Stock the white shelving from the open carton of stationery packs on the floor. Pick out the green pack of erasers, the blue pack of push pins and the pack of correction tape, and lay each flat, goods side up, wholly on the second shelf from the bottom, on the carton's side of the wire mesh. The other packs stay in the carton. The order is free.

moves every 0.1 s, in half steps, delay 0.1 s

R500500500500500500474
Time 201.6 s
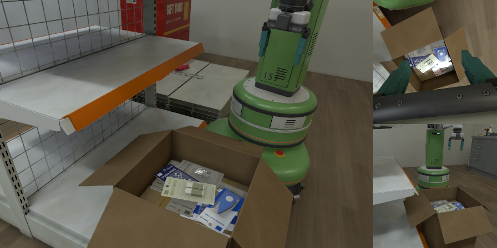C531 R570552434500600500578500438094e590496515

R496504498501496498500
R492508494503488499500
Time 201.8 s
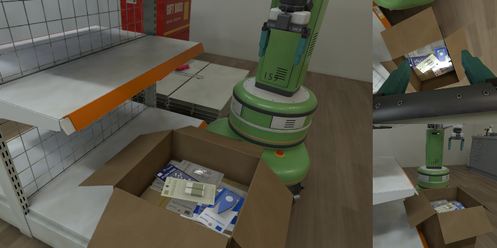C531 R570552434500600500578500438094e590496515

R485514490504480497500
R478522487506472496500
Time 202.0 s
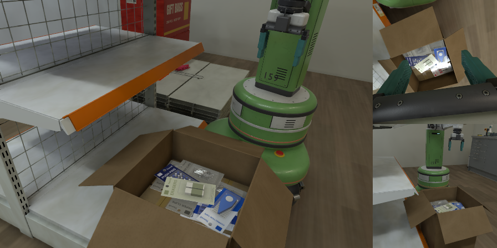C531 R569553433501600501582500443092e589498514

R472526484506468496500
R470526483509466495500
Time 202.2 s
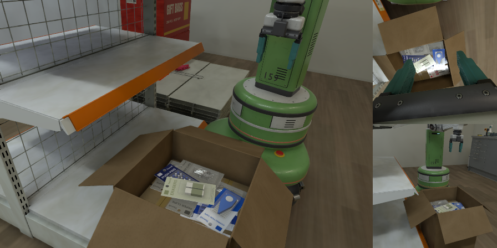C531 R566556431502600504588500452074e586501511

R472526484509464495500
R470526483508464497500
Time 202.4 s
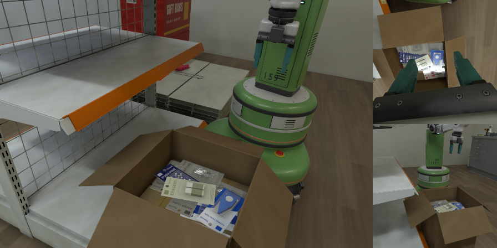C531 R563559430503600507593500464068e582506507

R470528483508466497500
R470528483510466498500
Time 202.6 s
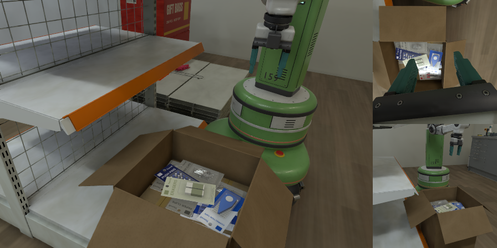C531 R560562428503599511597500477068e578509504

R469528485509464500500
R469526482509464500500
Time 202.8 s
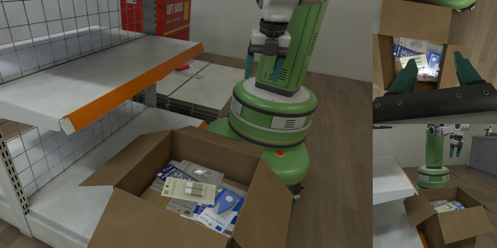C531 R557565426502599515599500490068e575512500

R469526482509464500500
R469528482509464500500
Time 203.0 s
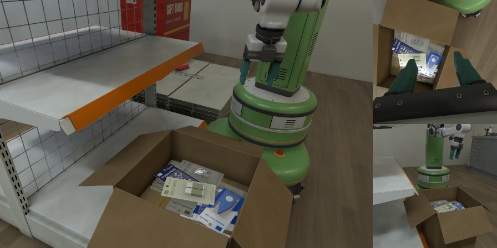C531 R553568424500598518600500503068e571515497

R468528484508464502500
R468526484508464502500
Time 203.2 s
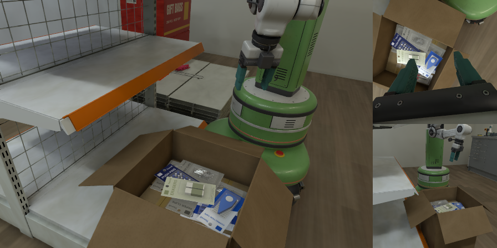C531 R550571422497598521599499517068e568517493

R469526482508464502500
R467526482507466504500
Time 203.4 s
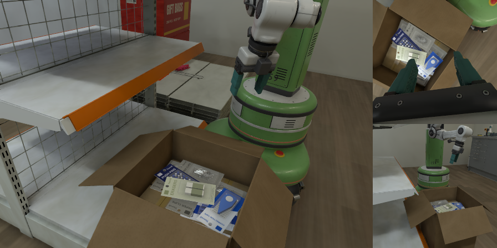C531 R546574421493597524595499530068e565518490

R467526482508466506500
R469526482508464506500
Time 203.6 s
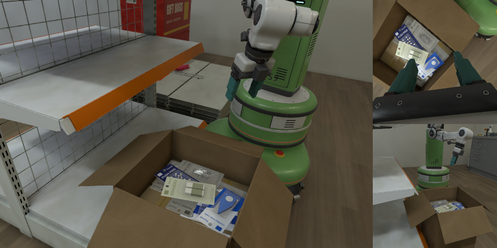C531 R543577419489596525591499542068e562520487

R469528482507464504500
R467528482507464504500
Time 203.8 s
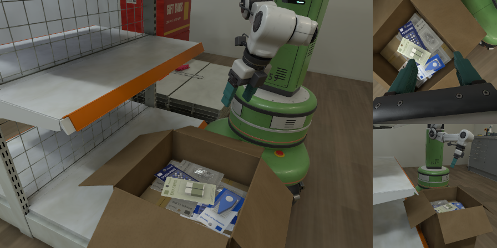C531 R539580417483595527584499554068e560520485

R465526481506464505500
R466526479505464507500
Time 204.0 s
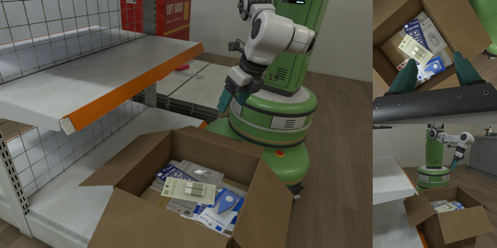C531 R536583415479594527576499565068e558521482

R467528482505464507500
R468526480505464507500
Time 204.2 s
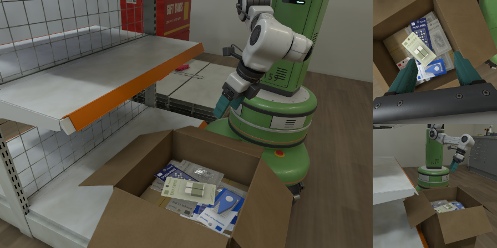C531 R532586412473593526566499575068e557522481

R468526480505464507500
R466526479505466509500
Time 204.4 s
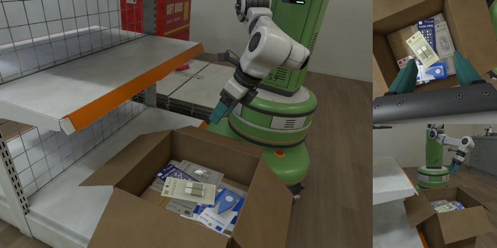C531 R528589410467591524556499583068e556522479

R466526479503466508500
R468526478503464508500
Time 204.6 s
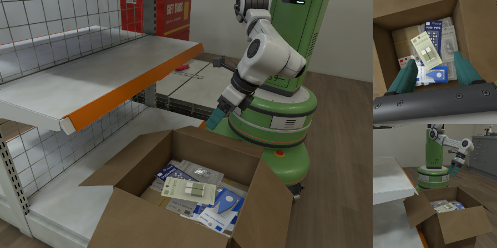C531 R525592408461590521545499589068e555522478

R470526479503464508500
R470524479500468509500
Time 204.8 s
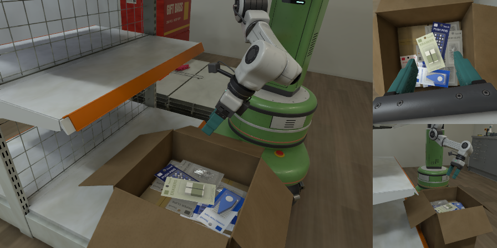C531 R521595405456589516532498595068e554523477

R473522482501476507500
R478520487500486504500
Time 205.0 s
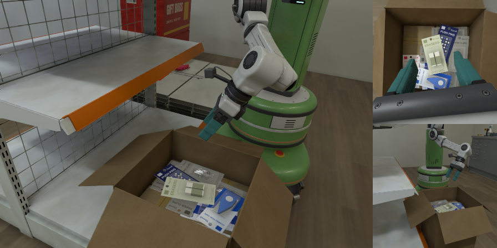C531 R518598403452587511521499598068e553523476

R485514490499494502500
hold
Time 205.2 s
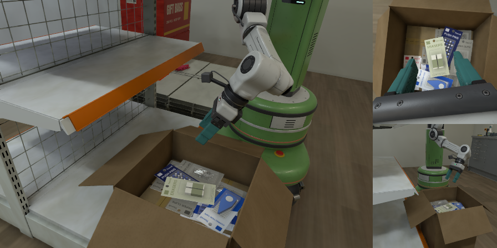C531 R516600402451586510517499598068e553523475

hold
hold
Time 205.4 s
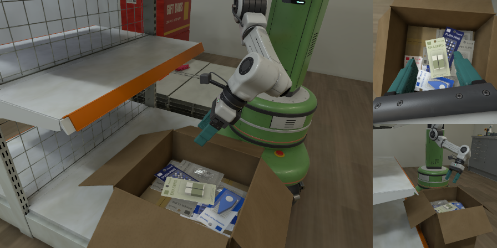C531 R515600402451586509517499599068e553523475

R500504500
R500514500e497516501
R500530500e497532501
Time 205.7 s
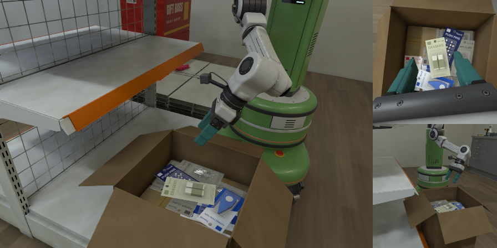C531 R515600402451586509517499599068e553523475

R500542500e498542499
R500552500e500542496
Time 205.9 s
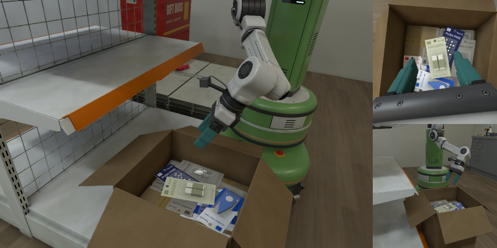C531 R515604402451586509517499599068e552526475

R501548498e501542498
R501542498e500542500
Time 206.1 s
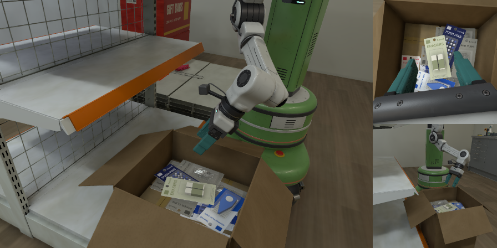C531 R515610402451586510517499598068e552531474

R500540500e499542502
R499540502e499542502
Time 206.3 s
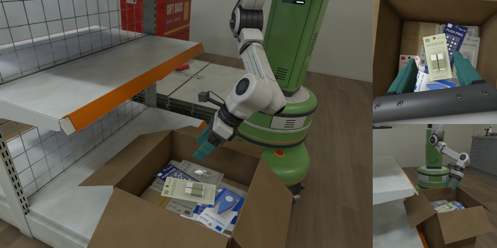C531 R515614401451586509517499599068e552535474

R500540500e501542503
R500542500e502542501
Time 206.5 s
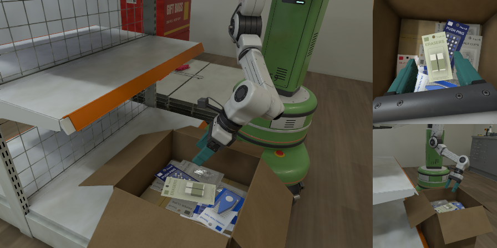C531 R515618402451586509517499599068e552540474

R500540500e500542500
R500530500e500540504
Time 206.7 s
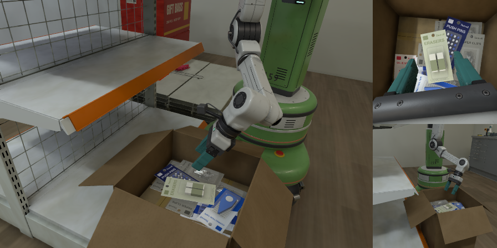C531 R515624402451586509517499599068e552545474

R500516500e500528504
hold
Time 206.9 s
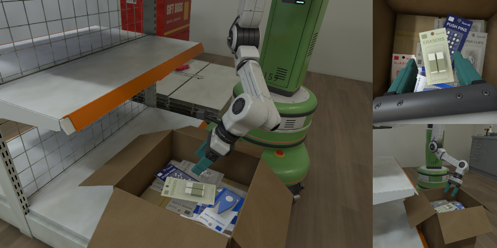C531 R515627402451586509517499599068e552549475

hold
hold
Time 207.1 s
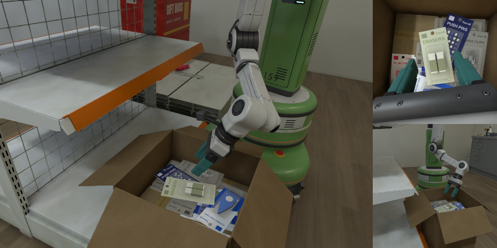C531 R515628402451586509517499599068e552551475

hold
R500504500
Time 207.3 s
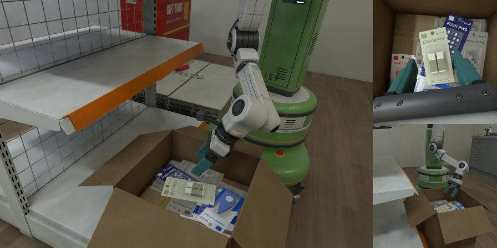C531 R515628402451586509517499599068e552550475

R497520501
R494540499
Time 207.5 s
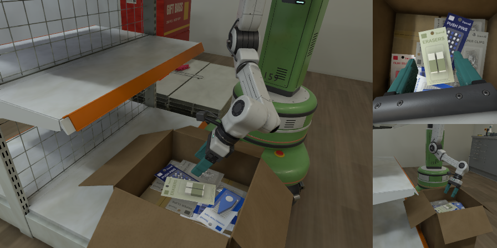C531 R515629402451586509517499599068e552550475

R489562499502498501500
R489576499
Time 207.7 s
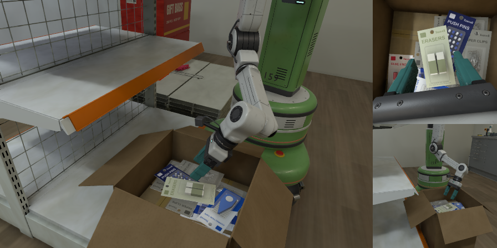C531 R514634401450586510517499599068e552551473

R491574500502500501500
R496564500
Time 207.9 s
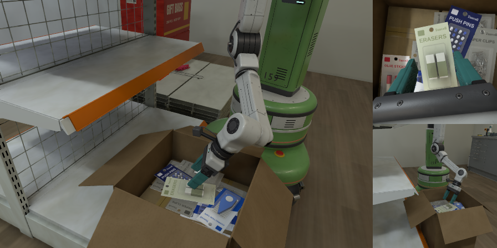C531 R513642401450586510517498599068e553551469

R498548499
R500534500
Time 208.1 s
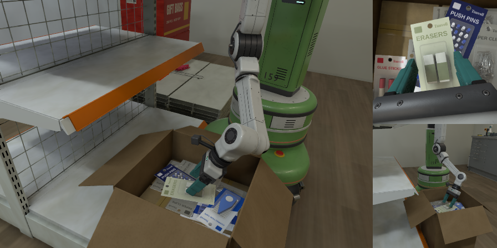C531 R513649401450586511517497599068e553552464

R500516500
hold
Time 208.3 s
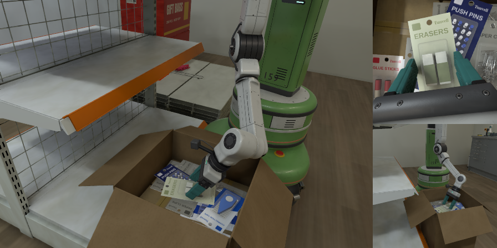C531 R513652401450586511517498599068e553552461

R500500500
R500500500500500500484
hold
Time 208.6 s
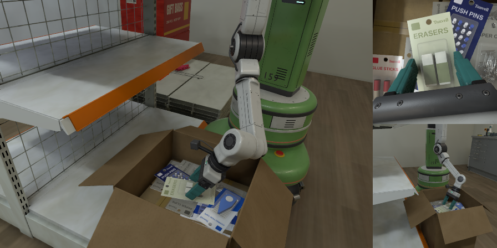C531 R513652402450586511517498599068e553552461

hold
hold
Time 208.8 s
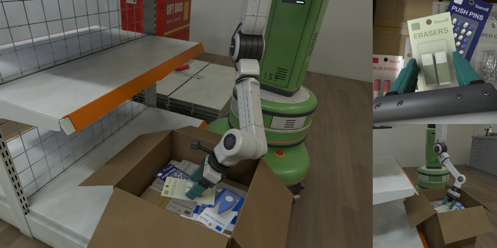C531 R512652401450586511517498599060e553552461

hold
hold
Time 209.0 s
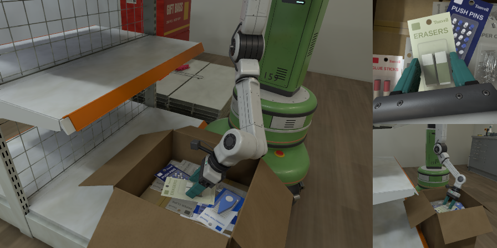C531 R512652401450586511517498599055e553552461

R500492500
R500480500
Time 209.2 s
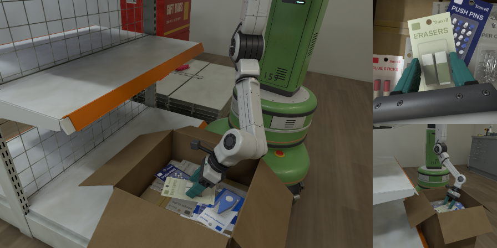C531 R512652401450586511517498599055e553552461

R501464503
R502448501
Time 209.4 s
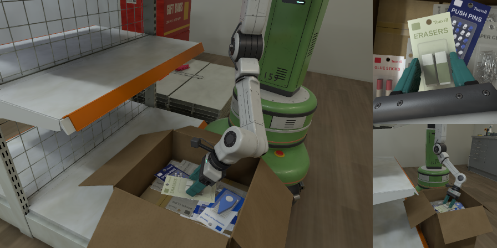C531 R513649401450586511517498599055e553552462

R500434500498500499500
R498420499
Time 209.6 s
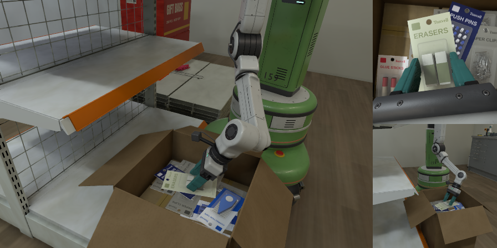C531 R513645402450586511517498599055e553551466

R500418500498500499500
R500424500
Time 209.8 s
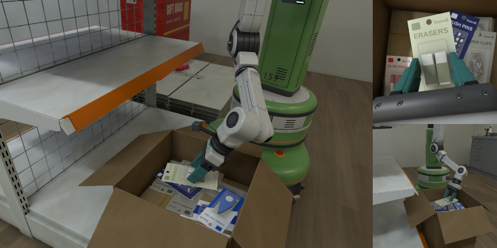C531 R513634401450586509516499599055e553551471

R498438499498500499500
R498452499
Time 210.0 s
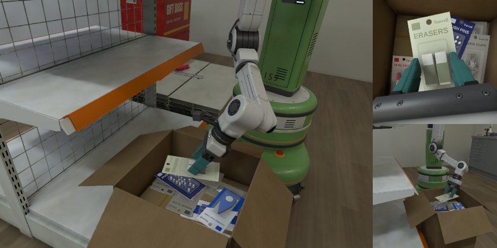C531 R513628401451587509516499599055e553550475

R500470500
hold
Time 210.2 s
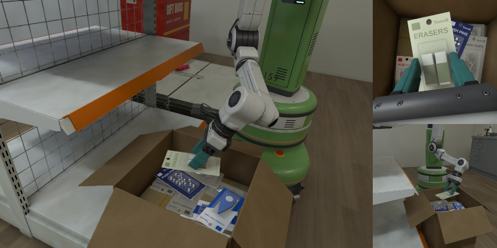C531 R513623401451587508516500599055e553550476

hold
hold
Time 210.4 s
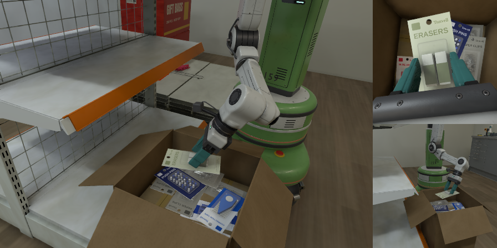C531 R513621401451587508516500599055e553550477

hold
R489484513499502502500
R478468527
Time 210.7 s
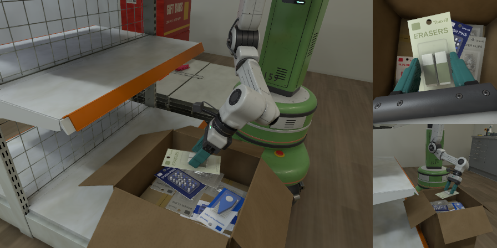C531 R513621401451587509516500599055e553550477

R466452543500504500500
R456440554500506500500
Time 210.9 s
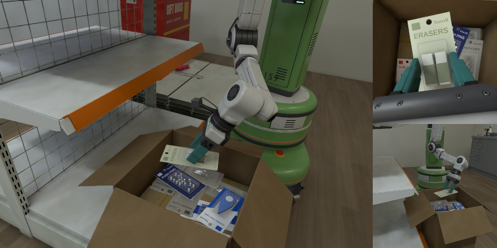C531 R510618404451586509517500598055e553549480

R451432560500508500500e495486551
R449428564500508500500
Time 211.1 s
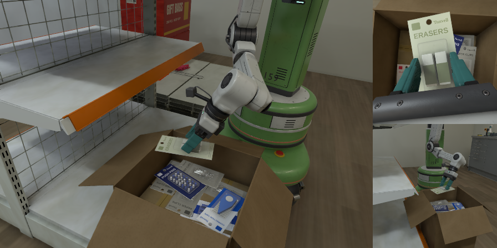C531 R506612410451587510519500598055e553548485

R447426563500508500500
R447428563500508500500
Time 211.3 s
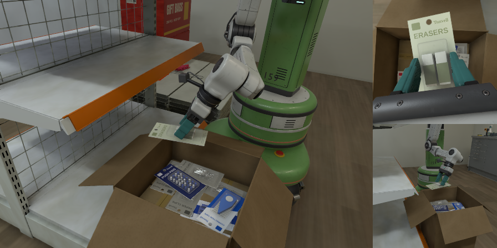C531 R500604417451587511522500598055e552546490

R447428563502506501500
R448428566502506501500
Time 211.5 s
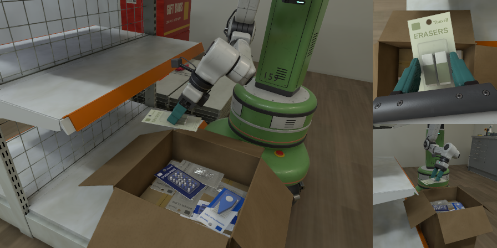C531 R495596423452587512525500597055e553545494

R448430566500508500500
R445434567500508500500
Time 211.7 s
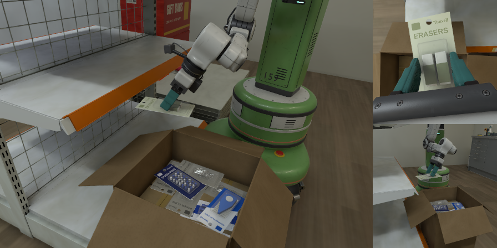C531 R490590429452587513526500596055e553543498

R441444571502508501500
R438456577502506501500
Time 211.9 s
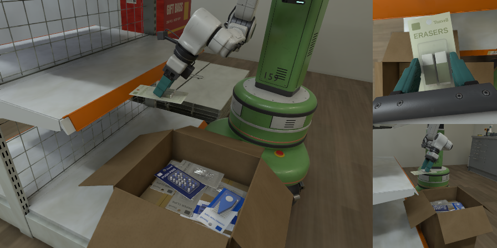C531 R483581438453587515530500595055e554542500

R435476579499506502500
R430494579499508502500
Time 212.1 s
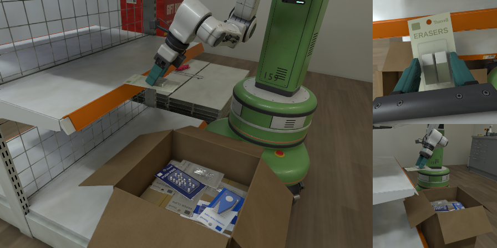C531 R476576446453587516532500595055e554542502

R425508577502508501500
R420512572500506500500
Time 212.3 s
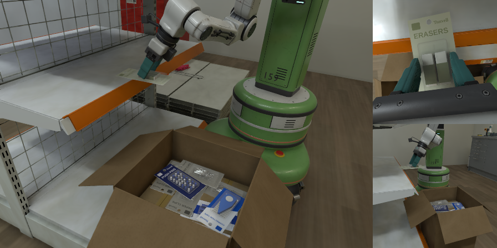C531 R469575455453587517535500594055e554541503

R414514563500506500500
R409514554499508502500
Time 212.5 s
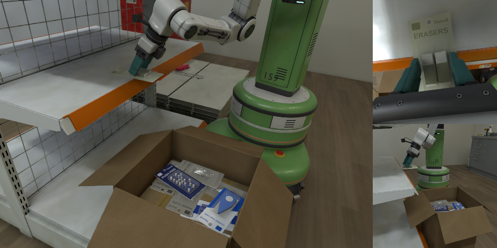C531 R460577463454587518537500593055e552541503

R411512541
R420510537
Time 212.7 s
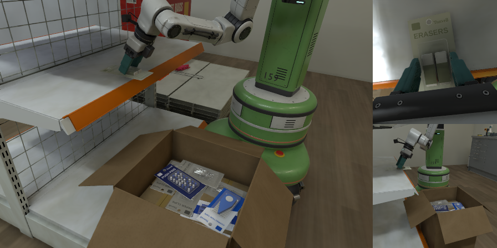C531 R450578469455587519540500592055e548542500

R439512526502502501500
R459512516
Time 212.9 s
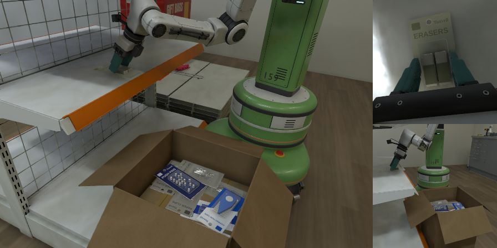C531 R442579473455587520540500591055e543543497

R473512509
R481512506
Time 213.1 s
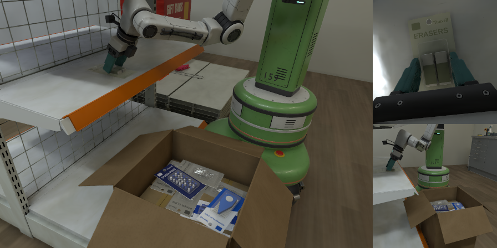C531 R437581475455587521541500591055e539543496

R489508504
hold
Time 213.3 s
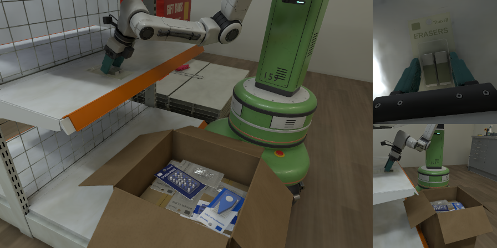C531 R435582476455587521541500591055e538543497

hold
hold
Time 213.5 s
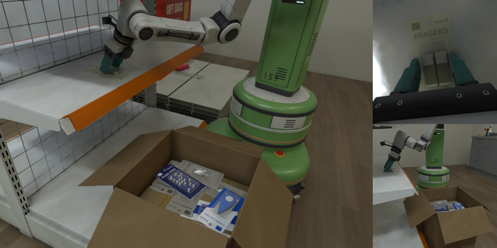C531 R434582476454587521541500591055e538543497

R500500500
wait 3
R500500500500500500513
hold
hold
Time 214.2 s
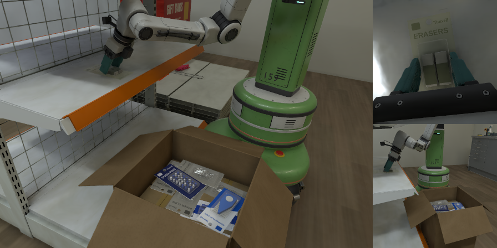C531 R434582476454587521541500591055e538542497

hold
hold
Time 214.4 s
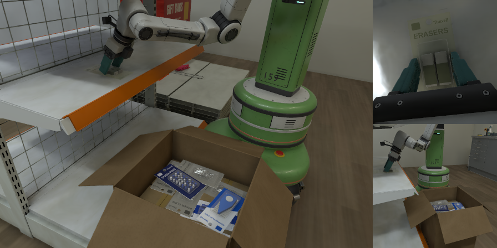C531 R434582476454587521541500591063e538542497

hold
R501498498
R509494495
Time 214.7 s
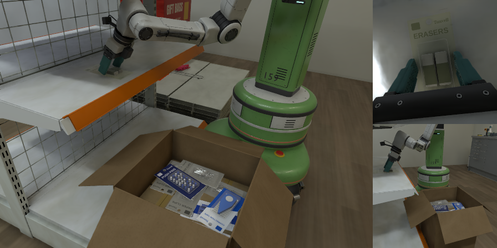C531 R434582476454587521541500591068e538542497

R520486490
R543484481
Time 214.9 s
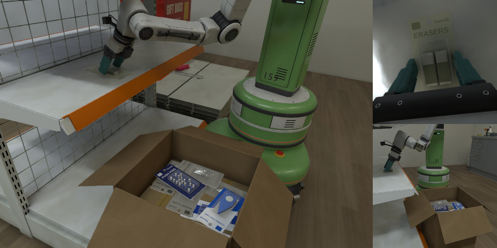C531 R434582476454587521541500591068e538543497

R563488471
R581490462500502500500
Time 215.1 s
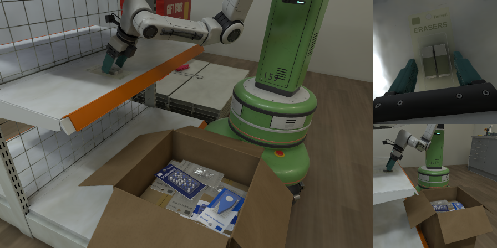C531 R439580474454587521541500591068e541543497

R590490453500504500500
R592492443502508501500
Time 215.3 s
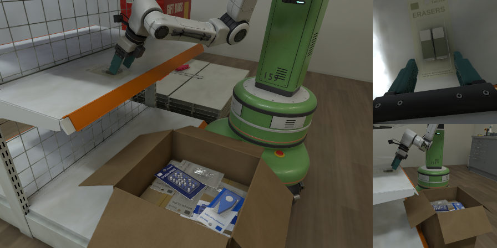C531 R445579471454586521541500591068e547543498

R589492437502510501500
R586500433502510501500
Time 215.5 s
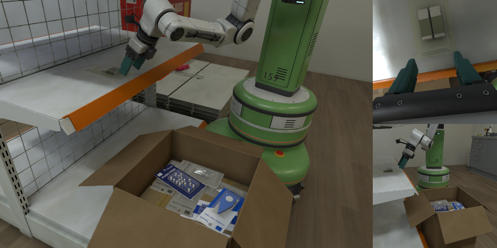C531 R457578464454586522544500590068e551543499

R583512429502508501500
R577530429502508501500
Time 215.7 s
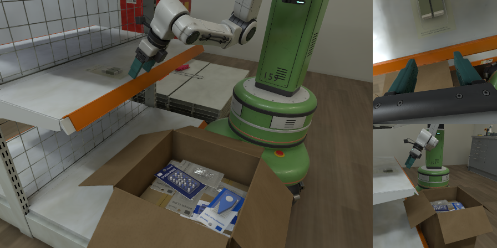C531 R467578457454585524547500588068e554543499

R569548431502510501500
R559566438500510500500
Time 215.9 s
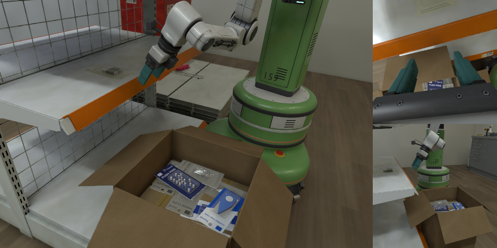C531 R475580449454585526549500587068e555544497

R553578441499508502500
R549582446501508503500
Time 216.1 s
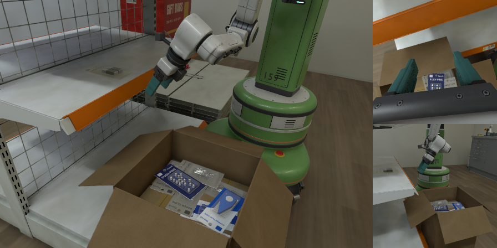C531 R482587442455585528553500585068e555545494

R548584448502508501500
R545584449502508501500
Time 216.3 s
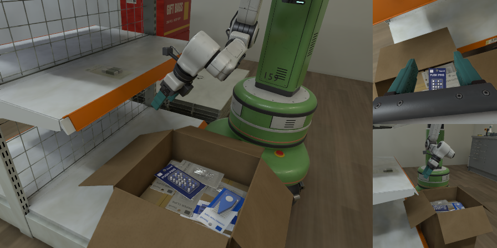C531 R487596436455584530555500583068e555546491

R545586449502508501500
R547586449500510500500
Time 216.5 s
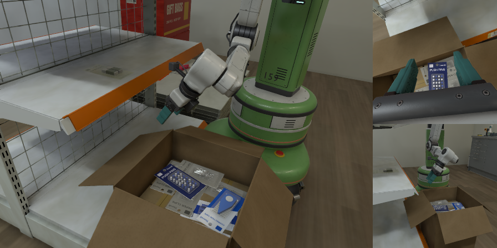C531 R491603432455584532557500582068e555548486

R548584448500510500500
R544580450502508501500
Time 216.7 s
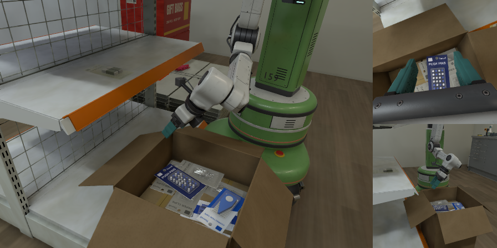C531 R497615425456583534561499579068e555549480

R541576453502506501500
R534560463500506500500
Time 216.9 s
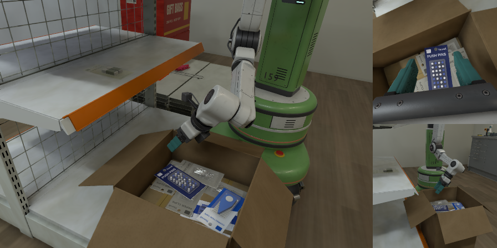C531 R502624420457582536563499577068e554551473

R525544472
R514526485
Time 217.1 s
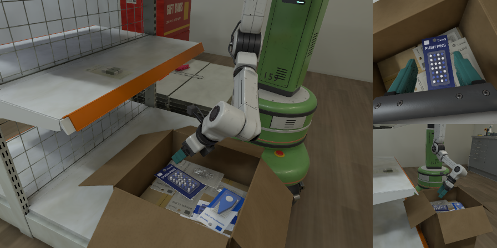C531 R505631415457582538565499576068e554551467

hold
hold
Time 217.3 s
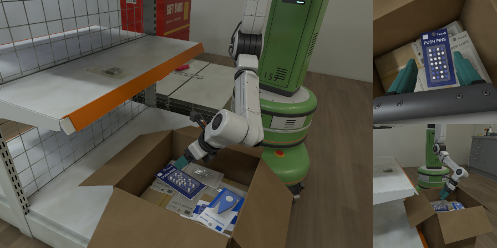C531 R507634414457582538566499576068e554552464

R496516505
R491538509
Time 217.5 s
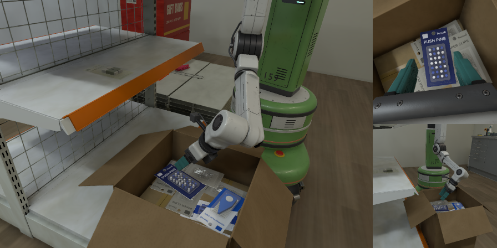C531 R507634413458582538566499576068e554552464

R488556512
R486566511
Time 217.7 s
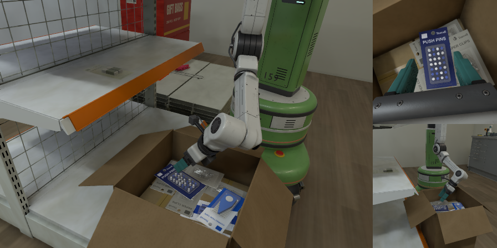C531 R506638414458582538566499575068e553552463

R488564510
R493556505
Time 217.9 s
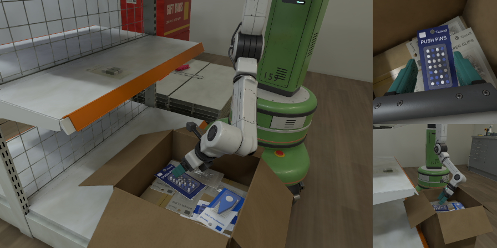C531 R505646416458582538566499575068e553552459

R496544503497500501500
R499530502
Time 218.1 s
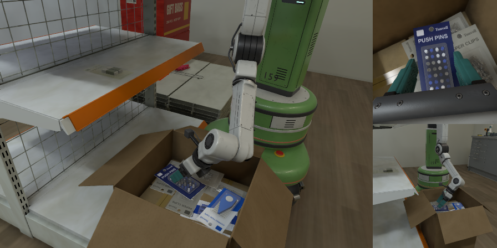C531 R504652416458582538566499575068e552552455

R500516500
hold
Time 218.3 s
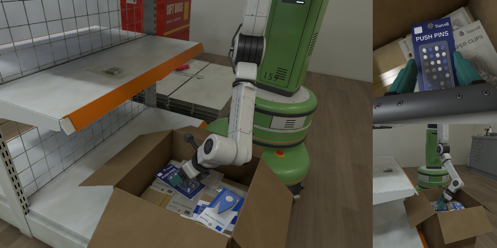C531 R504655416457582537566500576068e552551452

hold
R502498501500500500484
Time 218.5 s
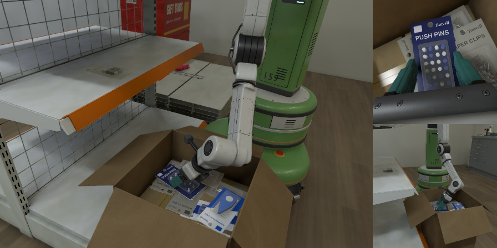C531 R504656416457582537566500576068e552551451

hold
R500500500
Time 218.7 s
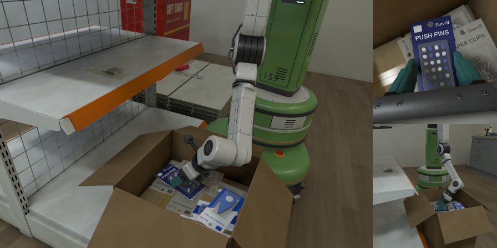C531 R504656416457582537566500576068e552551452

hold
hold
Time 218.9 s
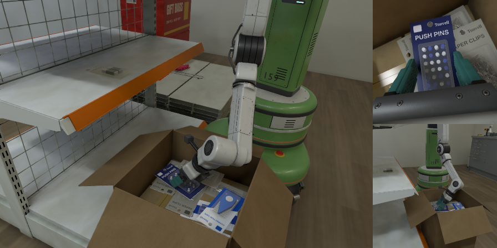C531 R504656416457582537565500576068e552551452

hold
hold
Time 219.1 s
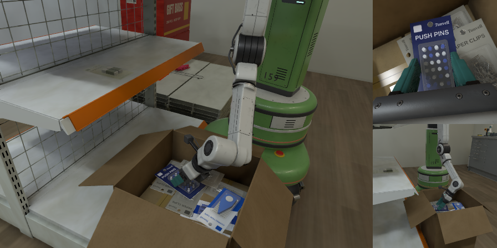C531 R504656416457582537566500576056e552551452

hold
R500496500
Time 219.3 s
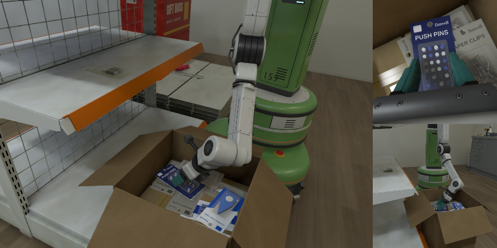C531 R504656416457582537566500576055e552551452

R500484500
R500468500
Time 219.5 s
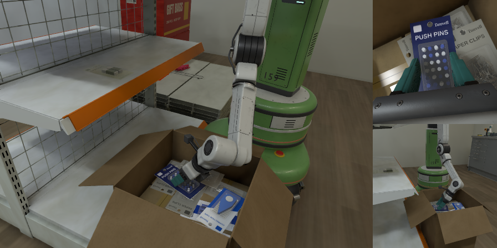C531 R504656416457582537566500576055e552551452

R499448502
R499432502
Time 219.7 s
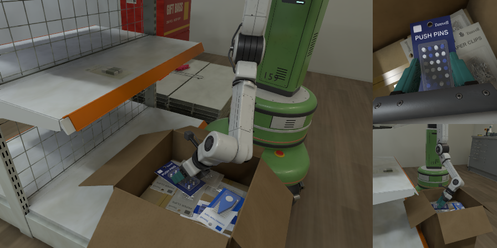C531 R504651416457582537565500576055e552552455

R500416500
R500406500
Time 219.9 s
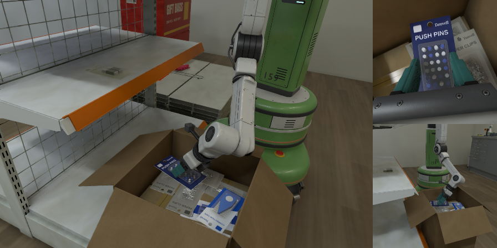C531 R504643416457583537565500576055e553552461

R499408502502500501500
R499418502
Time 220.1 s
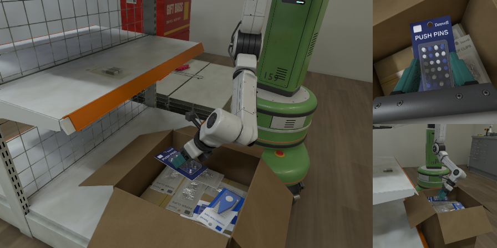C531 R504633416457583537565500576055e554551466

R499436502
R500456500
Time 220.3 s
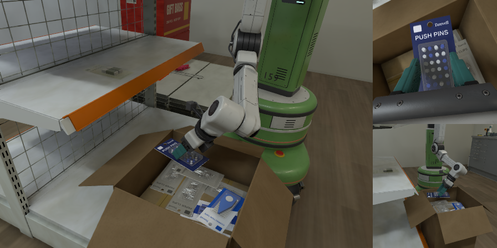C531 R504625416457582537565500576055e554551470

R500478500
R499492502
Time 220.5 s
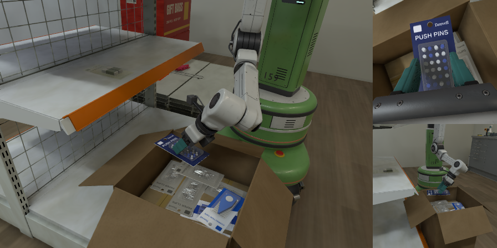C531 R504621416457582537565500576055e555551471

hold
R500500500
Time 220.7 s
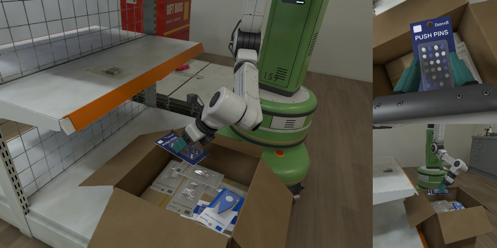C531 R504621417457582537565500576055e555551471

R498498499
R486482497499498502500
R471462495499496502500
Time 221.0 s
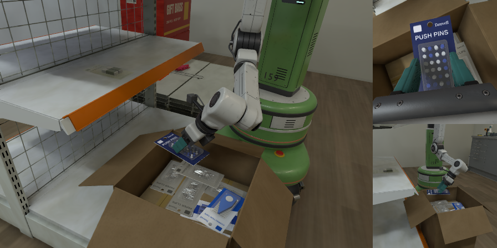C531 R504621417457582537565500576055e555551471

R456440494500494500500
R444424493500494500500
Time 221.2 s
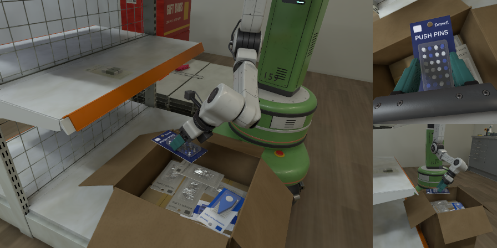C531 R501617416456582536564501577055e554551471

R437414492500492500500
R436410491502492501500
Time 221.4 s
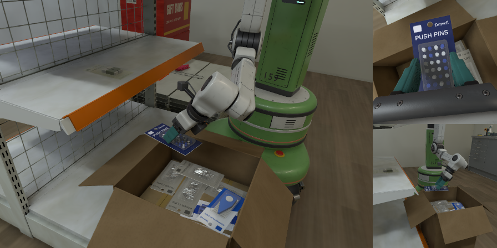C531 R496611416455582536563500578055e554551471

R436410491502492501500
R434410490500490500500
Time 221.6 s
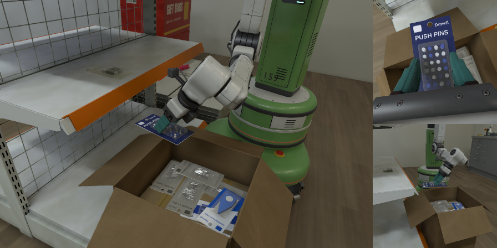C531 R488599414454582534560500580055e553551468

R431412491500490500500
R426416493501492503500
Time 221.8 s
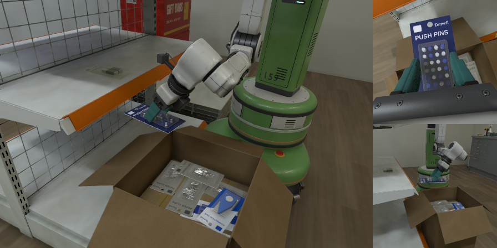C531 R483592414454582533558500582055e552552464

R418428495501492503500
R408446497500490500500
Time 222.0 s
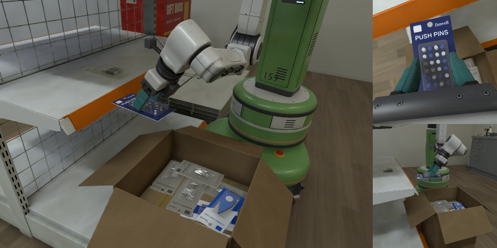C531 R475582412452582531555500584055e550552458

R399474502500490500500
R392498507500492500500
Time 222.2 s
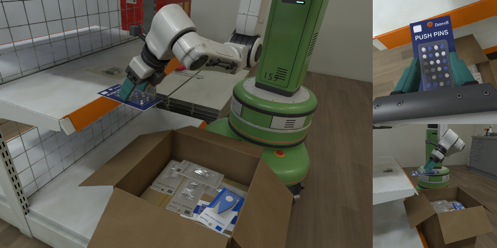C531 R463574412451582529551500586055e548551451

R391514514499492502500
R393520519499490502500
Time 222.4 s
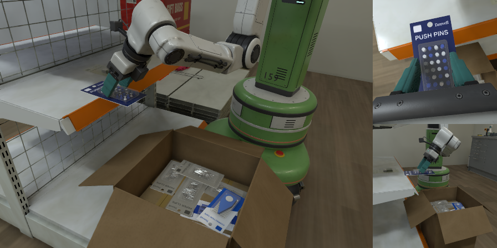C531 R451574413451582528549500587055e544550444

R395520529499490502500e459484456
R397516534499490502500
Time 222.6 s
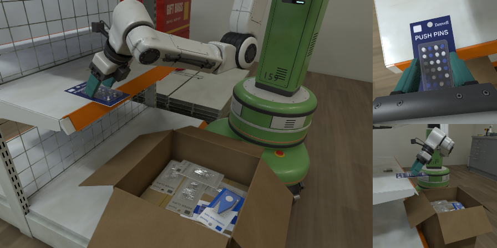C531 R440576415450582526546500589055e539548439

R406514534
R416514535499496502500
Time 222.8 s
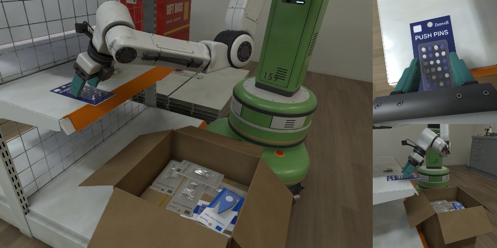C531 R431577418449582525544500590055e534546434

R438514527
R457514519500498500500
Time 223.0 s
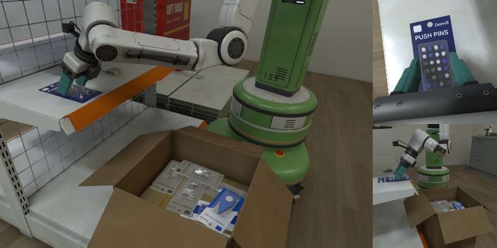C531 R419579422448582524542500591055e529544431

R472514511
R482512509499500502513
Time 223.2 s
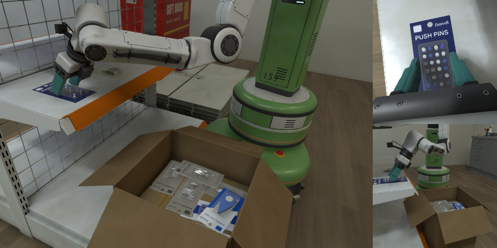C531 R414580425448582523541500591055e525542430

R491508505
hold
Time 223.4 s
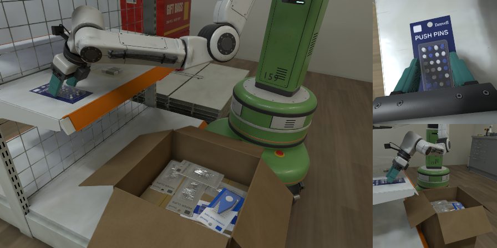C531 R412581426448582523541500591055e524542430

hold
hold
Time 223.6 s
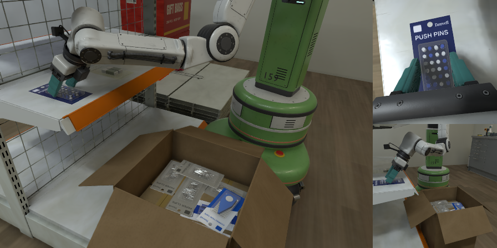C531 R412582426448582523541501591055e523542430

hold
hold
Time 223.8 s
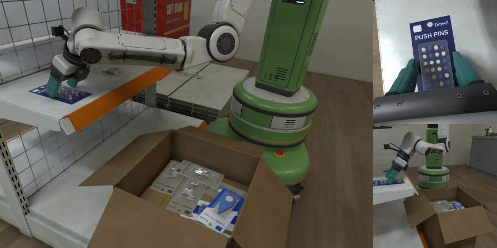C531 R412582426447582523541501591068e523542430

hold
R512492495
R528482489
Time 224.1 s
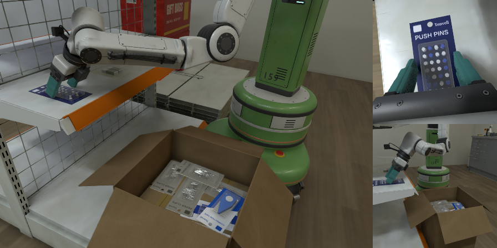C531 R412582426447582523541501591068e523542430

R551482478
R569488469501498498500
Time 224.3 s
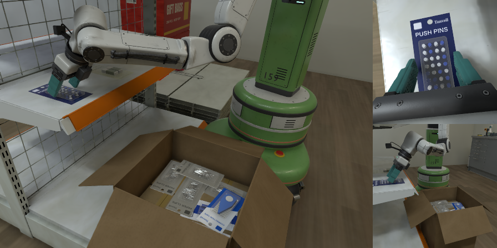C531 R414580425447582523541501591068e526543430

R585490462501486498500
R597490461501474498500
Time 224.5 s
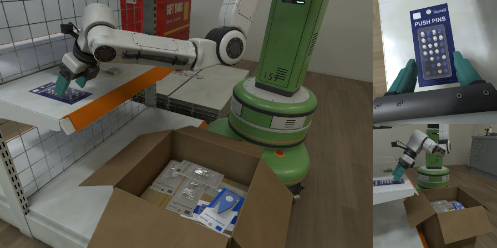C531 R420579422447582523541501591068e531545433

R604492464501466498500
R607494468499462497500
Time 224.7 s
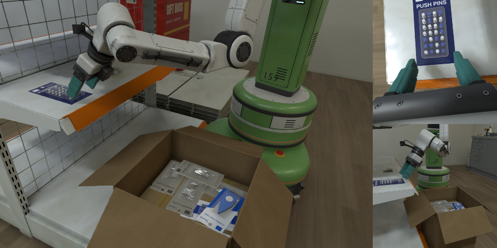C531 R432578417446582518532500595068e538548439

R608502470499462497500
R607512472501462498500
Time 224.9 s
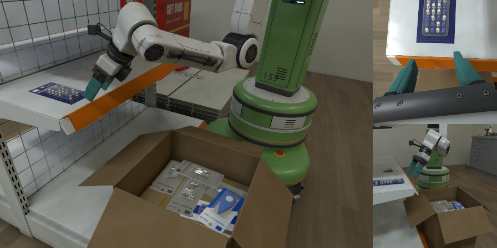C531 R443577413444582510518500598068e545551449

R604528473501462498500
R600542473500462496500
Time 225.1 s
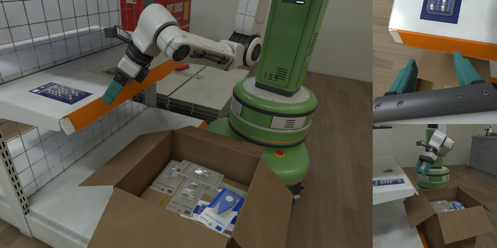C531 R455578410444582503504500600068e550552460

R595554473500460496500e521488593
R591562473501460498500
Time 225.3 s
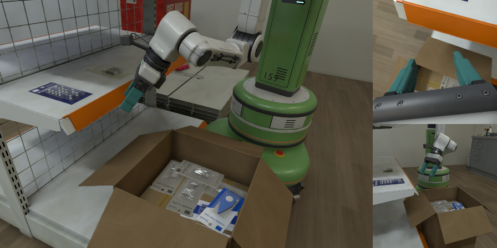C531 R466582408445583495490500600068e554551470

R590566475501462498500
R588566474501462498500
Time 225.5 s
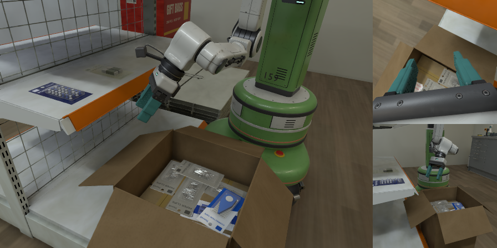C531 R476589405446583487476499597068e555550480

R588566474501462498500
R589566477501462498500
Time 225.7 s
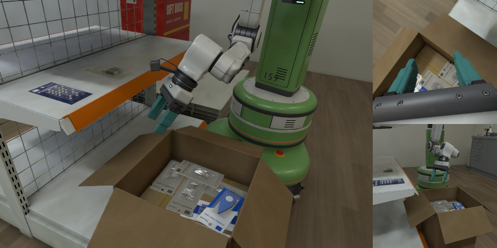C531 R485596402449584480462499593068e556548486

R589566477501462498500
R589566477501462498500
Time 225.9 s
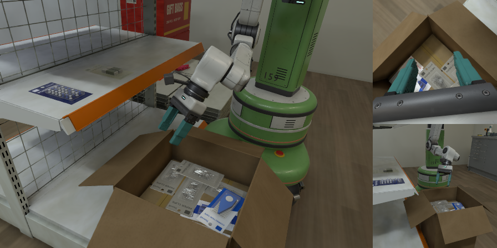C531 R492601400452584476453499588068e556546491

R588566474501462498500
R589566477501462498500
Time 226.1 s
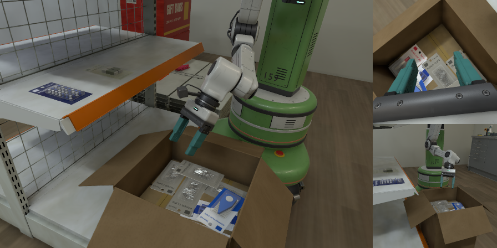C531 R504610396457585468438498578068e555545493

R589566477501462498500
R589566477501462498500
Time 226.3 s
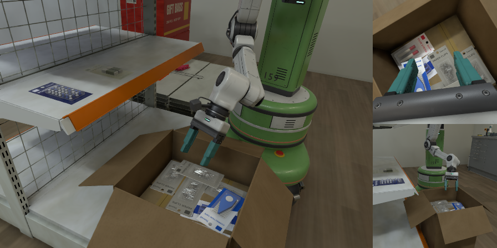C531 R512616394461585464430498571068e554545494

R585562477501464498500
R578556482501468498500
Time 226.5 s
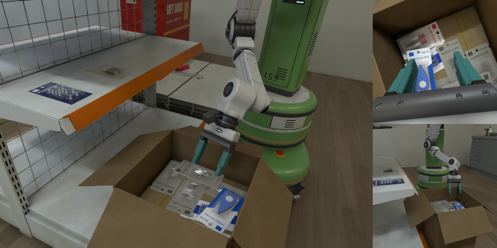C531 R524625391468585458418498558068e553545493

R561542485501478498500
R541530489501488498500
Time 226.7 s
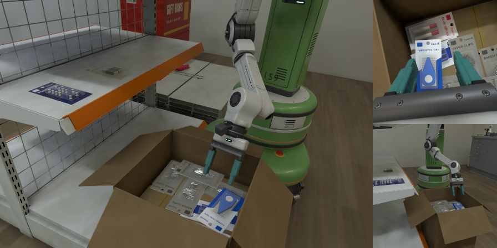C531 R532631389474586455412498547068e552546491

R522516495
hold
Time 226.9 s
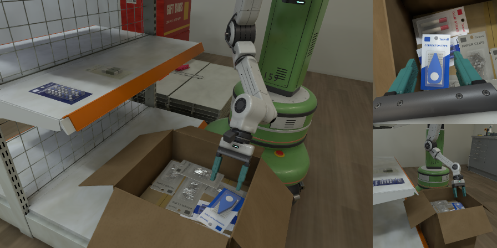C531 R536634388476586454410498544068e552547489

hold
hold
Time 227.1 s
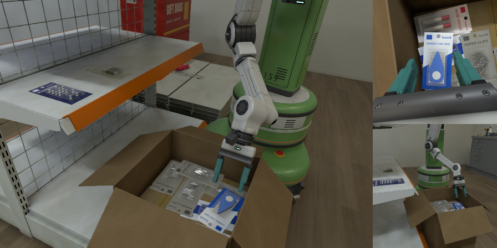C531 R538635388477586454410499543068e552547489

R500516500
R502536501
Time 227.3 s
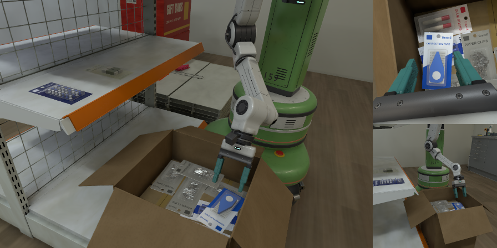C531 R538636388477586454410499543068e552547489

R504556502
R503566504499500497500
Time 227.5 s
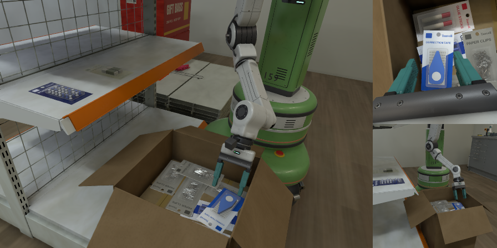C531 R538641388477586454410499543068e553548487

R504564502
R502554501
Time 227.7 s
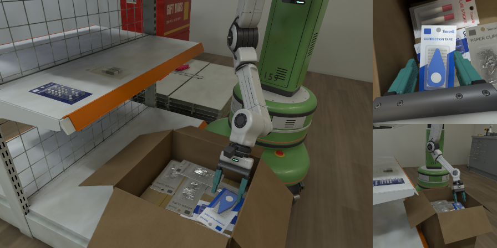C531 R539648388478586454410500543068e553549484

R500542500
R500530500
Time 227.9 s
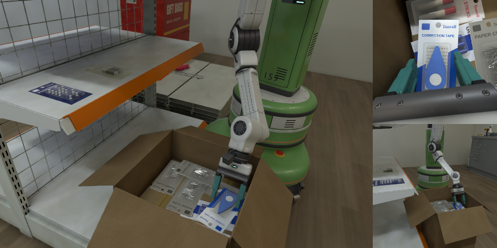C531 R539654388478586454410500543068e554550480

R501516503
R500504500
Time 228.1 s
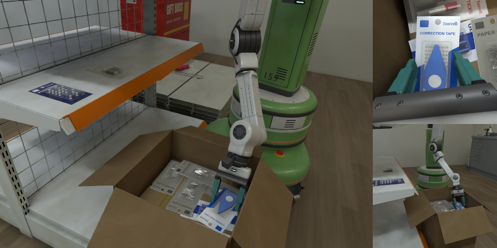C531 R539657388478586454410500543068e555550477

hold
R500498500500500500484
hold
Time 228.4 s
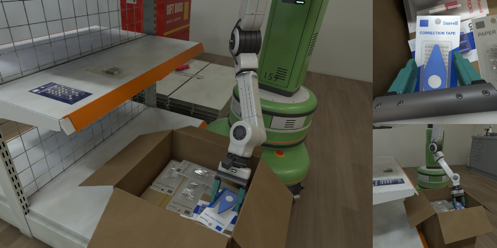C531 R539657388478586454410500543068e555550477

hold
hold
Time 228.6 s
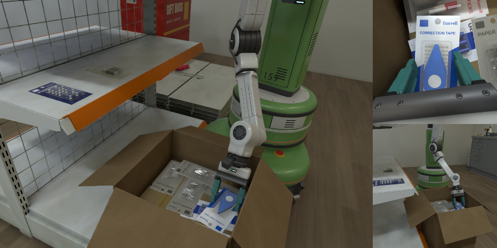C531 R539657388478586454410500543068e555550477

hold
R500500500
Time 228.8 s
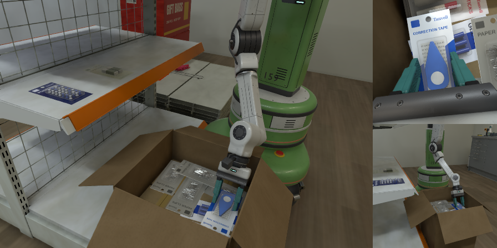C531 R539657388478586454410500543055e555550477

R500498500
R500484500
R500466500
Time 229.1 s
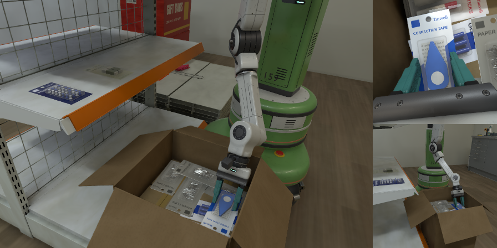C531 R539656388478586454410500543055e555550477

R500448500
R500432500
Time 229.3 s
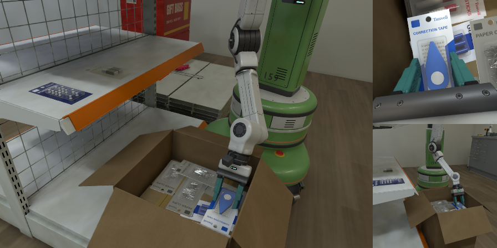C531 R539653388478586454410500543054e554550480

R500416500e495486547
R500406500e496486545
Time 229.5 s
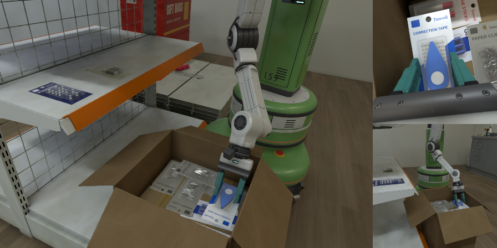C531 R539646388478586454410500543054e553548484

R500408500503500499500e494486539
R500418500
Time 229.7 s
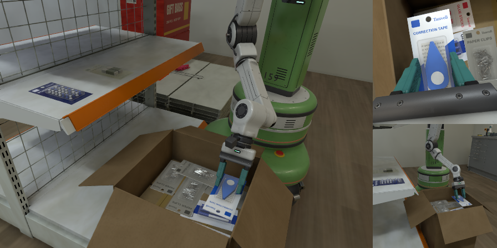C531 R539636388478586454410500543054e553547489

R500438500
R498456499
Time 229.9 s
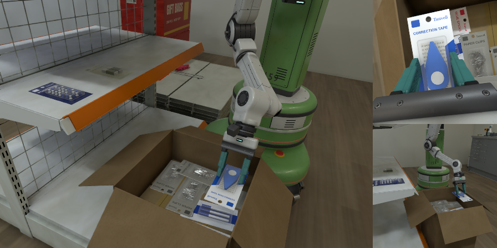C531 R539627389479587455410500543054e552545493

R500478500
R501492498
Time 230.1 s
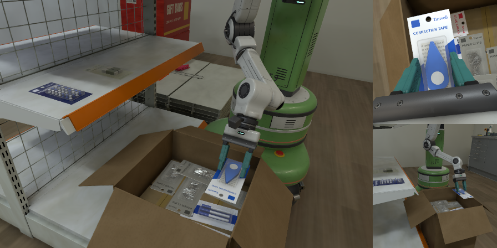C531 R539622389479587455410500543054e551545494

hold
hold
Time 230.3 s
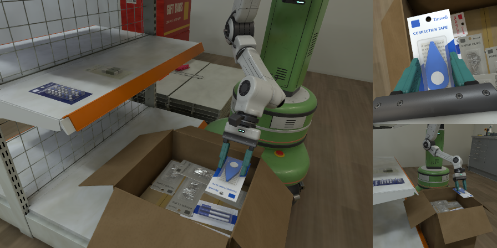C531 R539621389479587455410500543054e551545495

R482488509500508500500
R462474519500516500500
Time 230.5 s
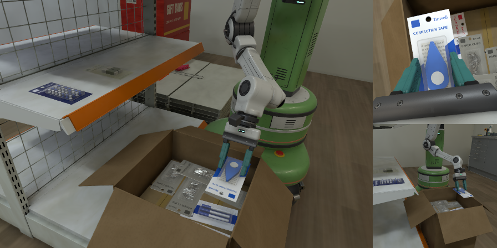C531 R539621389478587455410500543054e551545495

R441460529500526500500
R426450537500532500500
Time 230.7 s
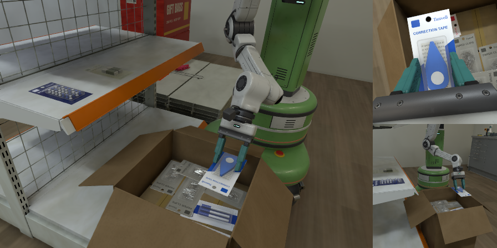C531 R534617391475587457413500550054e552544496

R419442543500536500500
R415442547500538500500
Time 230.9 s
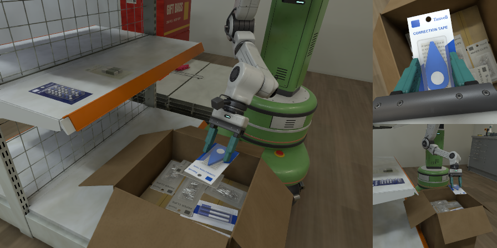C531 R525611395470587460420500560054e553543499

R415440546500538500500
R415440547500538500500
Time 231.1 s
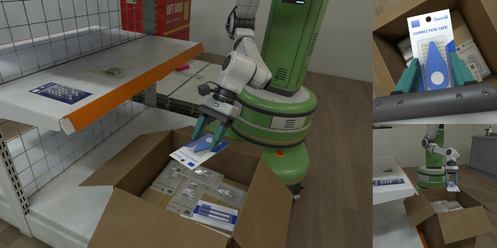C531 R516605401465587465430500571054e554542502

R414440545500538500500
R414440545500540500500e518506486
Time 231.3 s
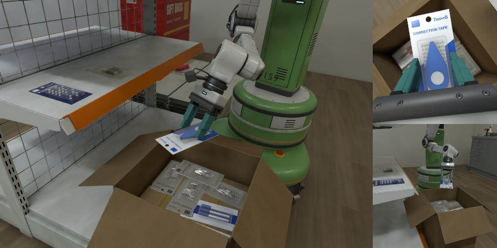C531 R507599406461587470441501580054e555541503

R415440546500540500500e518512477
R415440547500538500500
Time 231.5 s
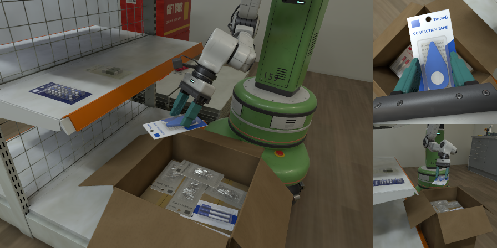C531 R500594409458587474450501586054e557542501

R415442547500538500500
R416442548502538501500
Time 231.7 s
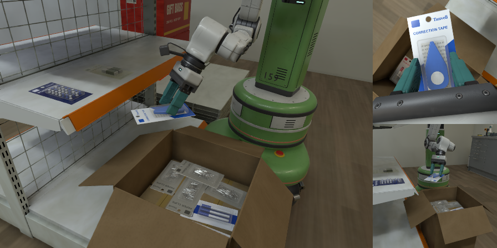C531 R491587414455587480463501593054e558543499

R414448549502538501500
R411456550500538500500
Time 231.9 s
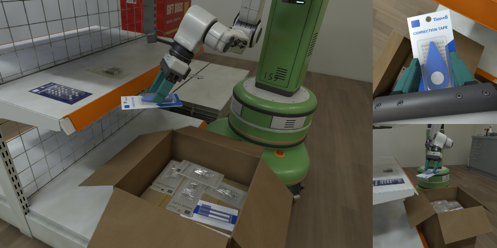C531 R479580421452587489480501598054e558545494

R407472553500540500500
R407488555500540500500
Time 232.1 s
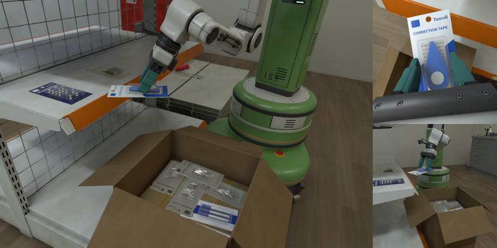C531 R469575426451587496494502600054e556548487

R404504556499538502500
R404514556501538503500
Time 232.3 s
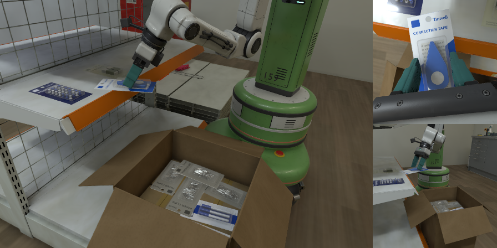C531 R459575432451587503509502600054e554550478

R403516553502538501500
R402514550500536500500
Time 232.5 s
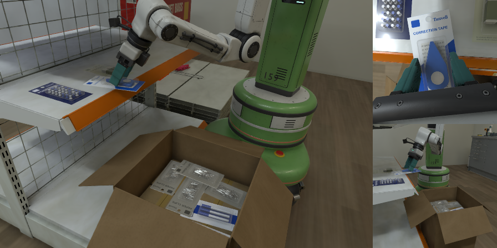C531 R449577438452587510523502597054e551551468

R407512544499528502500
R416510539501518503500
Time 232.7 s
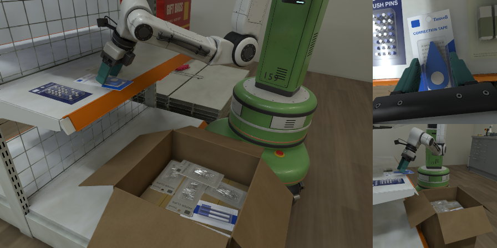C531 R438578444454588515535502594054e545551455

R435510528
R455510518502502501500
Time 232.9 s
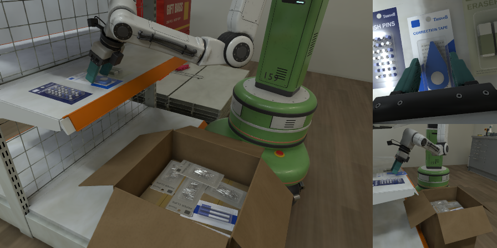C531 R430579448455587518540502591054e539549445

R470512512
R480512508501500503513
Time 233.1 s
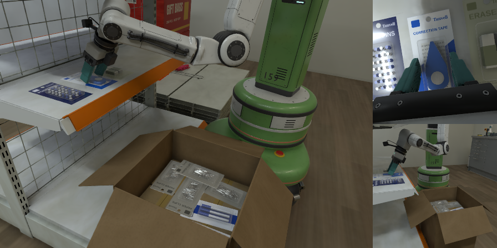C531 R426581449455587518541502591054e535548441

R489508504
hold
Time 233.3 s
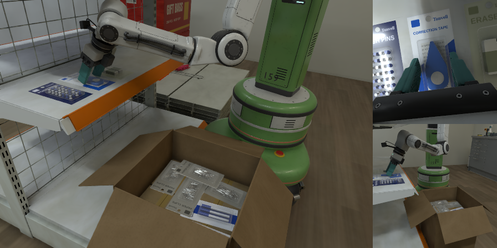C531 R424582450454587519541502591055e533547440

R498502499500500500500
hold
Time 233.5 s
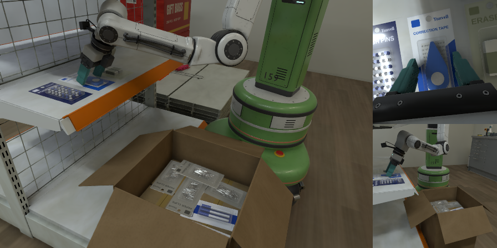C531 R424582450454587519541502591067e533547440

hold
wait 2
R513490495
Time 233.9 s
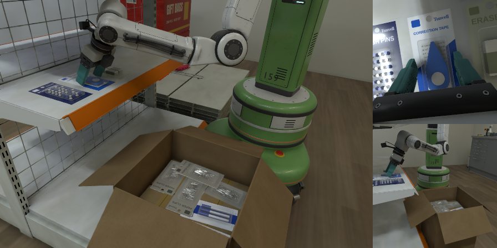C531 R424582450455587519541502591068e533547440

R528482487500500500526
R549482477
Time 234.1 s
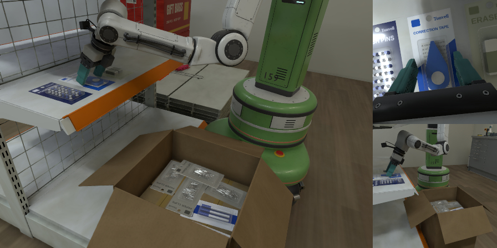C531 R425582450454587519541502591067e533548440

R569488469
R587490462
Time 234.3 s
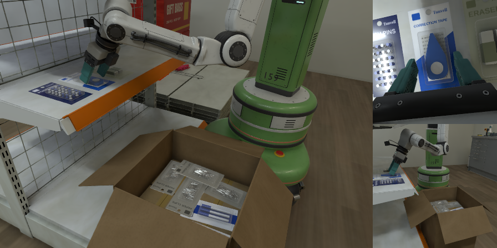C531 R430580447454587519541502591071e537549444

R596486458
R599480457
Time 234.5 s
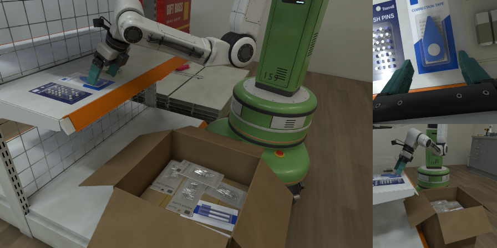C531 R439578443454587519541502591089e544551452

R597474456
R592468458
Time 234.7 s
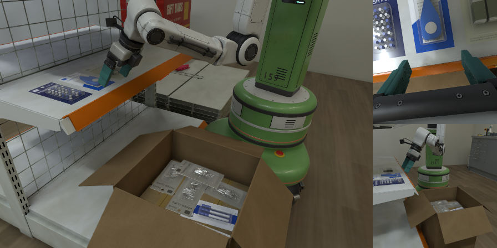C531 R449576439454587519541502591094e548552462

R583466463
R565472472
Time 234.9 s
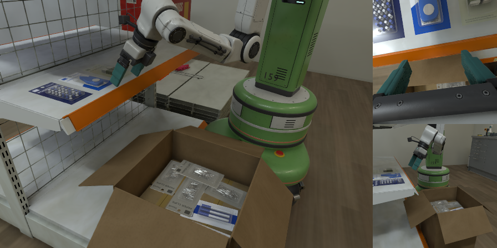C531 R459573434454587519541502591094e551551468

R545480482
R523490489
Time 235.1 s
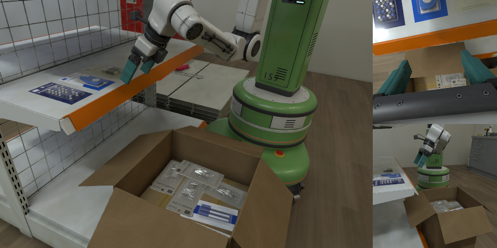C531 R467570431454587519541502591094e552551471

hold
hold
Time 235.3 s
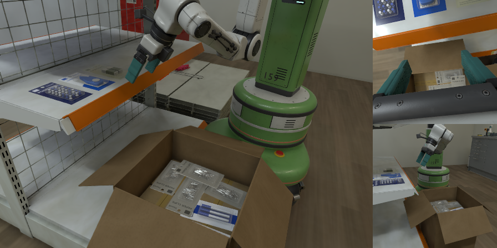C531 R469569430454587519541502591094e552551471

hold
hold
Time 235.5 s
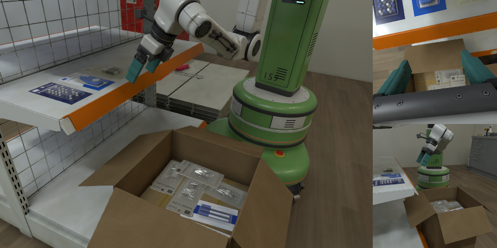C531 R470568430454587519541502591094e552551471

hold
hold
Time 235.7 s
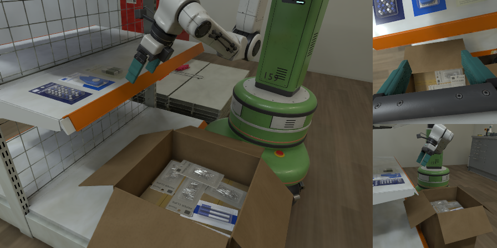C531 R470568430455587519541502591094e552551471

hold
hold
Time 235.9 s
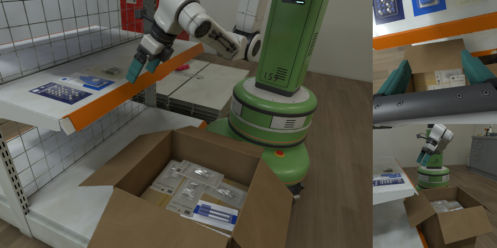C531 R470568430455587519541502591094e552551471

hold
hold
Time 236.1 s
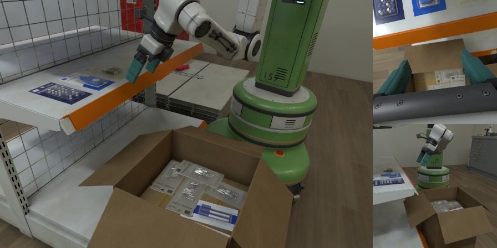C531 R470569430455587519541502591094e552551471

done
